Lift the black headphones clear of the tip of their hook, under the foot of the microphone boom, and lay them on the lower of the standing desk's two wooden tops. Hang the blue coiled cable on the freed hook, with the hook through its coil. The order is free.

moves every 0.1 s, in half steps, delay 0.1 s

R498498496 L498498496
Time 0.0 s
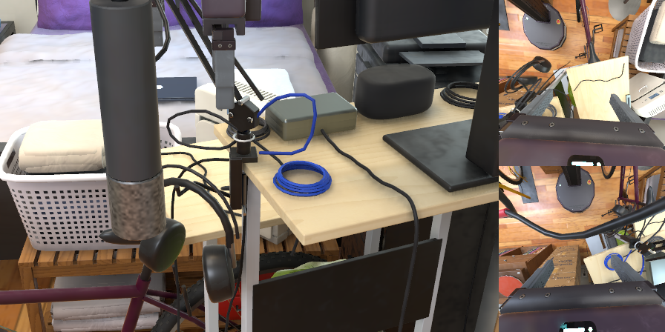C529 R494582446500600500491500600110e434500384 L458602559500600500491500600110e387517534

L496504500500500498500
L496512504498500496491
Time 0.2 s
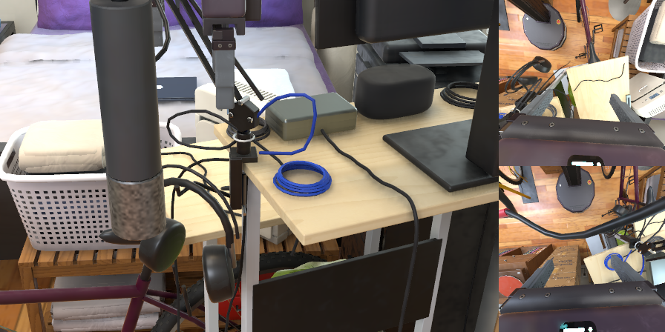C529 R494581446500600500491500600110e434500384 L458602559500600500491500600110e387517534

L495530510493502491500
L495548516491504485478
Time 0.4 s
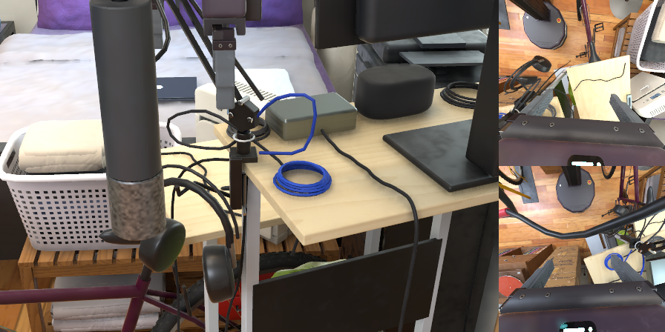C529 R494581446500600500491500600110e434500384 L458605560503600497491503600110e384519536

L495568516488506479500
L499580514488506475476
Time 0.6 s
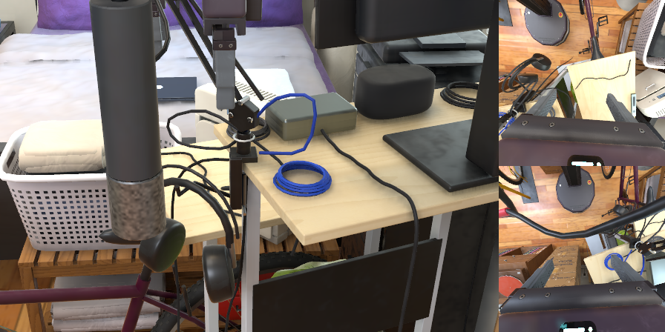C529 R494581446500600500491500600110e434500384 L458610562508599494493507600089e383522538

L502582504488508471500
R498500496 L503576490490508471485e463544513
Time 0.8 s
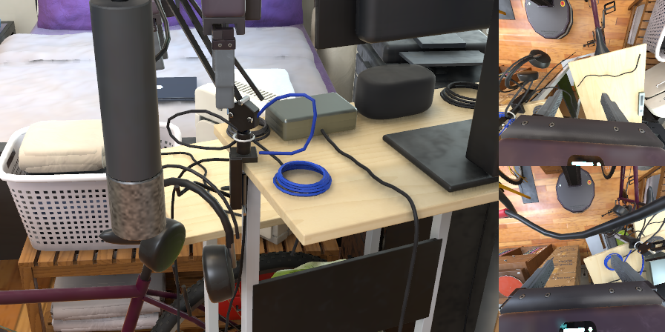C529 R494581446500600500491500600110e434500384 L458622564521597487498514599072e376532543

L506568473493510468500e464532505
L507560459495510466496
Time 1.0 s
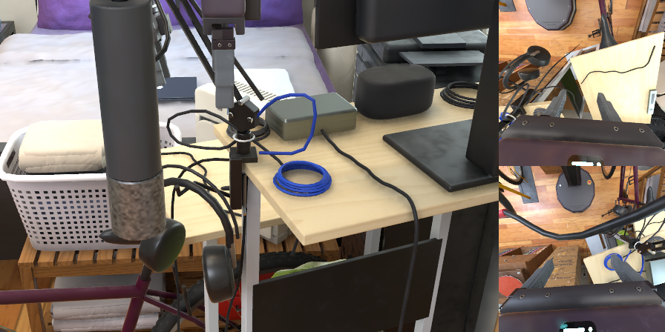C529 R494582447500600500491500600110e434500384 L458629562528594484502517599059e374534543

L504552450495510466500
L501546444497510466500
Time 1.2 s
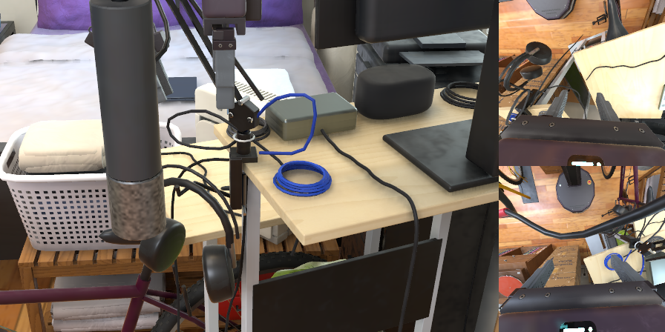C529 R494582446500600500491500600110e435500383 L460635558540590480508518598055e369537543

L499538440497510466500
L495532434497510466500
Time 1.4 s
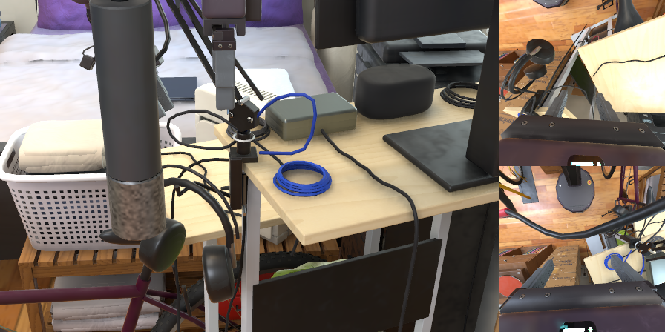C529 R494582446500600500491500600110e435500384 L460640551550584477514518597055e366539543

L492526432497508466500
L490520429499508466500
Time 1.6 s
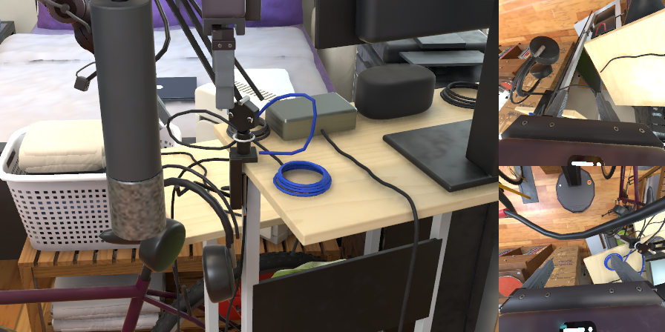C529 R494582446500600500491500600110e435500384 L459645543561574474521517596055e361541541

L486512427499508466500
L484508427497506466500
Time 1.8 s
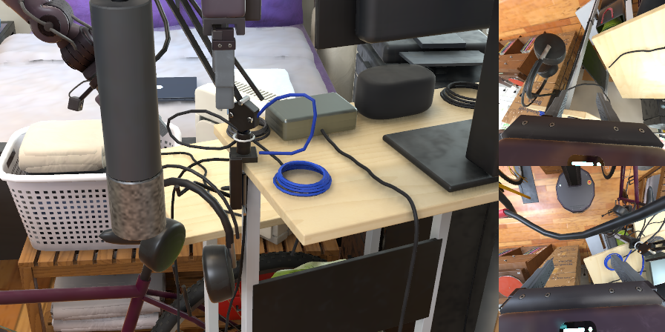C529 R494582446500600500491500600110e435500384 L458646535570566472526514596055e360542541

L484504427497506466500
L482500427499506466500
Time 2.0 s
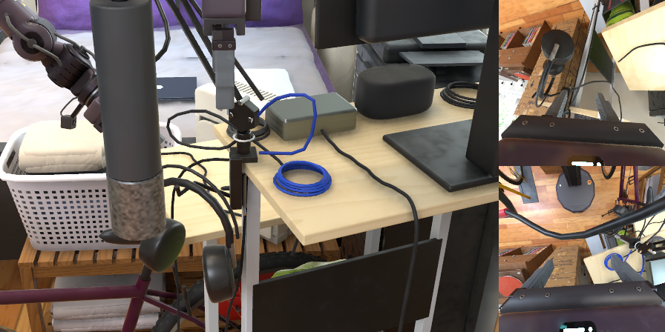C529 R494582446500600500491500600110e435500384 L456647527577556469530511595055e359544541

L484496427499506468500
L486492425499504468500
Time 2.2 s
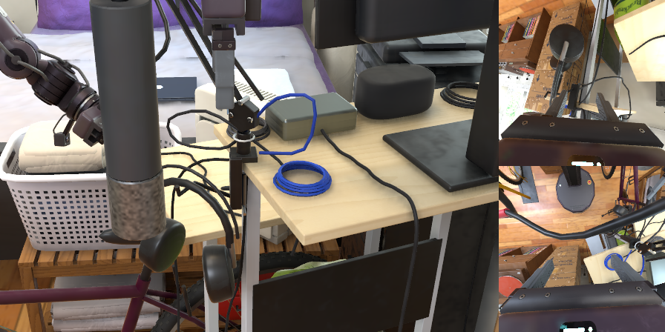C529 R494582446500600500491500600110e435500384 L455647521581549468532508594055e359546542

L488488429499504468500
L493486438500504472500e532538527
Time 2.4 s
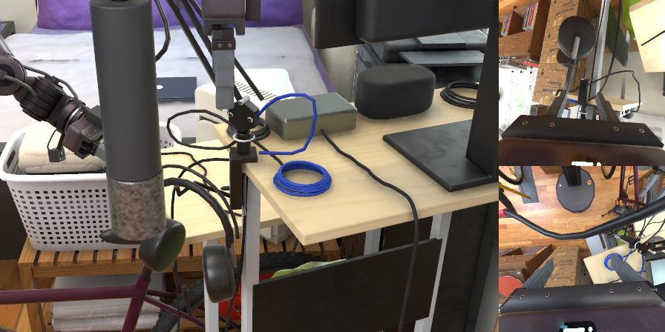C529 R494582446500600500491500600110e435500384 L454646511587536466535504594055e362551545

L496488452498504480500e540530527
L497492468499504488500e534520519
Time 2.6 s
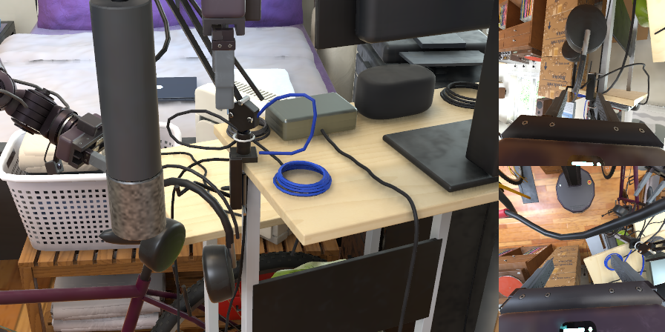C529 R494582446500600500491500600110e435500384 L453645507589530465536501593055e364553547

L497494482499502492500e521512512
L497496492500500496500
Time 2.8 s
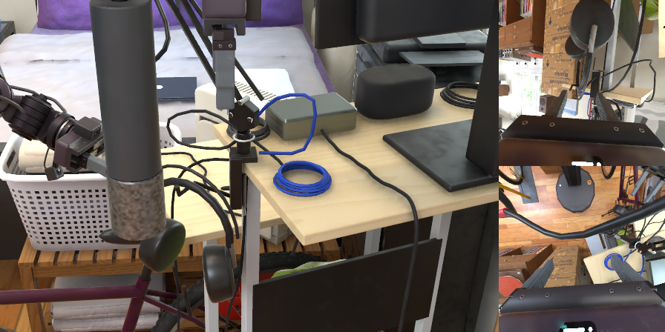C529 R494582446500600500491500600110e435500384 L453644504589527464537500593055e368555549

L498498496
hold
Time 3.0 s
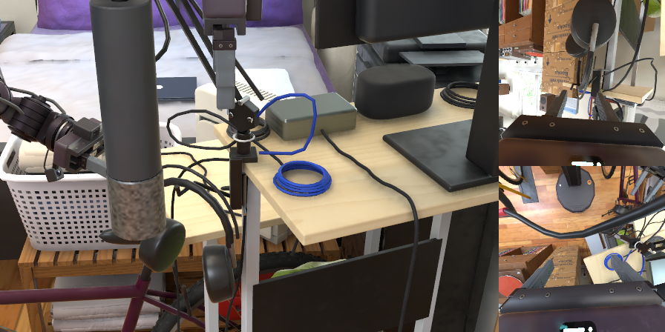C529 R494582446500600500491500600110e435500384 L453644504590526464537500593055e369556550

hold
hold
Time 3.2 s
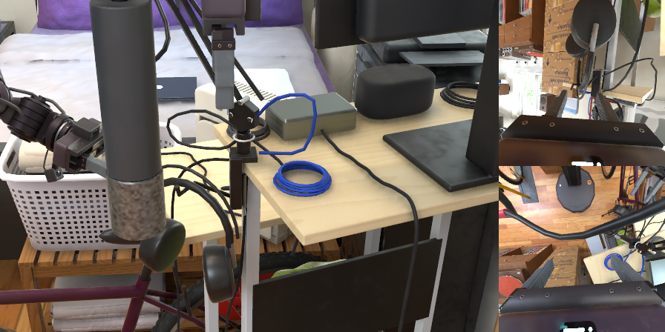C529 R494582446500600500491500600110e435500384 L453644504590526464537500593055e369556550

hold
L498498494
hold
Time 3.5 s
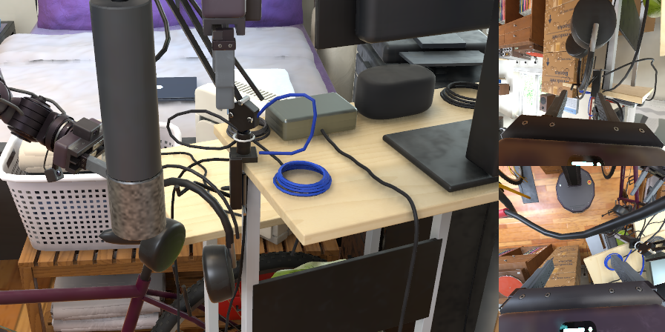C529 R494582446500600500491500600110e435500384 L453644504590526464537500593055e369556550

hold
hold
L504500496
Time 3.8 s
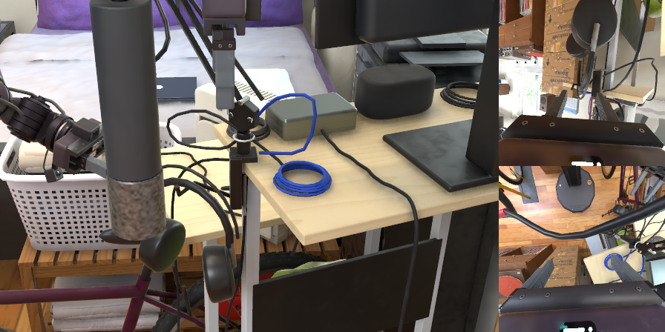C529 R494582446500600500491500600110e435500384 L453644504590526464537500593055e369556550

L511500493e519506508
L523502490e529510514
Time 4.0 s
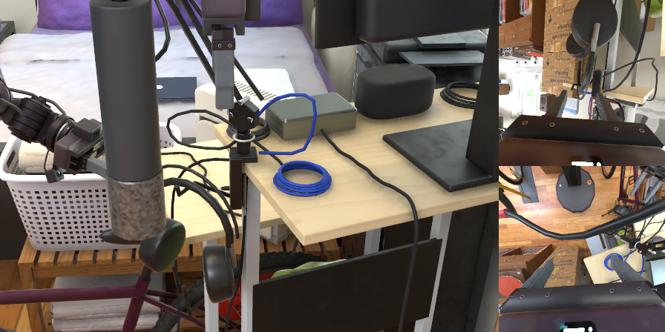C529 R494582446500600500491500600110e435500384 L454644503590526464537500593055e369557550

L533504485500502500500e531518513
L539506483e535520515
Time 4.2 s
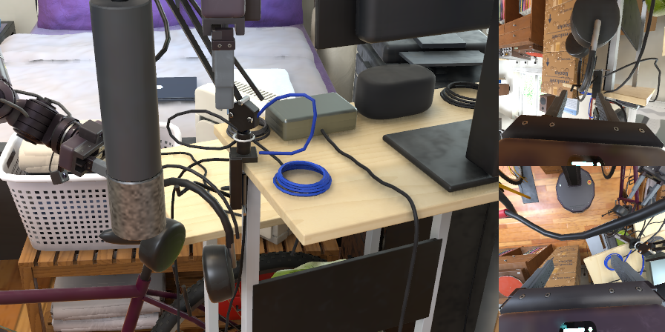C529 R494582446500600500491500600110e435500384 L457644502590526464537500593055e373558551

L541506483e535524513
L539506483e535524511
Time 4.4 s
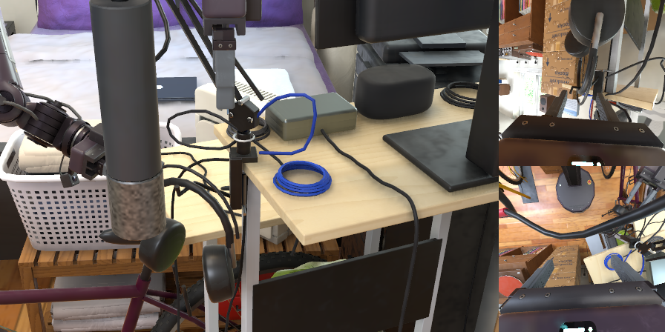C529 R494582446500600500491500600110e435500384 L463646500589526463538500592055e378562554

L533506483
L523506486
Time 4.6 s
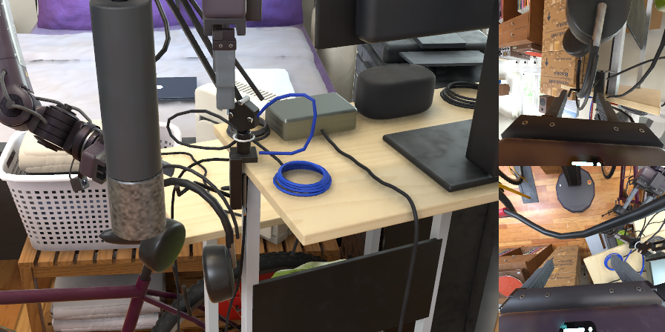C529 R494582446500600500491500600110e435500384 L467647499589526463538500593055e382564555

L517504489
L509502491
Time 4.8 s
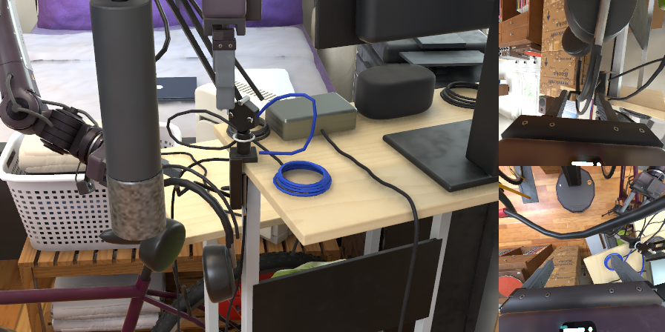C529 R494582446500600500491500600110e435500384 L469647498589526463538500593055e383565555

L506500496
hold
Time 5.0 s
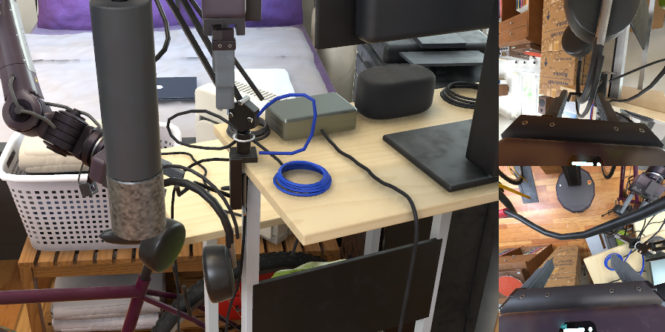C529 R494582446500600500491500600110e434500384 L470647497589526463538500593055e384567555

hold
L498498496500500500460
L498498496500500500460
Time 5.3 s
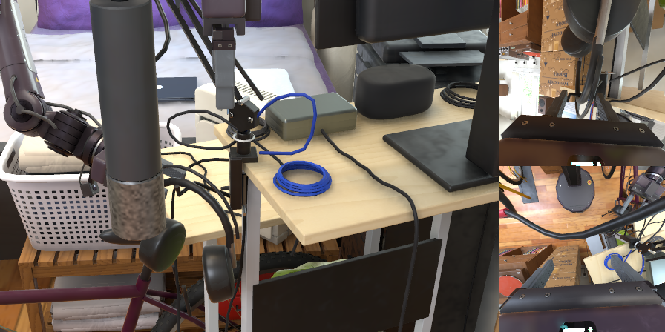C529 R494582446500600500491500600110e435500384 L470647497589526463538500593055e384567555

L498498496502500500460
L498498498502500500460
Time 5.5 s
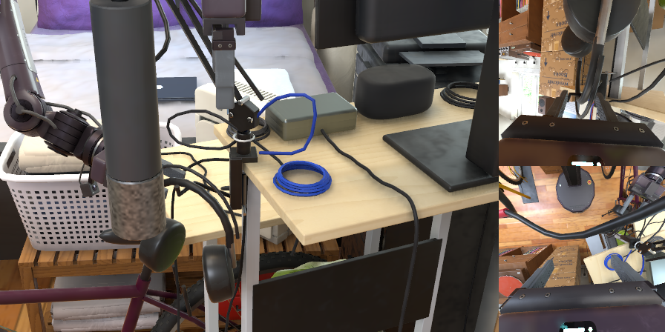C529 R494582446500600500491500600110e435500384 L470647497589526463538500593038e384567555

L498500498500500500462
hold
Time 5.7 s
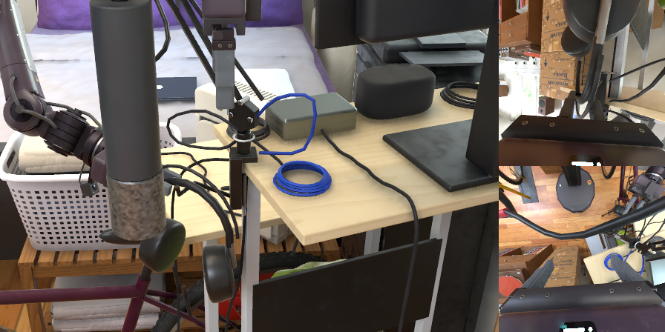C529 R494582446500600500491500600110e435500384 L470647497589526463538500593018e384566555

L498498498
hold
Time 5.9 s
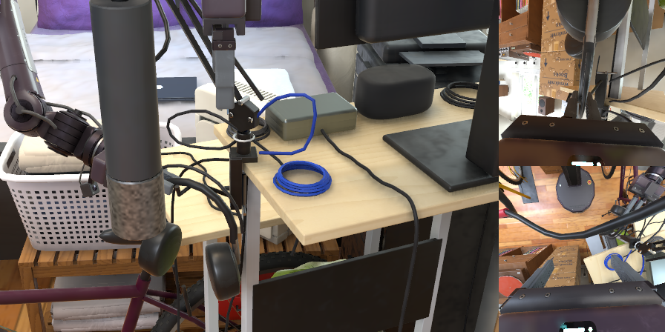C529 R494582446500600500491500600110e435500384 L470648497589526463538500593014e384567555

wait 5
L496496498
hold
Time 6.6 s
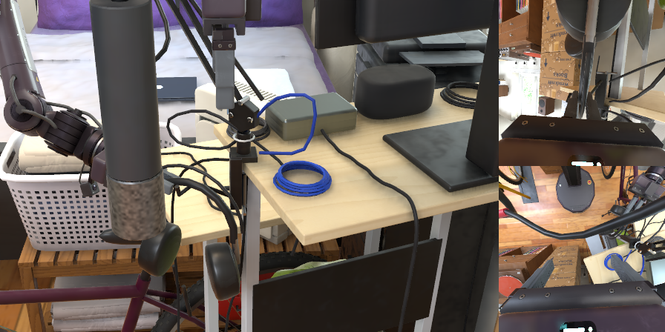C529 R494582446500600500491500600110e435500384 L470647497589526463538500593014e384566555

hold
hold
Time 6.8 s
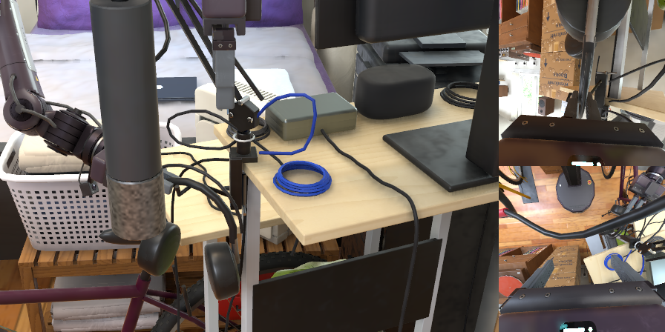C529 R494582446500600500491500600110e435500384 L470647497589526463538500593014e384566555

L498492496
L498484496500500496500
L498472494498500494500
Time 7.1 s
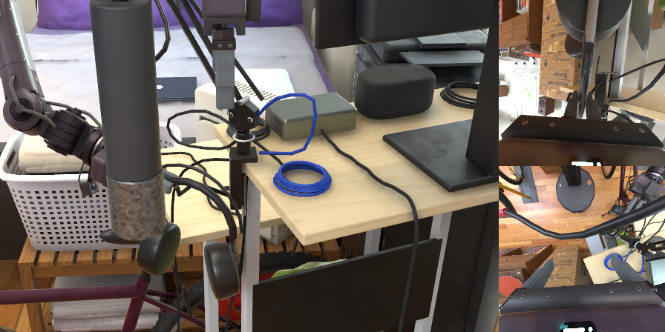C529 R494582446500600500491500600110e435500384 L470647497589526463538500593014e383565555

L493462489497500492500
L486460479497500490500
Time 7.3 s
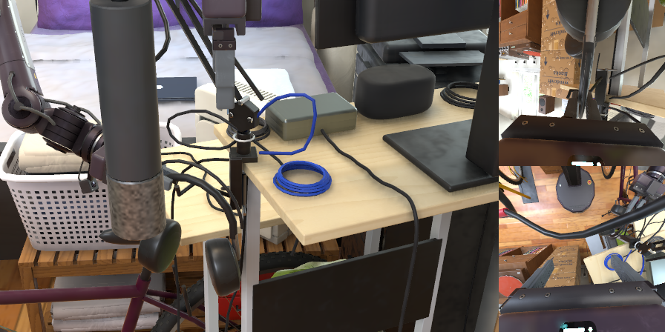C529 R494582446500600500491500600110e434500384 L470645497590525463538500593014e382565555

L481466469495502490500
L475482460493504493500
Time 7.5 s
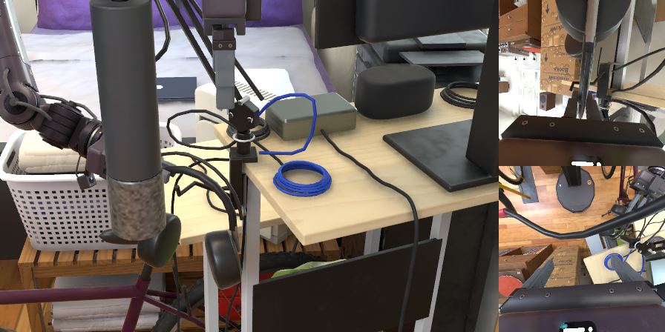C529 R494582446500600500491500600110e434500384 L469640495591521463538499593014e381563554

L468496454493506493500
L465512459494514495500
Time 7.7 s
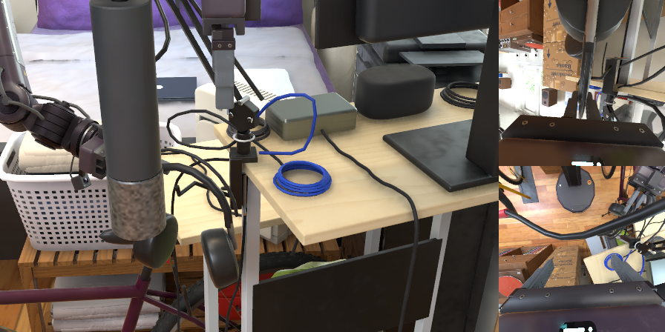C529 R494582446500600500491500600110e435500384 L466638490590517461539501592014e383566555

L465526469492522499500
L467540485490528505500
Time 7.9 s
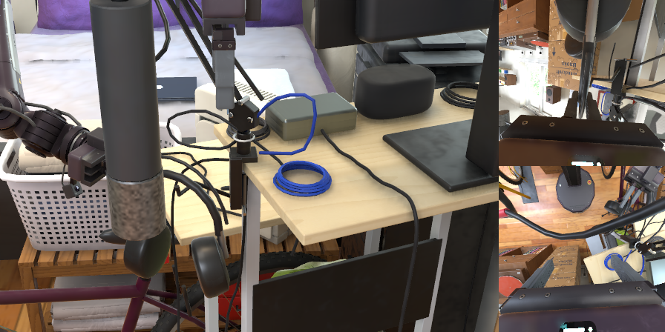C529 R494582446500600500491500600110e435500384 L463639487589515457543502590014e384567555

L466548501491532507500
L469550517491534509500
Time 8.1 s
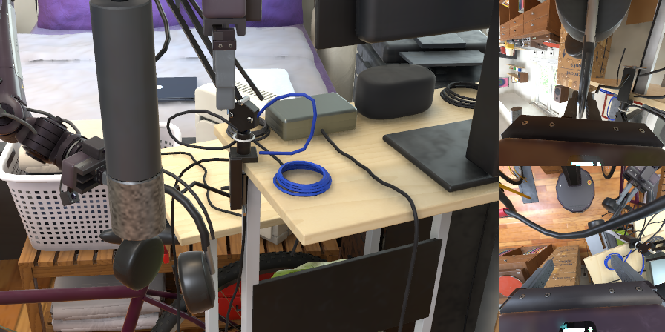C529 R494582446500600500491500600110e435500384 L459644485584515447553506585014e385568555

L474552528489532509500
L481552542489532509500
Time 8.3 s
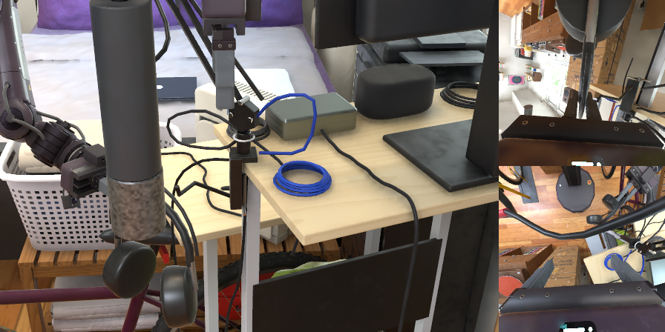C529 R494582446500600500491500600110e435500384 L456650487575515436563512577014e386568555

L484552555489530511500
L488546571491528513500
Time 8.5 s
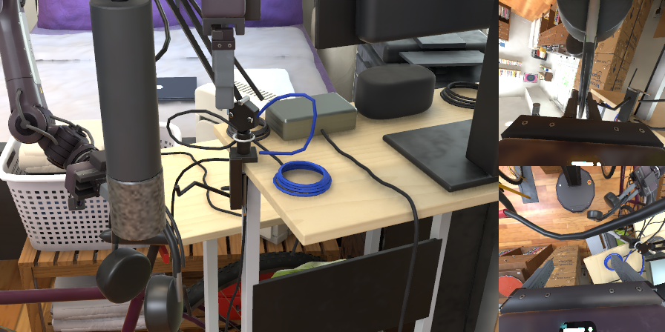C529 R494582446500600500491500600110e435500384 L454656492566515426572518567014e388570556

L486542579491528515500
L487532587493524517500
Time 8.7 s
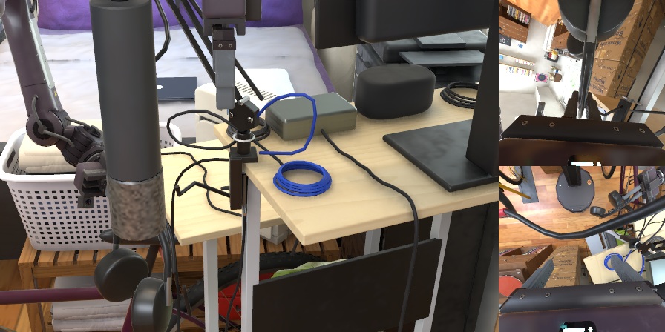C529 R494582446500600500491500600110e435500384 L452663502553515417579526556014e392575556

L485524590495520518500
L485512582497512516500
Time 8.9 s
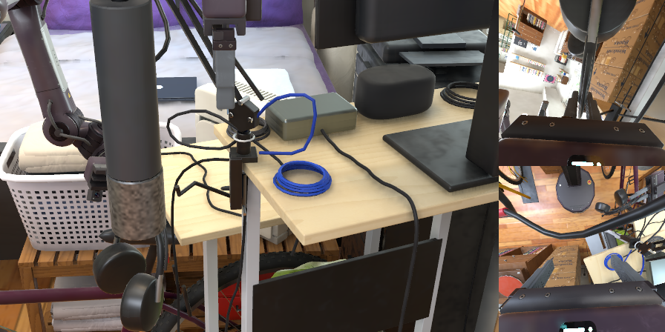C529 R494582446500600500491500600110e434500384 L451666510546516413581531549014e394577556

L483502568499506514500
L481496558499502512500
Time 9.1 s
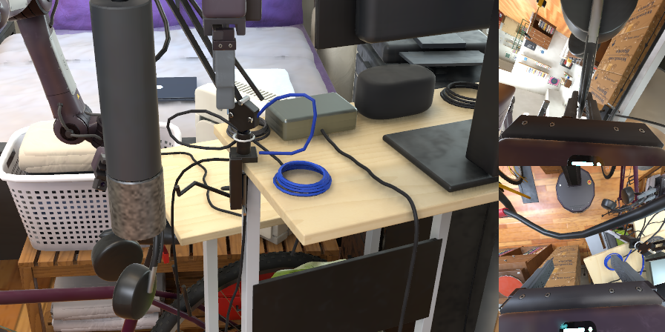C529 R494582446500600500491500600110e434500384 L450668522539519410581538544014e397584555

L482492546499500510500
L483490534501496508500
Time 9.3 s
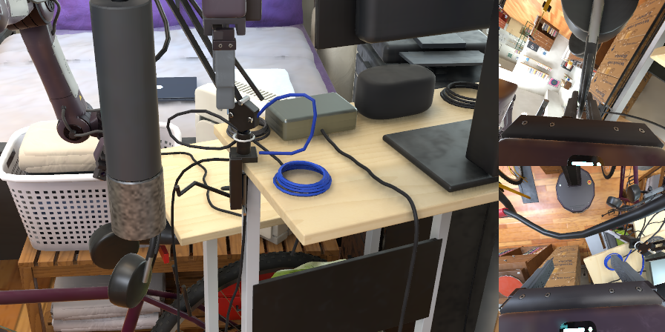C529 R494582446500600500491500600110e434500383 L448668529537522410580542543014e395589553

L486486529501494508500
L487486531501494508500
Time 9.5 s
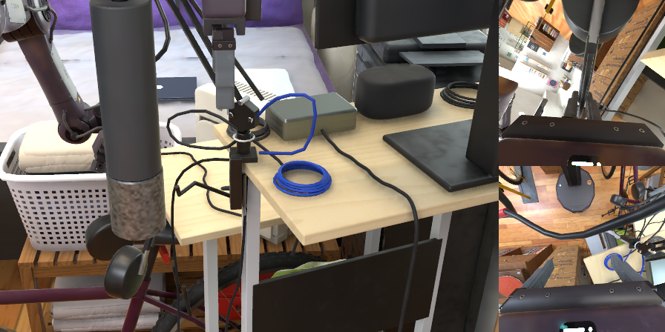C529 R494582446500600500491500600110e434500383 L446667532538523410578544544014e394590553

L485486535501492508500
L485478541498488506500
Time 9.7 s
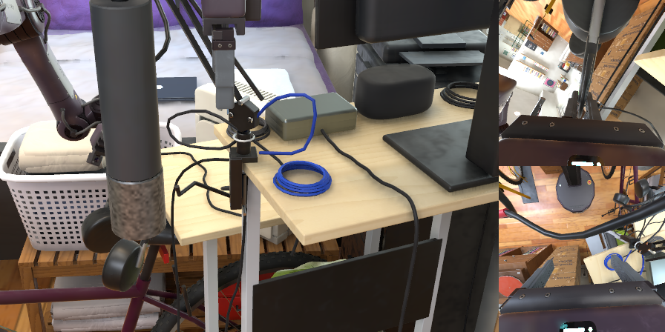C529 R494582446500600500491500600110e434500383 L445666537539525411576546546014e391591553

L485474543498486506500
L484472549500484506500
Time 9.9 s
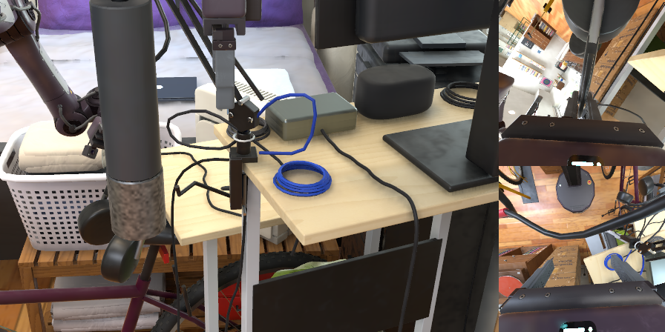C529 R494582446500600500491500600110e434500384 L443665542542526413573548549014e386591552

L489466561500478506500
L490460571498472506500
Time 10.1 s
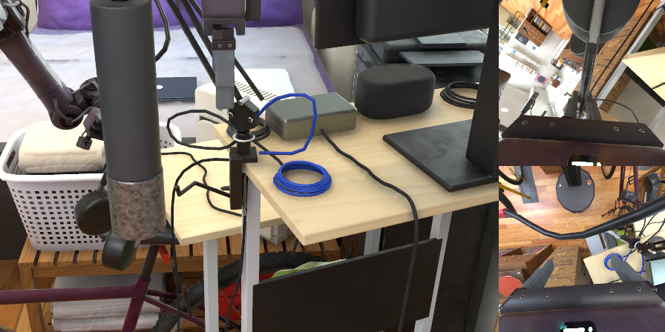C529 R494582446500600500491500600110e434500384 L441662548546527416568550553014e382590552

L498454574496468504500e461492491
L510452575496466500500e471490494
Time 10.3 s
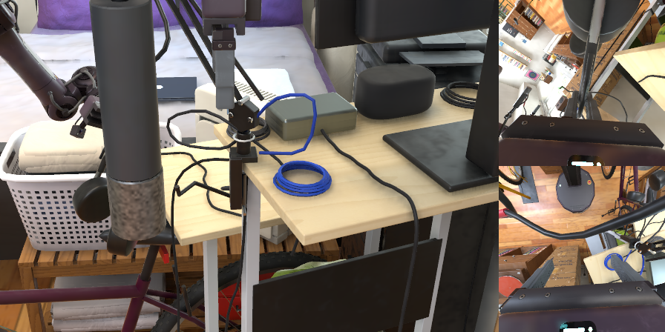C529 R494582446500600500491500600110e435500384 L440658556554529421561552560014e378590550

L524456572496464498500e486498497
L534464567494462498500
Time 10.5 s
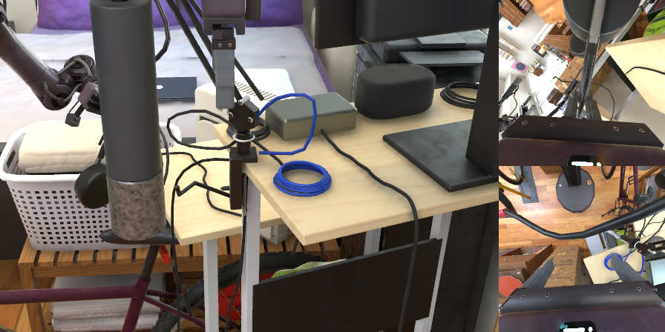C529 R494581446500600500491500600110e435500384 L441653565563528428553553567014e374588550

L541472559494464497500
L546478552494464495500
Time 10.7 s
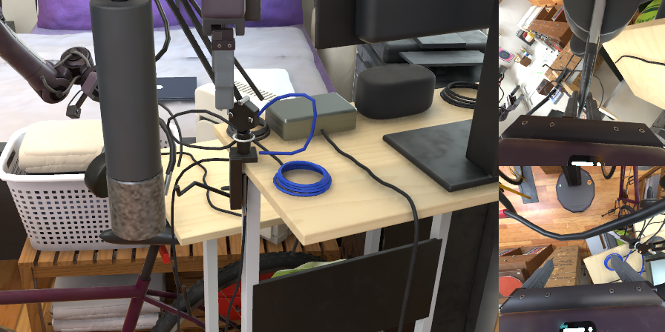C529 R494582446500600500491500600110e435500384 L445650573573527437543554573014e373588550

L554484548492464495500
L560492541492464497500
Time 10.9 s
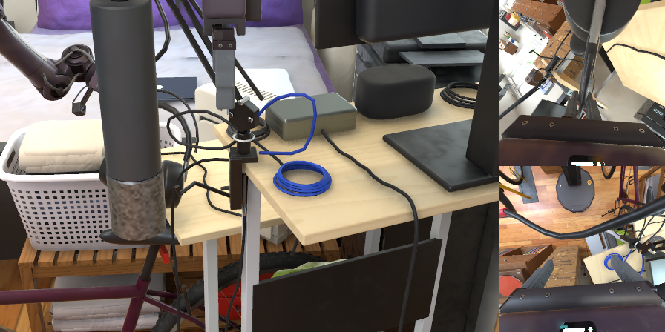C529 R494582446500600500491500600110e435500384 L452647581584523450531555577014e375587551

L563496537494464495500
L565498531494464495500
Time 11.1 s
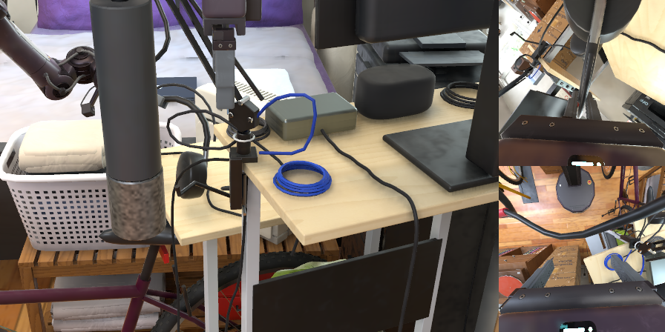C529 R494582446500600500491500600110e435500384 L457647584588521458524557579014e376586551

L566500527494464495500
L566504525492464497500e525490508
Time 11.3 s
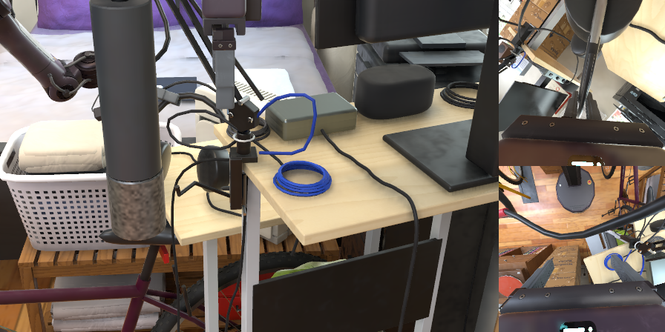C529 R494582446500600500491500600110e435500383 L466648589595517474512559580014e378584552

L566504521492462497500e525492508
L566502517494464497500e516494505
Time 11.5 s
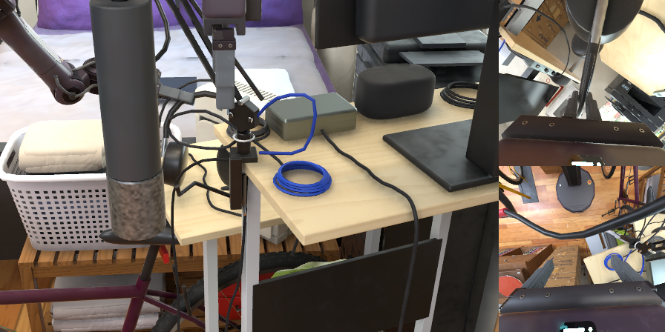C529 R494582446500600500491500600110e434500383 L472649592597516483504560580014e380583553

L563502511494464498500e512498503
L563500509494464498500
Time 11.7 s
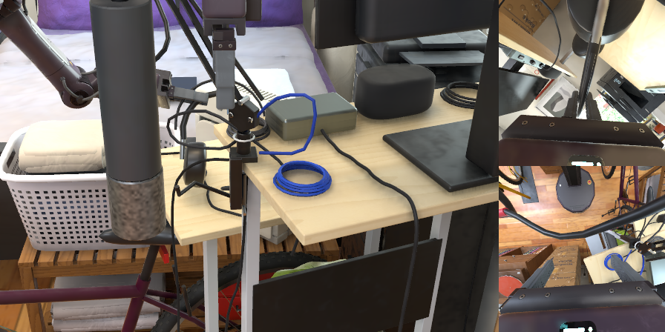C529 R494582446500600500491500600110e434500383 L479650594599515497493562578014e382582554

L561498505494464500500
L556498501492464501500
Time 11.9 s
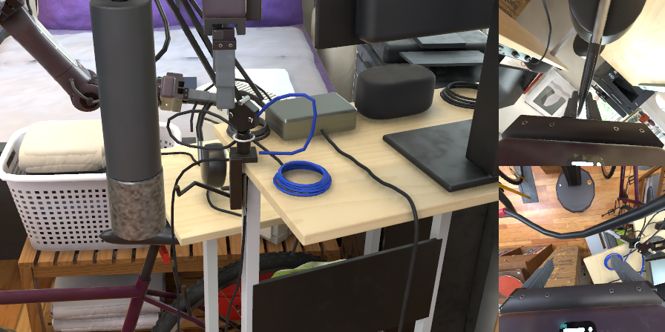C529 R494582446500600500491500600110e434500383 L488650597598514514480564574014e383582554

L554496498492466501500
L552496494492466501500
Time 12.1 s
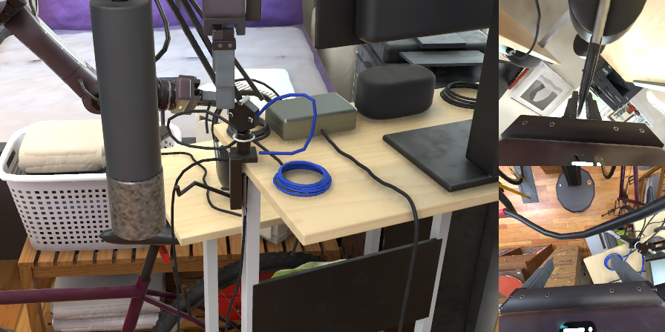C529 R494582446500600500491500600110e434500383 L495651597595516528469566569014e384585553

L551496490490466503500
L549500486490468503500
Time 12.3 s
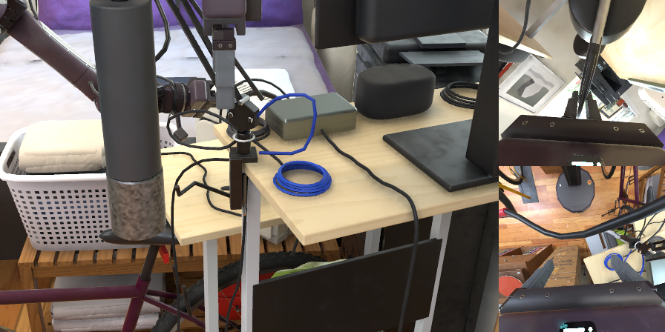C529 R494582446500600500491500600110e434500383 L499651597591517537461566564014e384587553

L545500484490470503500
L539500483490474503500
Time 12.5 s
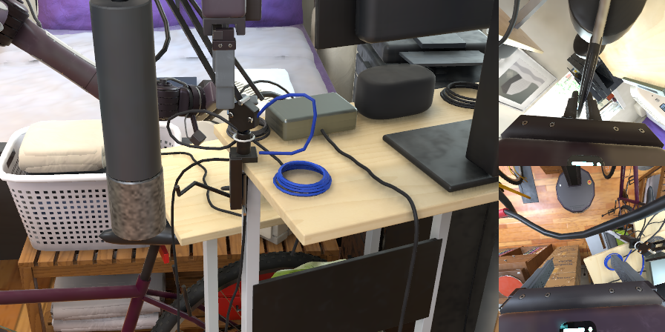C529 R494582446500600500491500600110e434500383 L504652597585520548452567556014e384593551

L527498486494480502500
L515498489496488500500
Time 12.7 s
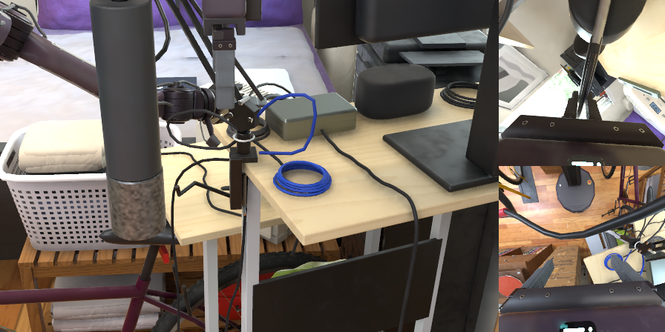C529 R494582446500600500491500600110e434500383 L509653596579524557445568548014e387599549

L507496491
hold
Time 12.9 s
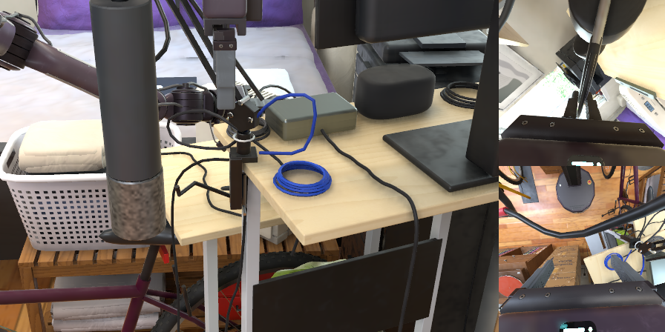C529 R494582446500600500491500600110e434500383 L511653594575526560441568544014e388602548

L496496498500500498500
hold
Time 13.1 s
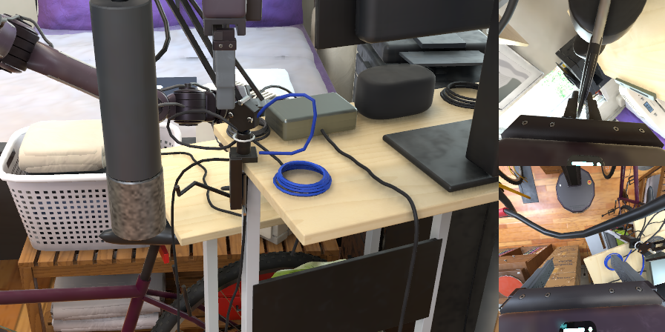C529 R494582446500600500491500600110e434500383 L512653594575526560442568544014e389603548

L498494496
hold
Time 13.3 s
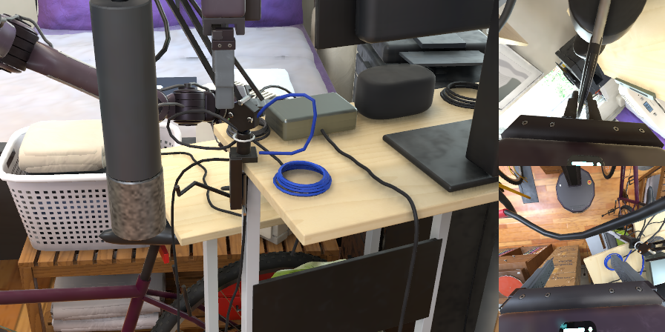C529 R494582446500600500491500600110e434500383 L511653595575526560441568544014e389603548

L498496496
L494504498498500496500
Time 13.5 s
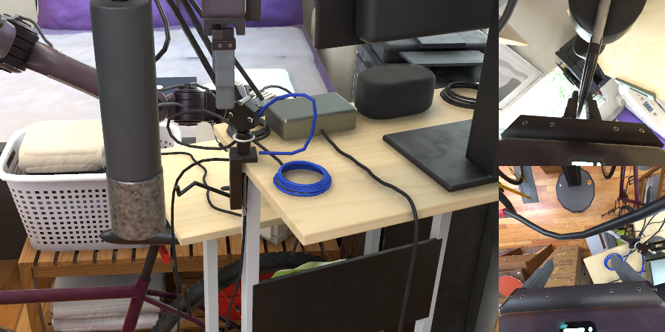C529 R494582446500600500491500600110e434500383 L511653594575526560441568544014e389603548

L490514503493500493500
R496498496 L487526507491500489500
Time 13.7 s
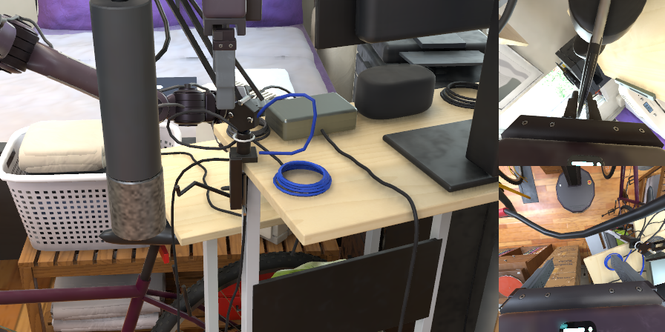C529 R494582446500600500491500600110e434500383 L511655594576526560442570543014e388604547

L483538509489500487500
L481548512485500485500
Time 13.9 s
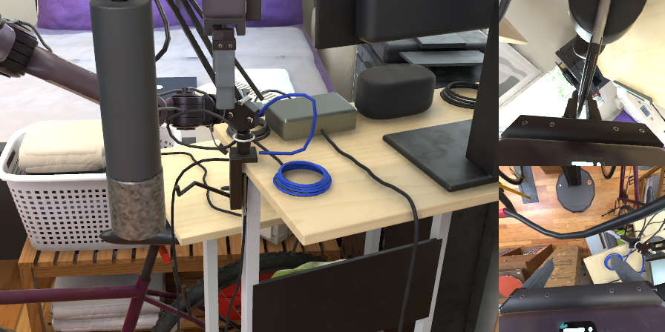C529 R494582446500600500491500600110e434500383 L510657595576525559445573541014e388605546

L479552514483500483500
L477554514480500482500
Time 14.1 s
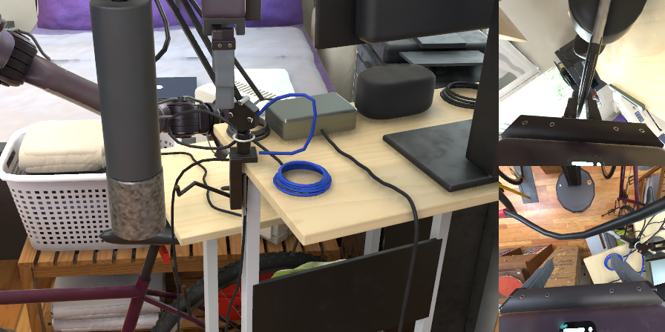C529 R494582446500600500491500600110e434500383 L509662597578524558449578537014e388609544

L477552516480500482500e512532479
L477548518480500480500e516530479
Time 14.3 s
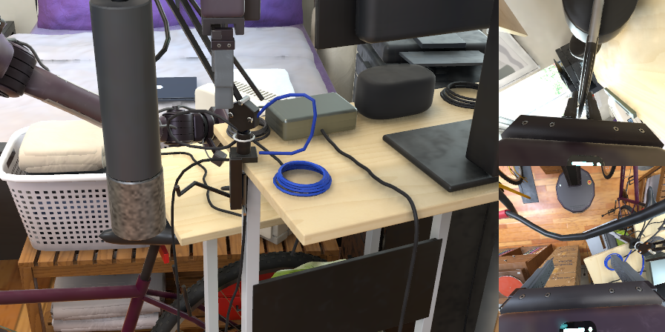C529 R493581446500600500491500600110e434500383 L506668599580522556456585530014e388613541

L477542518480500480500
L479538514480498482500
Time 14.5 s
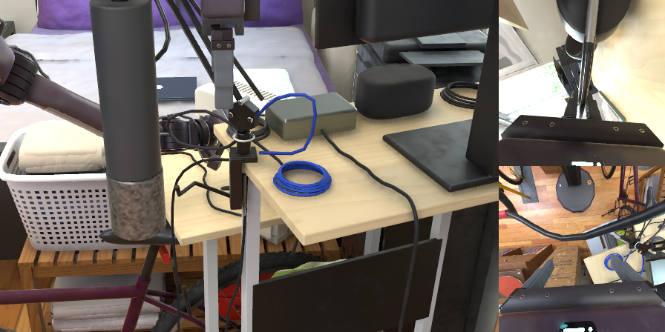C529 R493582446500600500491500600110e434500384 L504673601582520554463590523014e390616539

L483530509485498483500
L486520505491500489500
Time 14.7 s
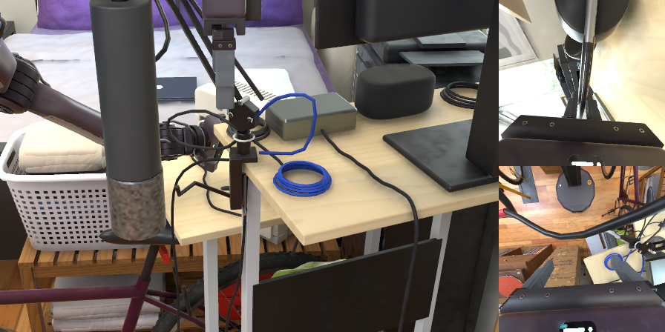C529 R494582446500600500491500600110e434500384 L502677603583518552470594514014e391619536

L492510501498500494500
hold
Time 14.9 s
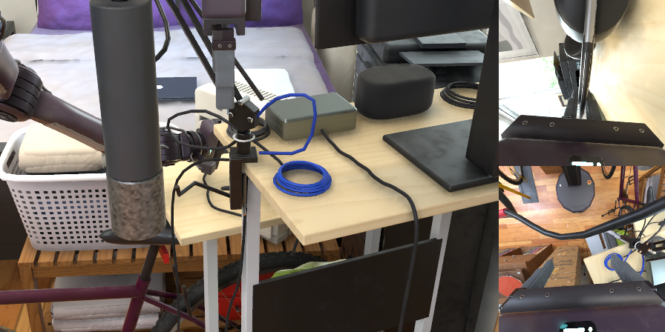C529 R494582446500600500491500600110e434500384 L501680604584516551476597509014e393622534

hold
L498498498
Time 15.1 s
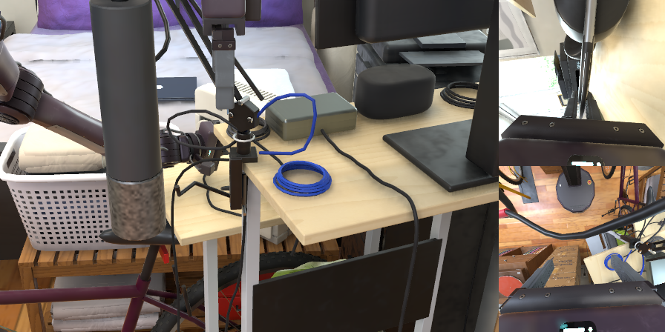C529 R494581446500600500491500600110e434500384 L501680604584515552477597509014e393622534

hold
L498496498500500498500
hold
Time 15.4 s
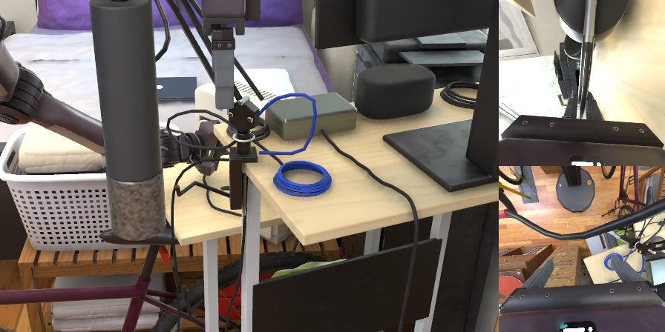C529 R494582446500600500491500600110e434500384 L501681604584516552477597509014e393622534

hold
hold
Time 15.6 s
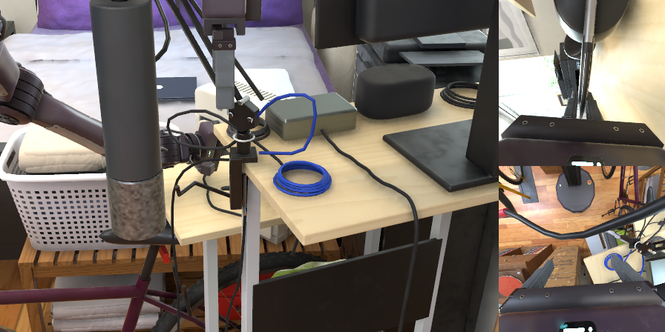C529 R494582446500600500491500600110e434500384 L501681604584516551477597509014e393622534

L498496496502500500540
L498496496502500500540
L498496498500500500540
L498496498500500500540
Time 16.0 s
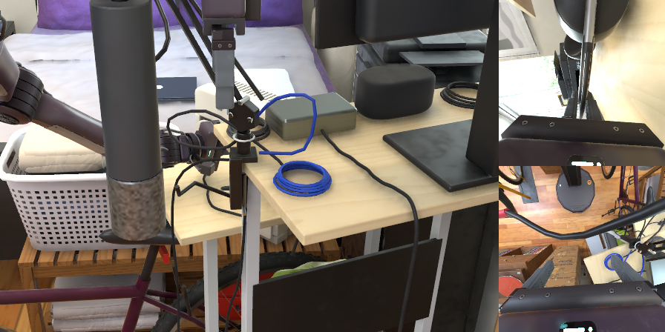C529 R494582446500600500491500600110e434500383 L501680604584515552477597509014e393622534

L498496498502500500540
L498496496502500500540
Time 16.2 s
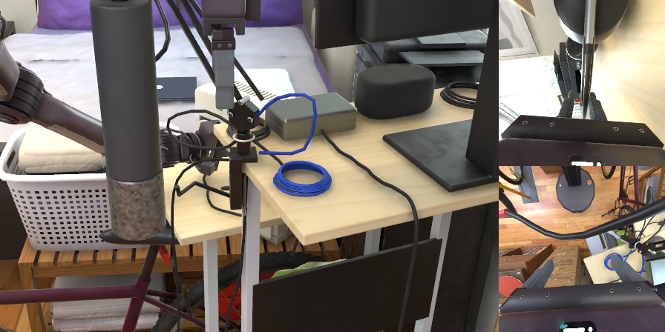C529 R494582446500600500491500600110e434500384 L501681604584516552476597509033e393622534

L498496496500500500540
L498496496500500500540
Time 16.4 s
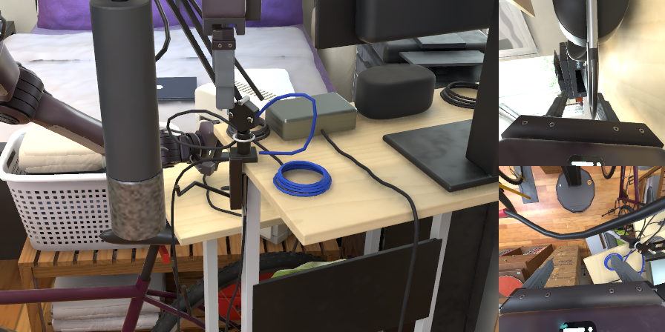C529 R494582446500600500491500600110e434500384 L501681604584516552476597509054e393622534

L498496498500500500540
L498498498500500500534
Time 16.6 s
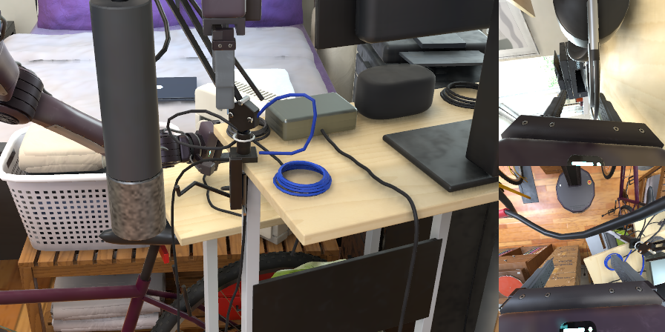C529 R494582446500600500491500600110e434500384 L501680604584516552476597509074e392622534

L498496498
hold
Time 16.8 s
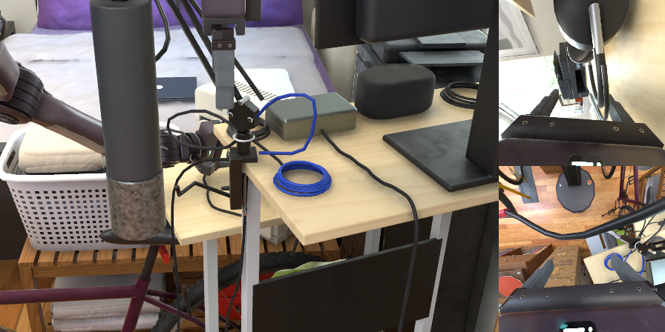C529 R494582446500600500491500600110e434500384 L501681605584516552476597509095e393622534

hold
hold
L490496495
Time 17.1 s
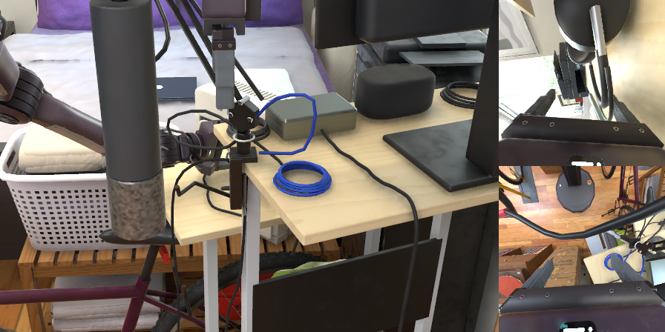C529 R494582446500600500491500600110e434500384 L501680604584516552476597509100e392622534

L481498492502500502500
L469498487
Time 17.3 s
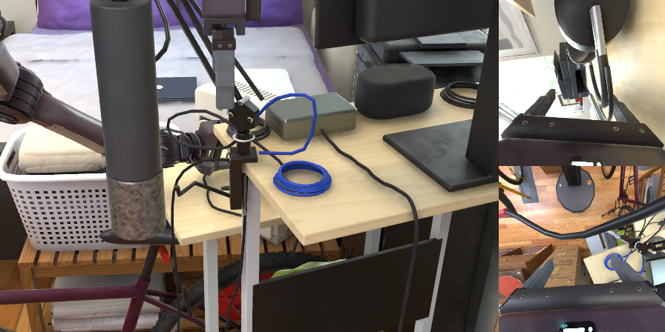C529 R494582446500600500491500600110e434500384 L500681604584516552476597509100e391622534

L456496482
L446494476
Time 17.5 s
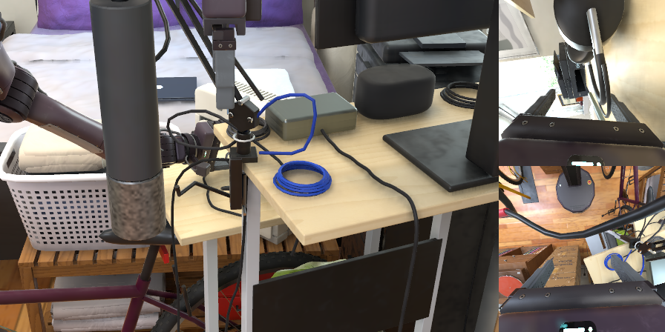C529 R494582446500600500491500600110e434500384 L496681603584516552475596510100e386621534

L440494473500500500497
L437496465502502502500e450476506
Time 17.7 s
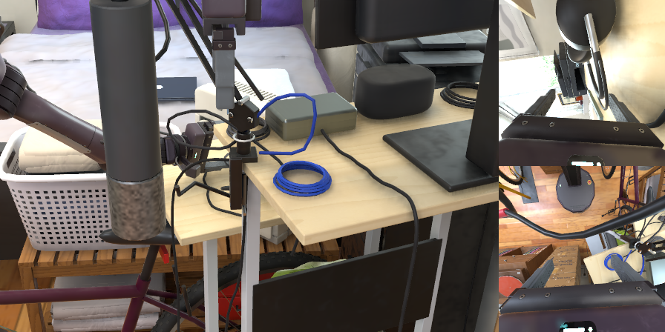C529 R494582446500600500491500600110e434500383 L491680601584516552475596510100e383620534

L442496453504504504500
L447500436505508508493
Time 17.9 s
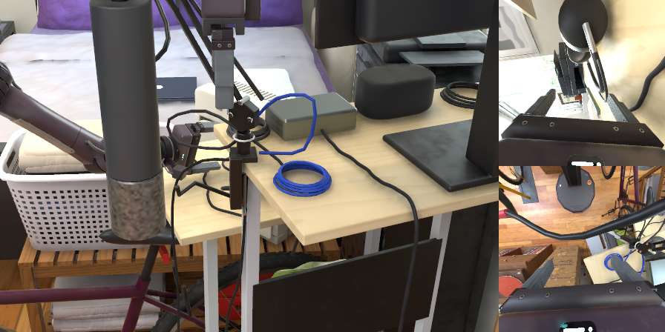C529 R493581446500600500491500600110e434500383 L485680597584517551474596510097e377617535

L452502424505512510485
L455502413507514511500
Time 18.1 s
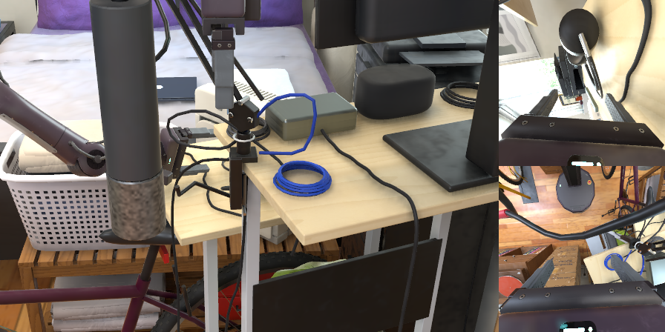C529 R494582446500600500491500600110e434500384 L477681589585520548471595513084e368611536

L456506407507514513491e469464509
L456510405507514515500
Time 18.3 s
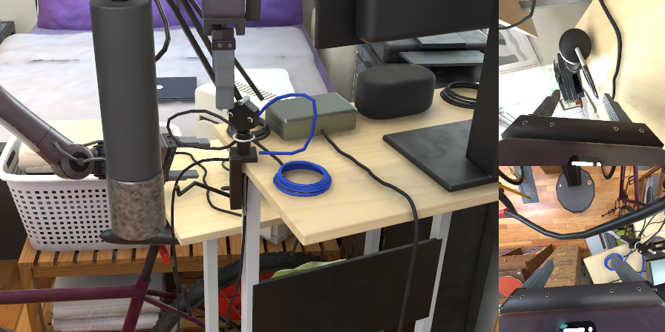C529 R494582446500600500491500600110e434500384 L472681579587523544467593517076e364607537

L456510403507514515491
L456512401505514516500
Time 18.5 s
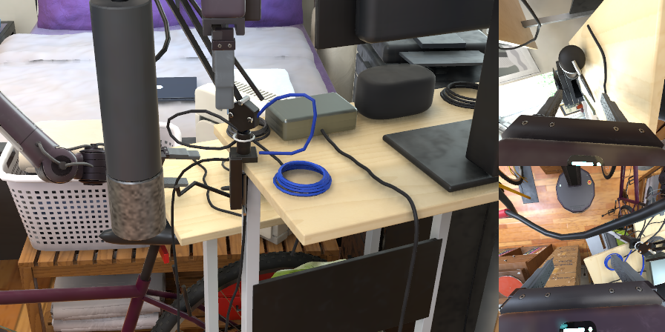C529 R494582446500600500491500600110e434500384 L469682571587526542463591520073e362605537

L456512401505516516491e484472505
L458514399505516518500e491474507
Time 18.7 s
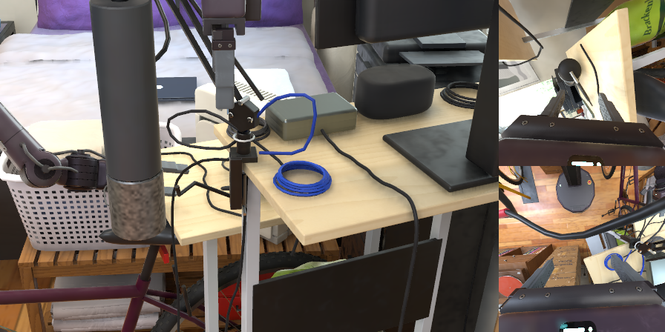C529 R494582446500600500491500600110e435500384 L464684561587531538459588524064e359602537

L460512399503516518493e490480503
L464510399503516518500e492484503
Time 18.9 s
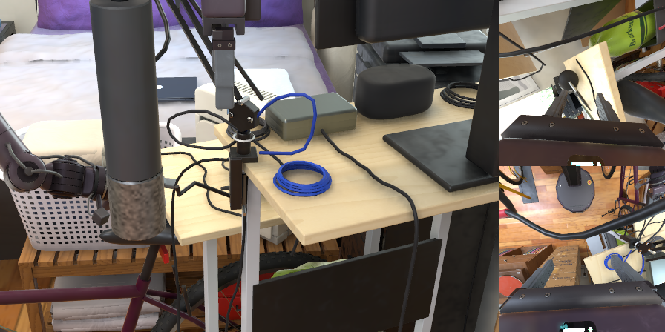C529 R494581446500600500491500600110e435500384 L459685550587536533455584528055e358598538

L470508398503516518497e496488504
L480502397504518520500
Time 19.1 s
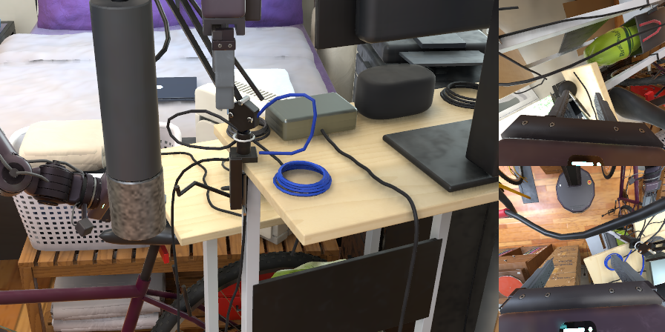C529 R494582446500600500491500600110e435500384 L454687536586543527450580533045e357596538

L489498395504518520500
L503492393502520522500
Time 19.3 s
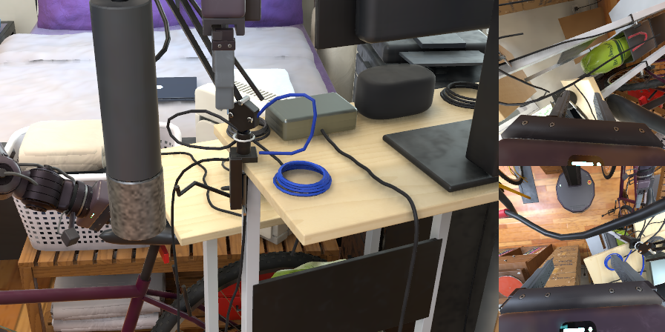C529 R494582446500600500491500600110e435500384 L453687525584549522446575538045e357596539

L516486396502520522500
L528480399504520520500
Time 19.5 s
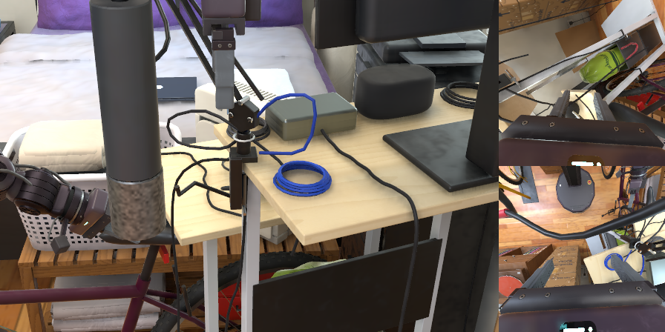C529 R494581446500600500491500600110e435500384 L454686513581556516443570543045e357596539

L538474405504520520500e520528500
L543470410504520520500e526534498
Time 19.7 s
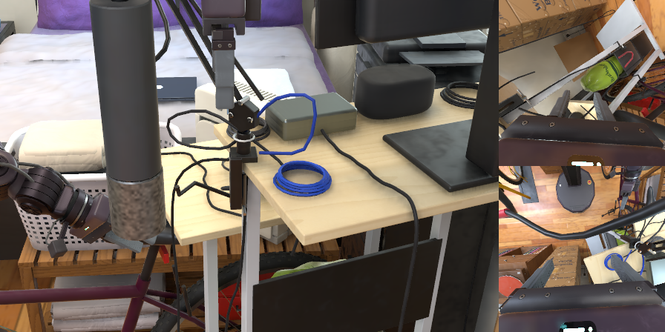C529 R494582446500600500491500600110e435500384 L456684505579560513442566547045e358598538

L545468416503518518500e525544490
L548462420505518516500
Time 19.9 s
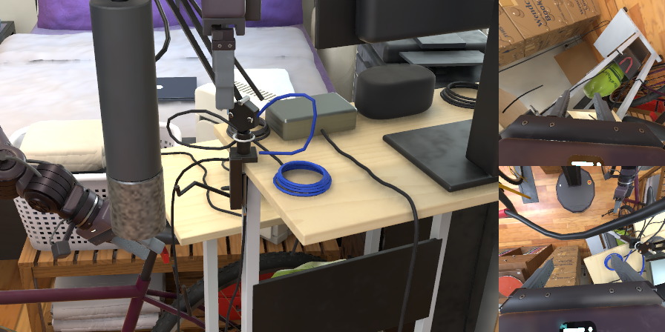C529 R494581446500600500491500600110e435500384 L461681495575566508440561552045e360602538

L550458422507520515500
L550452424507520513500
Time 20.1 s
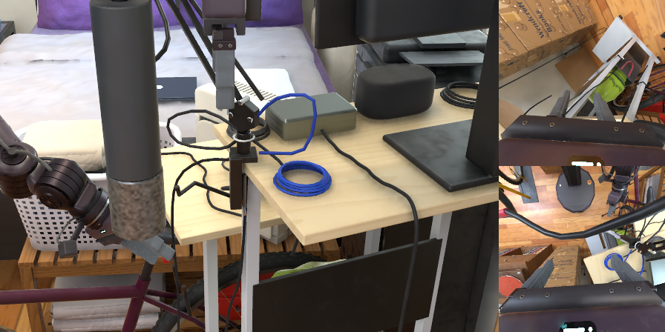C529 R494582446500600500491500600110e435500384 L468676484570572504441555559045e365612533

L550446428509520511500
L553440437513520509500
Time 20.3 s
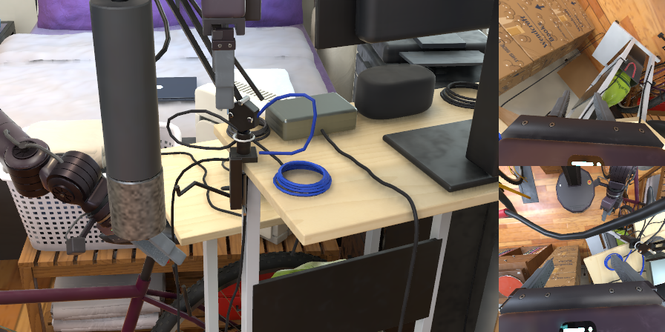C529 R494582446500600500491500600110e435500384 L472672478567574501442551564045e367616531

L556434445517518507500
L557432459520516504500
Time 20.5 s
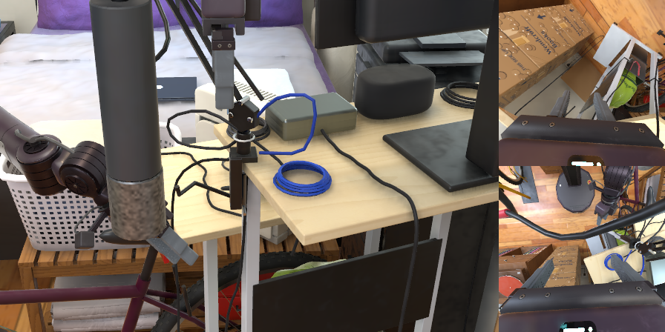C529 R494581446500600500491500600110e435500384 L480664470564577500446544572045e381626528

L558430473524516500500
L559426485526514494500
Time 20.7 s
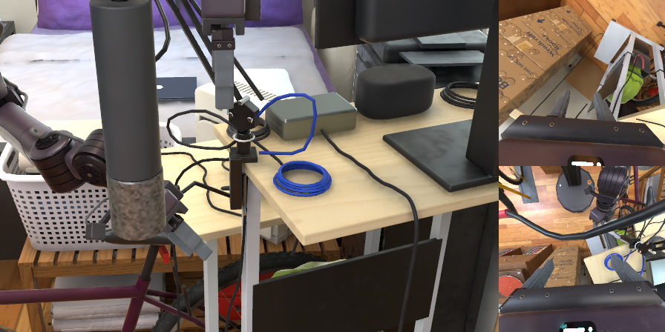C529 R494582446500600500491500600110e435500384 L486657467563578503450537579045e397626530

L560424495529512490500
L558426503531510487500
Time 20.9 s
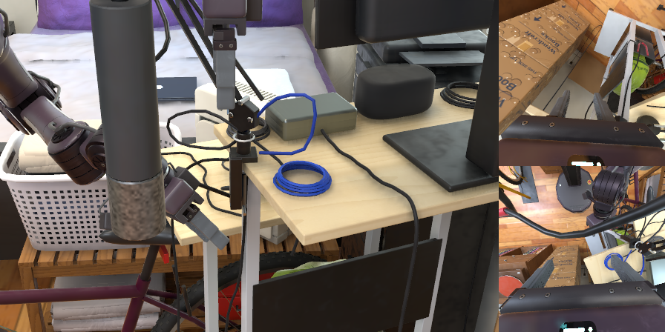C529 R494582446500600500491500600110e434500384 L492651466565576506454532583045e404624532

L555428510531508485500
L553432512531506485500
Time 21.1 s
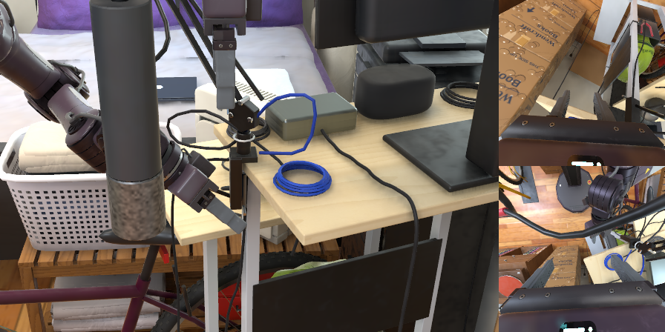C529 R494582446500600500491500600110e434500384 L500641467569571515460521589045e419617535

L551436514533504485500
L545444512529504486500
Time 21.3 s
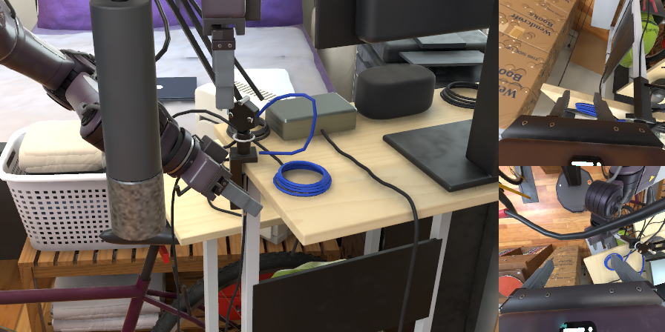C529 R494581446500600500491500600110e434500384 L506634469574564522462512592045e427611535

L539454511523504488500
L525468506517504493500
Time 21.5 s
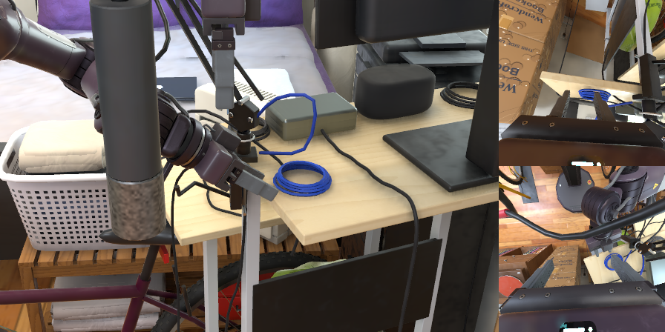C529 R494582446500600500491500600110e434500384 L510630470576559526464506593045e430608536

L512480503512502495500
L504488500
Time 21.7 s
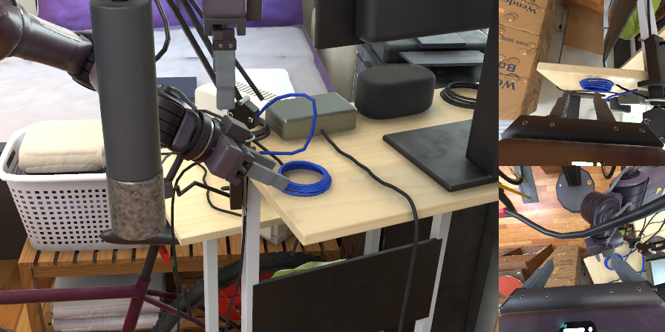C529 R494582446500600500491500600110e434500384 L514626472579554529465499594045e433605536

hold
hold
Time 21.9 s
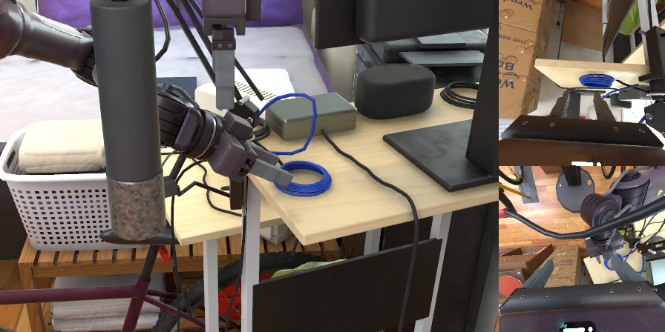C529 R494582446500600500491500600110e434500384 L514625472579553530465498594045e433604536

hold
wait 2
L498500496
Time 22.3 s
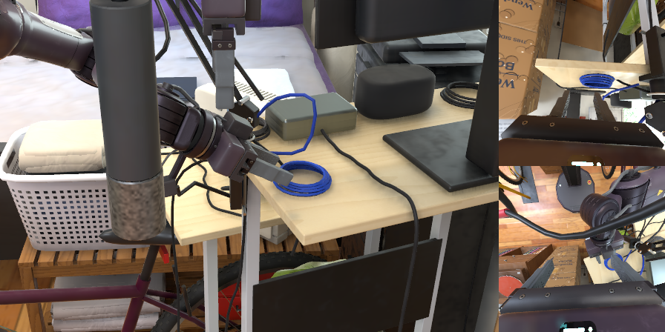C529 R494582446500600500491500600110e434500384 L514625472579553530465499594045e433605536

L498500494
hold
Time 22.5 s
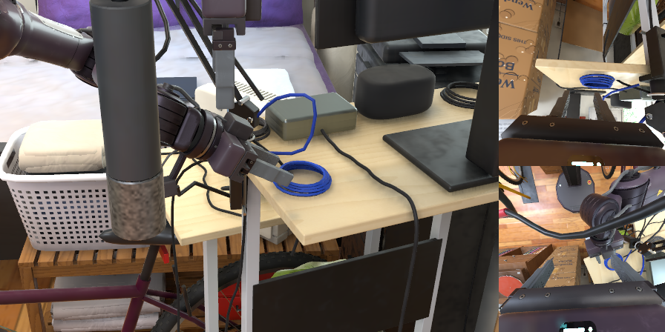C529 R494582446500600500491500600110e434500384 L514625472579553530465499594045e433605536

hold
hold
L504500500
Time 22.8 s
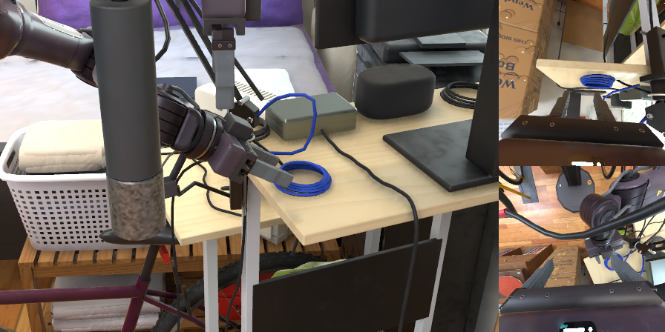C529 R494582446500600500491500600110e434500384 L514625471579553530465499594045e434605536

L510502503498500502500
L521506508496500504500
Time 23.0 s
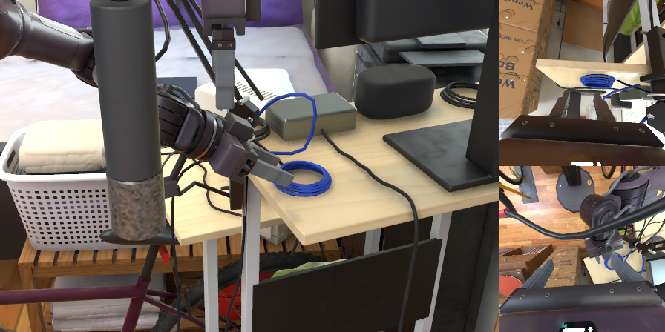C529 R494582446500600500491500600110e434500384 L515625472579553530465499594045e434605536

L531510512496500504500
L535514511496500504500
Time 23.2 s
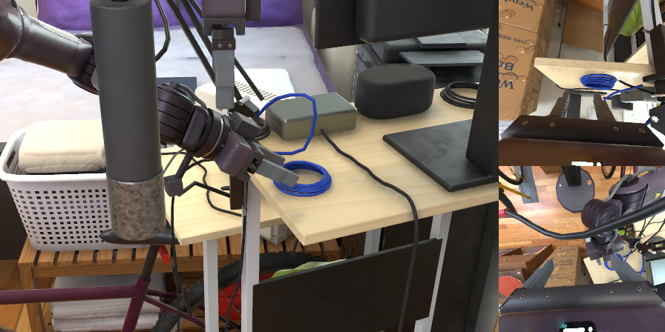C529 R494582446500600500491500600110e434500384 L517626473578555529465499594045e432609534

L533518513498500504500
L529520512
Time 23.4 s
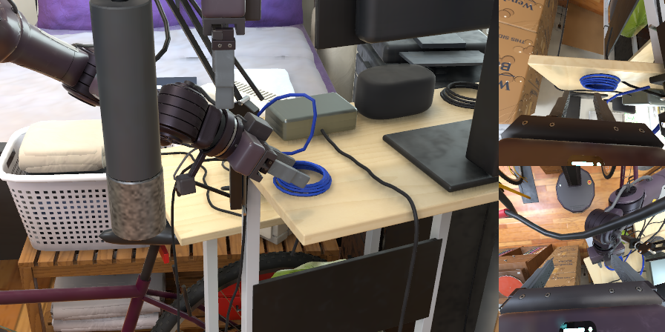C529 R494582446500600500491500600110e434500384 L522628474577557528465500594045e430613532

L523520508500500500500
L519518507
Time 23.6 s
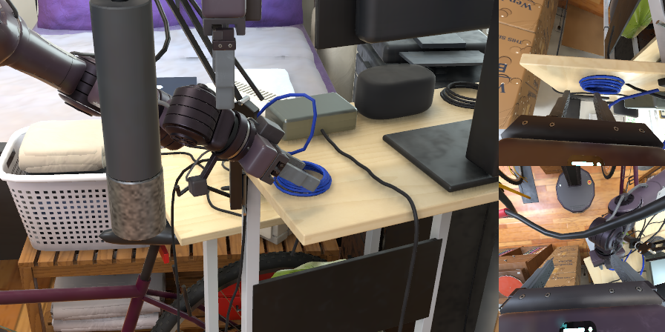C529 R494582446500600500491500600110e434500384 L525630476576558528466500594045e429616530

L514514503
L508510499
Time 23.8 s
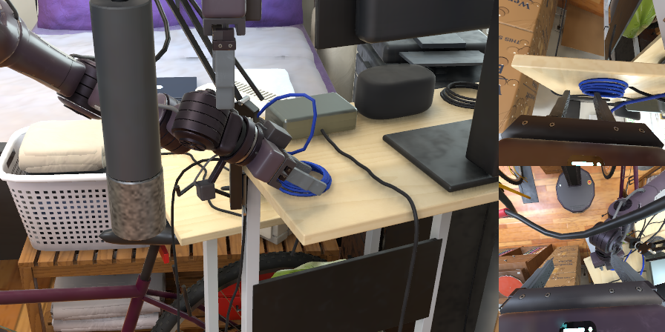C529 R494582446500600500491500600110e434500384 L528632477576558528465500594045e429617529

L504506500
hold
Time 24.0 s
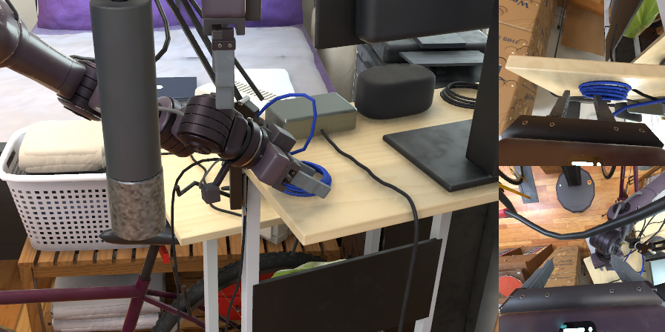C529 R494582446500600500491500600110e434500384 L529634477576558528465500594045e429617529

hold
L498498496500500500460
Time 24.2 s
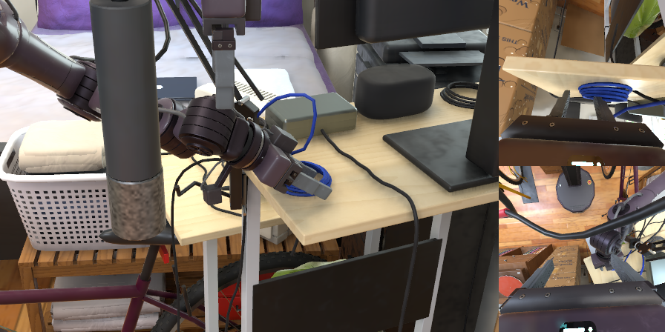C529 R494582446500600500491500600110e434500384 L529634477576558528465500594045e429617529

L498498498500500500460
L498498498500500500460
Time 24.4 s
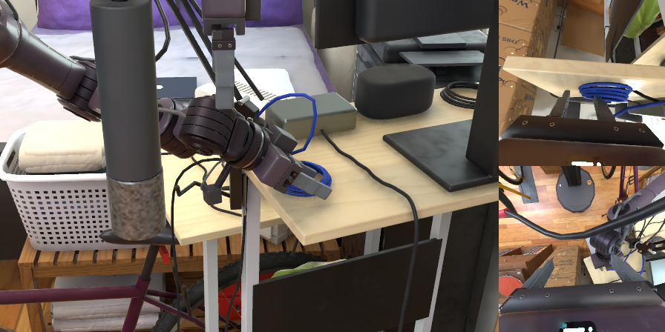C529 R494582446500600500491500600110e434500384 L529634477576558528465500594045e429618528

hold
L498498496500500500464
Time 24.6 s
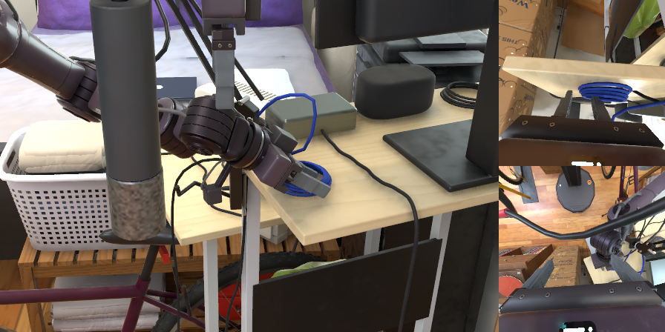C529 R494582446500600500491500600110e434500384 L529634478576558528465500594021e429618528

hold
hold
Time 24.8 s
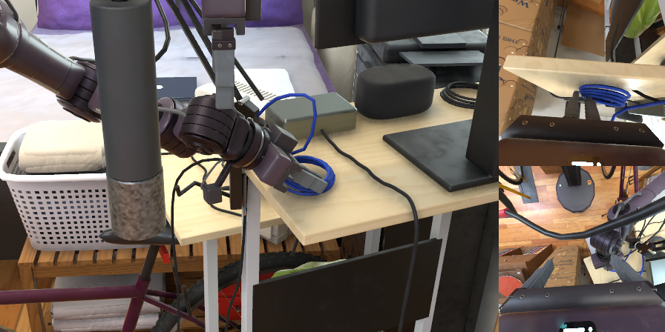C529 R494581446500600500491500600110e434500384 L529634477576558528465501594009e429618528

hold
hold
hold
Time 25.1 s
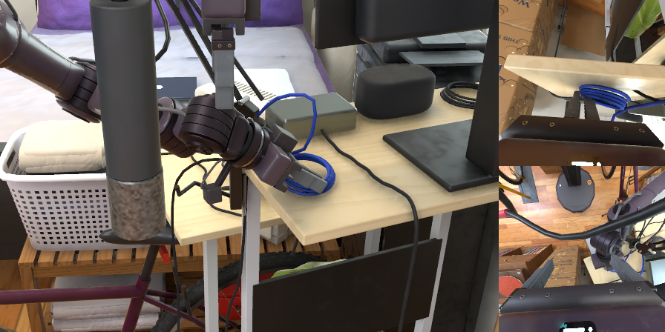C529 R494582446500600500491500600110e434500384 L529634477577558527466501594009e429618528

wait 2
L494500497
L487498493
L475494484
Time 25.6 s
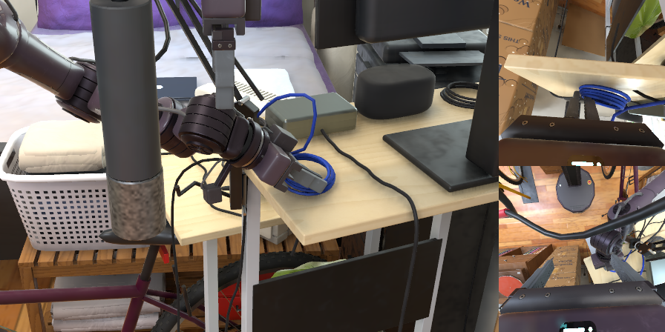C529 R494582446500600500491500600110e434500384 L529634477577558527466501594009e429618528

L460490477
L450482472
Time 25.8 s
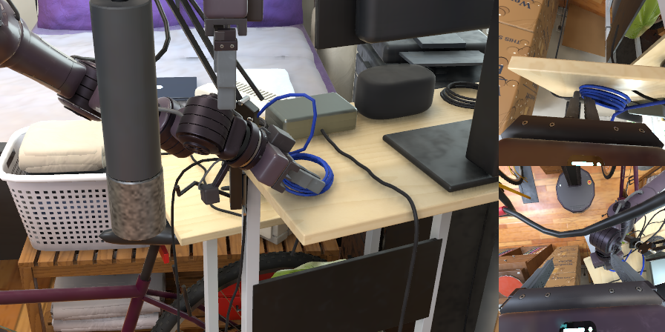C529 R494582446500600500491500600110e434500384 L528634476577558527466501594009e429617529

L445476470502500500500
L452474474502508500500
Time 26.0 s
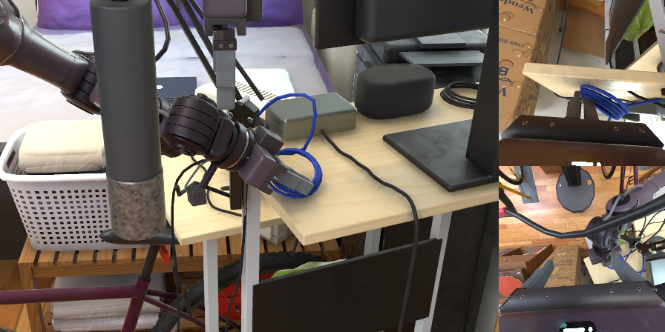C529 R494581446500600500491500600110e434500384 L521631472576558528466500594007e431612532

L462476481504514500500
L475478488506522498500
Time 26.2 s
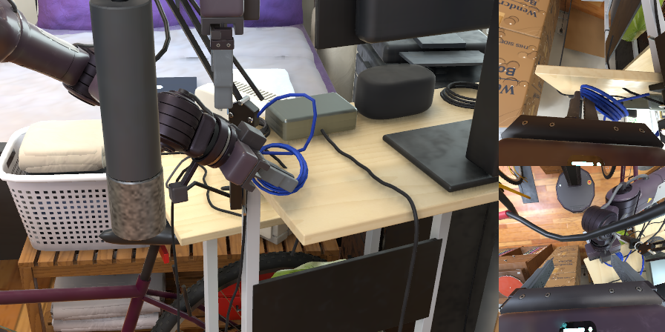C529 R493581446500600500491500600110e434500384 L517629471577558526468500595006e431612533

L485480493505530494500
L490486497507532491500
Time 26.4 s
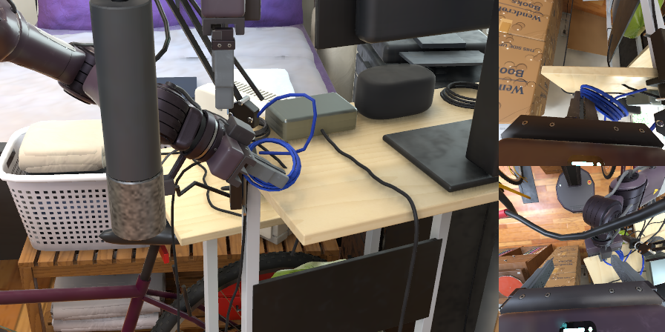C529 R494582446500600500491500600110e434500384 L514626469580557519479498598006e423614535

L490492497511532487500
L489498493511532483500e459470537
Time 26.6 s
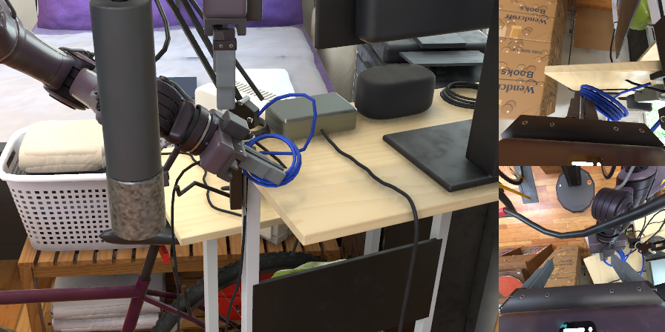C529 R494582446500600500491500600110e434500384 L513625469584553510491496599006e416615537

L489504489512530481500e480442548
L487512483514528481500e495444539
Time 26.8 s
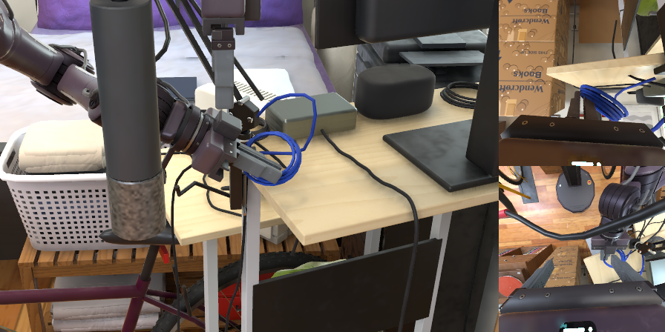C529 R493581446500600500491500600110e434500384 L512625469587549504500492600006e415612540

L480518482514526481500e498462522
L468520483518522480500
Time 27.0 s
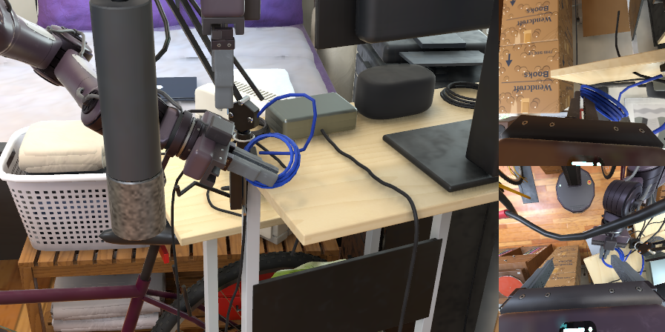C529 R494581446500600500491500600110e434500384 L511626468590542497510487599006e414606544

L457524485522518480500
L445532488526514480500
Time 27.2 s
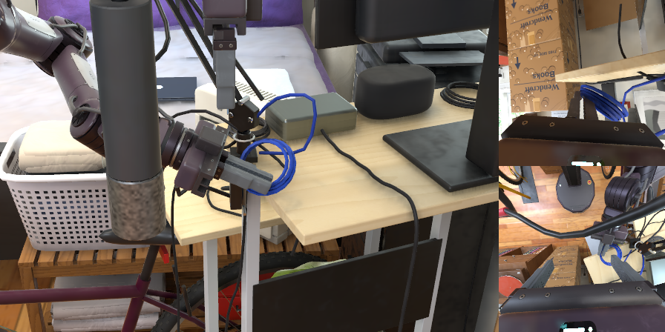C529 R494582446500600500491500600110e434500384 L509629466593536491518480596006e413604545

L435536493530510479500
L430538500533504481500
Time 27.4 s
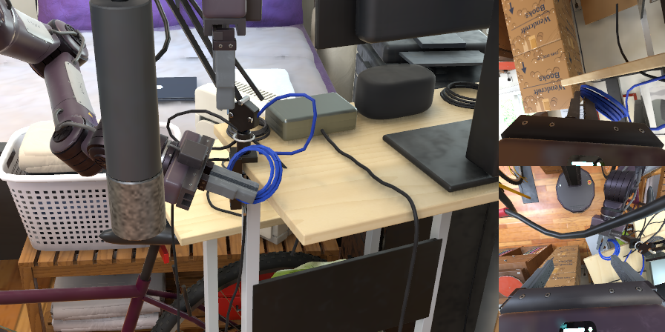C529 R494582446500600500491500600110e434500384 L503632465595530488521469593006e411606545

L428540504533500483500
L428538508533500485500
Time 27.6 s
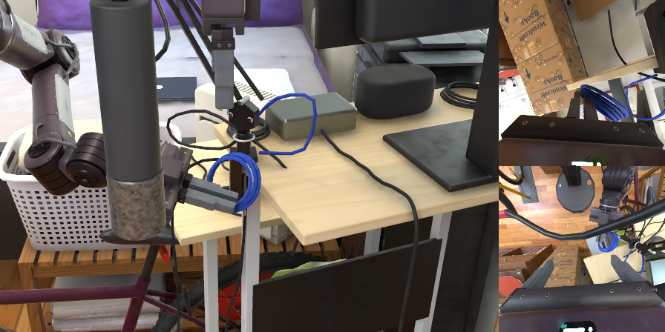C529 R493581446500600500491500600110e434500384 L493638465597523490520454586006e405612542

L431536514535500487500e445524486
L433538520535498487500e433518489
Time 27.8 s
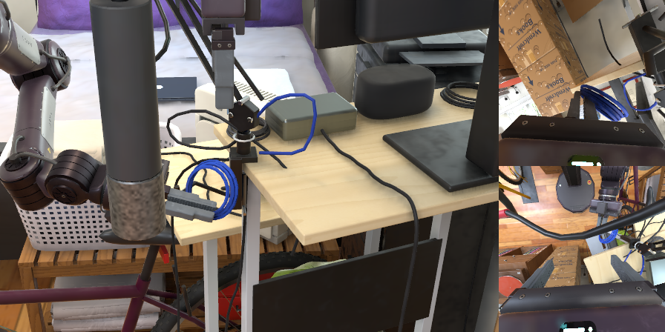C529 R494582446500600500491500600110e434500384 L487641466598520492518445582006e403613541

L436540527533496487500e437510491
L449536534529496490500e445500494
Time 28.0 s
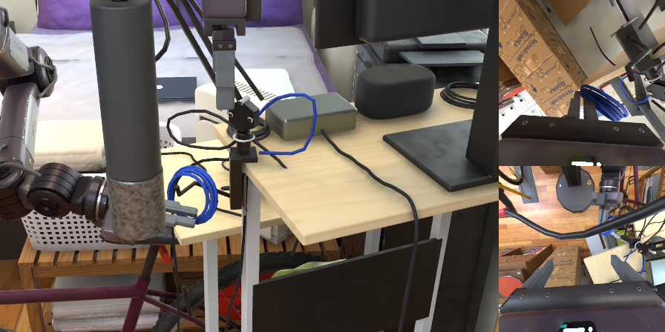C529 R494582446500600500491500600110e434500384 L480646469598517495515434573006e396615540

L461534535525498492500e452494498
L474526526520498494500e466494499
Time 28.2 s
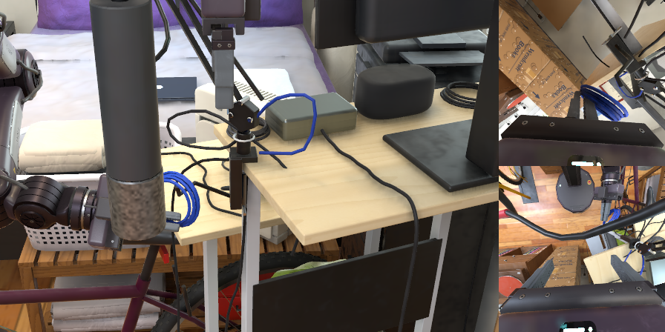C529 R493581446500600500491500600110e434500384 L474650473599513498511425565006e389615540

L485516517514498497500e482498497
L495506506
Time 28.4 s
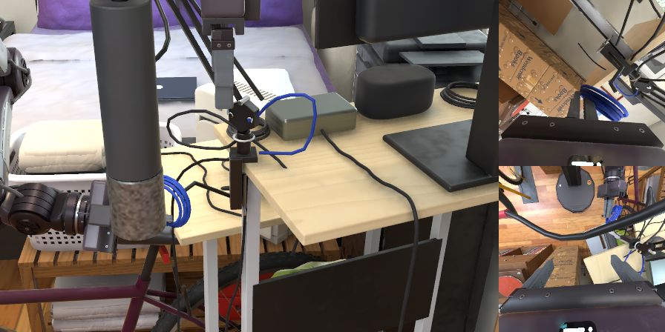C529 R494581446500600500491500600110e435500384 L471653477599510500508419558006e384615539

hold
hold
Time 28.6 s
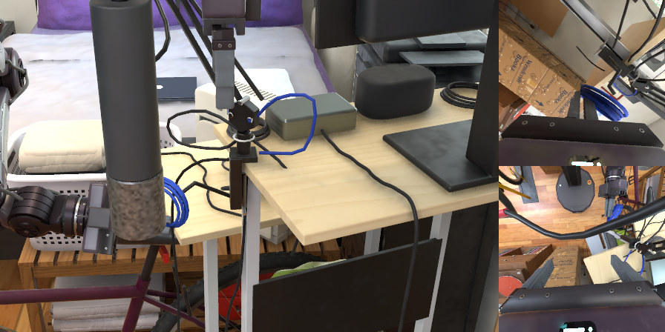C529 R494582446500600500491500600110e435500384 L471654478600510500508418557006e384615539

hold
L500498502
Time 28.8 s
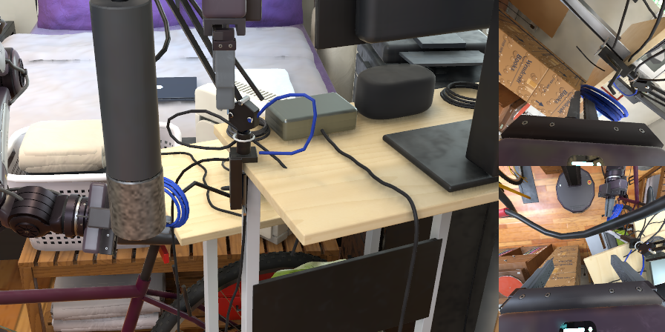C529 R494582446500600500491500600110e435500384 L471654477599510500508418557006e384615539

L505498510e492492505
L510498519e487486507
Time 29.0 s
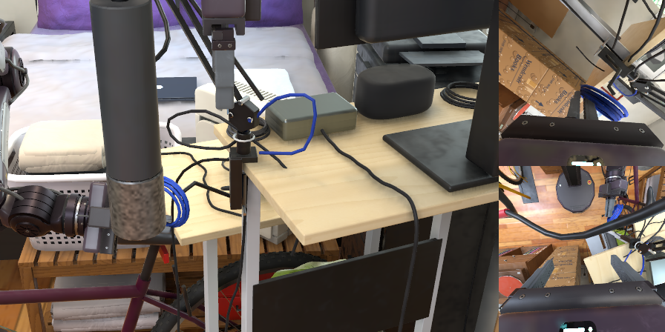C529 R494582446500600500491500600110e434500384 L471654478600510500508418557006e384614540

L514498525e489480511
L519496533e495476514
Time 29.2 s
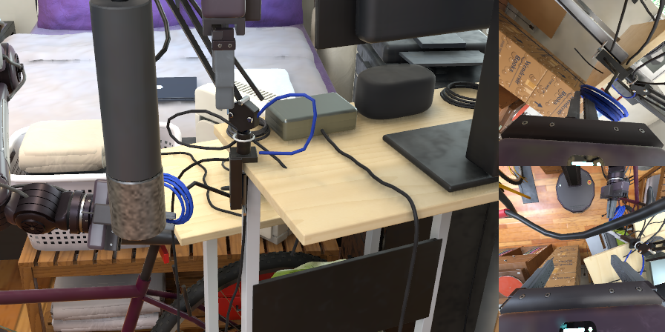C529 R494582446500600500491500600110e434500384 L472654481600510501508418557006e383613540

L519498537e501476516
L519502535
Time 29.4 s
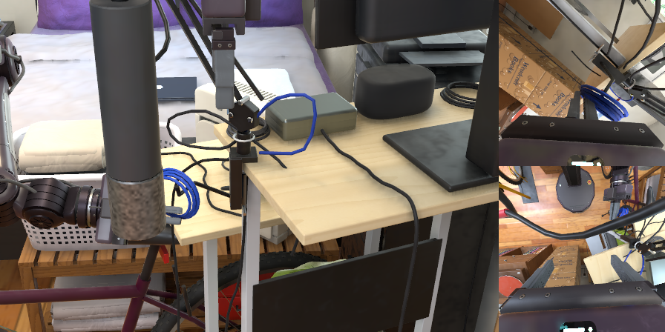C529 R494582446500600500491500600110e435500384 L475654485600510500508418557006e382610542

L516508529
L512514519
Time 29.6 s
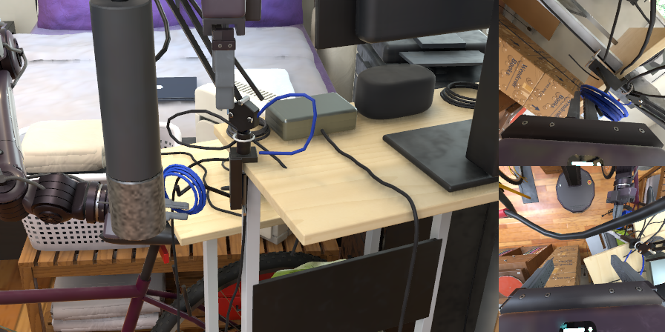C529 R494582446500600500491500600110e435500384 L477654489599510500508418557006e382608544

L505518512
L500520504
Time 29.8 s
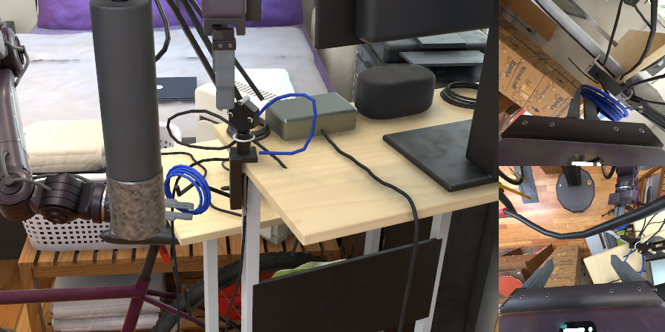C529 R494582446500600500491500600110e434500384 L479657491600510500508418557006e383607544

L500518498
L498514496
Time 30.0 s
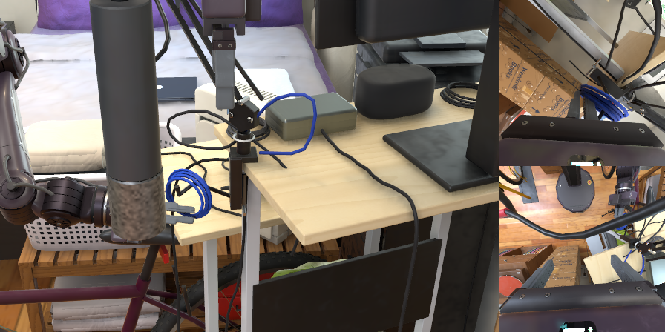C529 R494582446500600500491500600110e434500384 L479659491600510500508418557006e383609543

L498508498
hold
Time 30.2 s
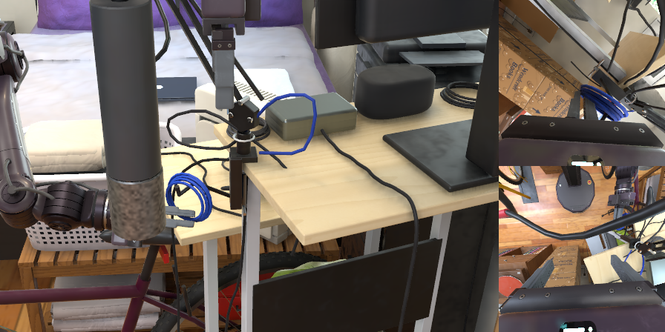C529 R494581446500600500491500600110e434500384 L479660491600510500508418557006e383609543

hold
hold
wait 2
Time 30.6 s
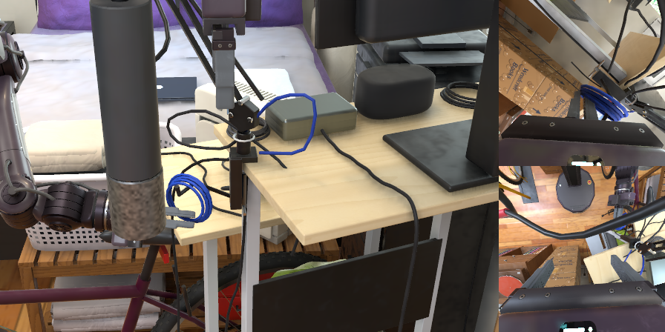C529 R494582446500600500491500600110e434500384 L479660492599510500508418557006e383609543

L498498498
hold
hold
L498498498500500500522
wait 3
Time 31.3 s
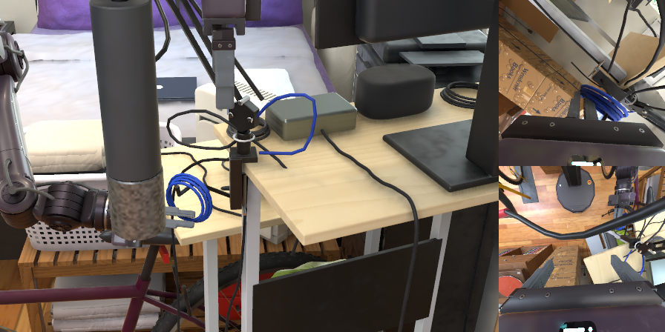C529 R494582446500600500491500600110e434500384 L479660492599510500508419557006e383609543

hold
hold
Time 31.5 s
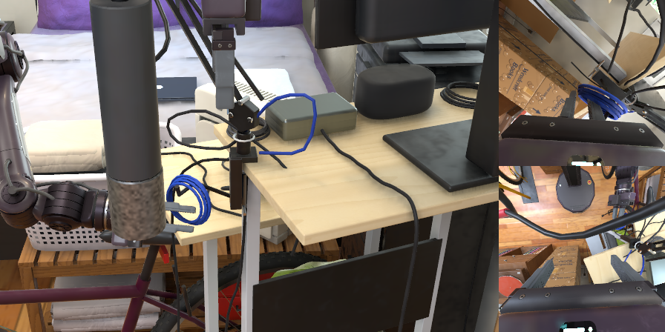C529 R494582446500600500491500600110e434500384 L479660492599510500508419557028e383609543

L496498498
L492498499
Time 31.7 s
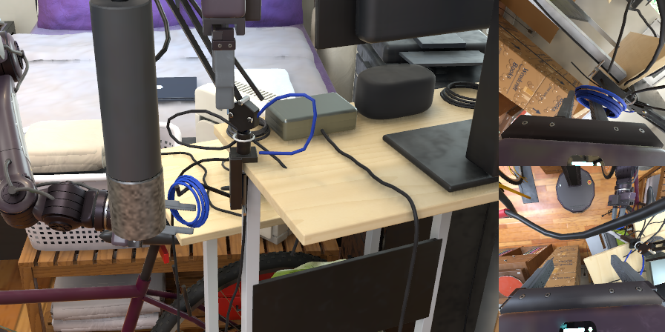C529 R494582446500600500491500600110e434500384 L479660492599510500508419557028e383609543

L482498497
L472496496
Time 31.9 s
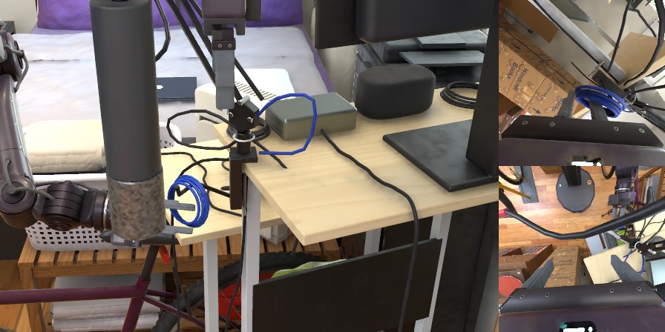C529 R494582446500600500491500600110e434500384 L478660492599510500508419557028e383609543

L462494497
L452494498e478490500
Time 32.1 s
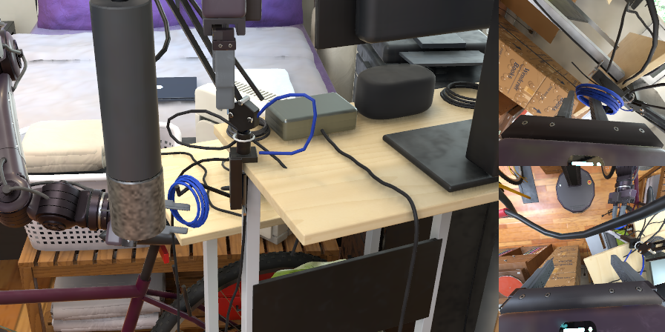C529 R494582446500600500491500600110e434500384 L475660492599510500508419557028e382608543

L444496497e466488497
L433498495e455486494
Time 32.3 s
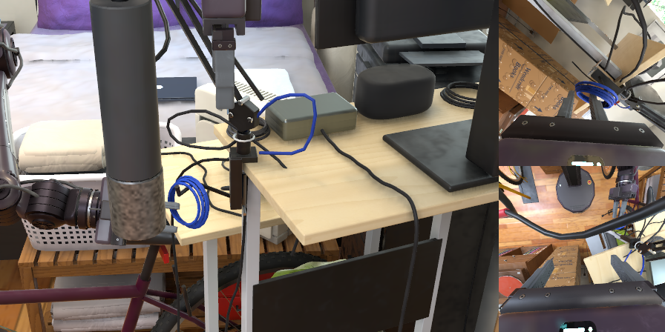C529 R494582446500600500491500600110e434500384 L470660492599510500508419557028e379607544

L431500496e453486490
L436502497e453486488
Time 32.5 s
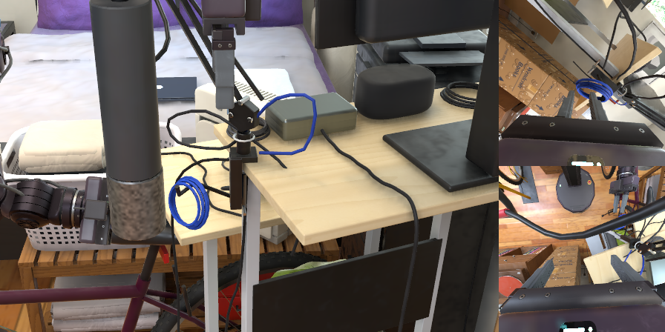C529 R494582446500600500491500600110e434500384 L461660491599511500508419557028e372604543

L448502498e461488489
L466500497e473492492
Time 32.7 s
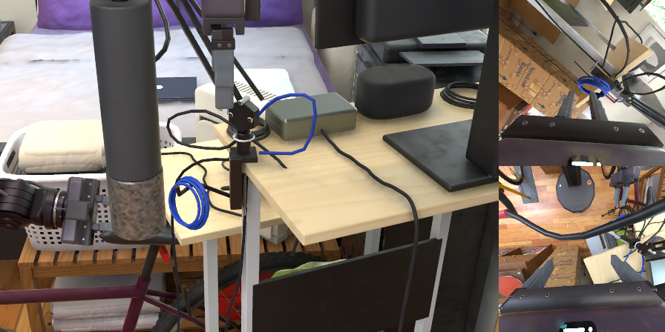C529 R494581446500600500491500600110e435500384 L456660491599510500508419557028e369603542

L482498497
hold
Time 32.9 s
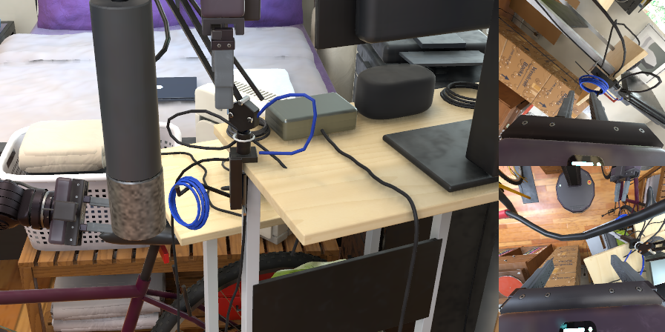C529 R493581446500600500491500600110e435500384 L452660491599510500508418557028e366602541

L498500498
hold
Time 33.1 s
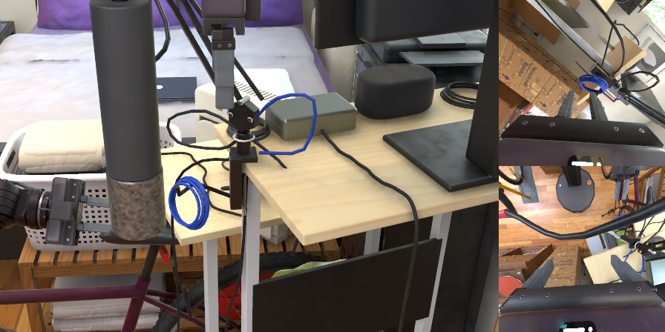C529 R494582446500600500491500600110e435500384 L451660491599510500508419557028e366602541

hold
hold
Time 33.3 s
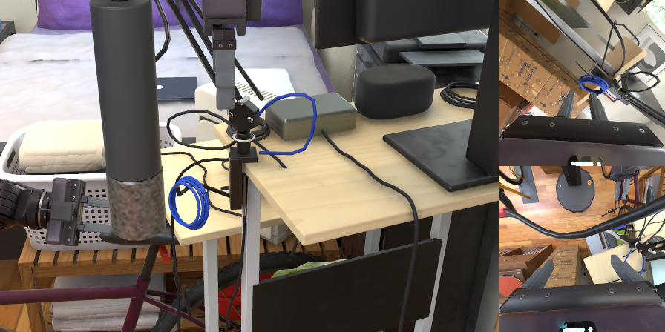C529 R494582446500600500491500600110e435500384 L452660491599510500508419557028e366602541

hold
hold
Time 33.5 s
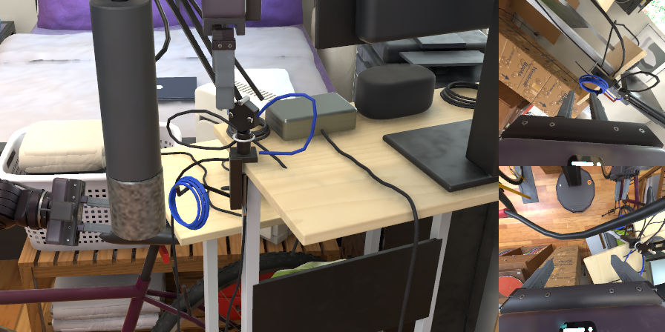C529 R494582446500600500491500600110e435500384 L451660491599510500508419557028e366602541

hold
hold
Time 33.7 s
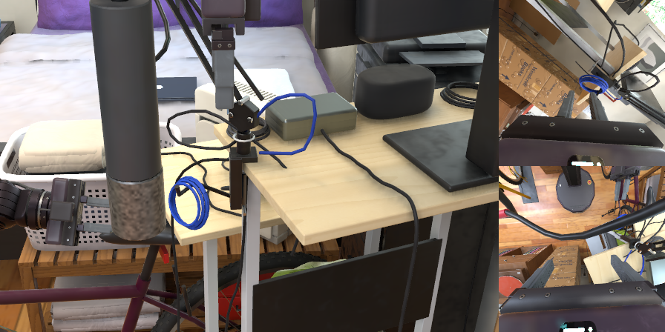C529 R494582446500600500491500600110e435500384 L451660491599510500508419557028e366602541

hold
hold
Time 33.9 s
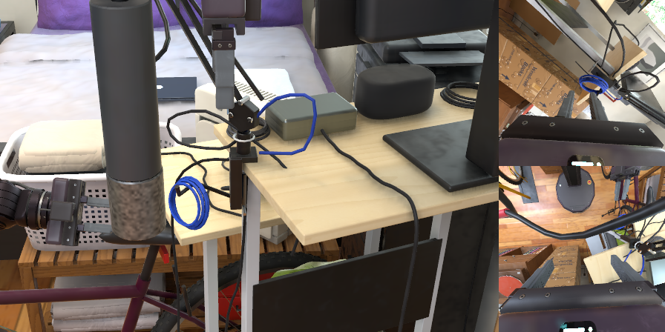C529 R494582446500600500491500600110e435500384 L451660491599510500508419557028e366602541

hold
hold
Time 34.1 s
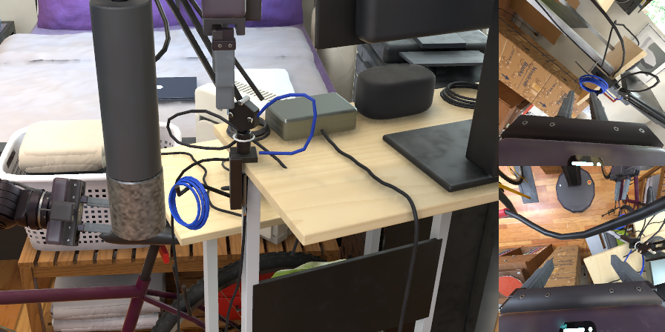C529 R494582446500600500491500600110e435500384 L451660491599510500508419557028e366602541

hold
hold
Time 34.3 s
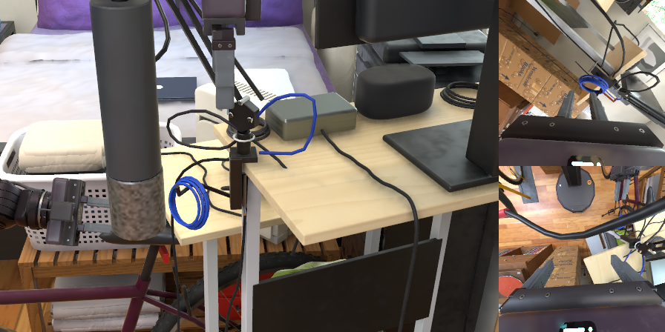C529 R494582446500600500491500600110e435500384 L451660491599510500508419557028e366602541

done
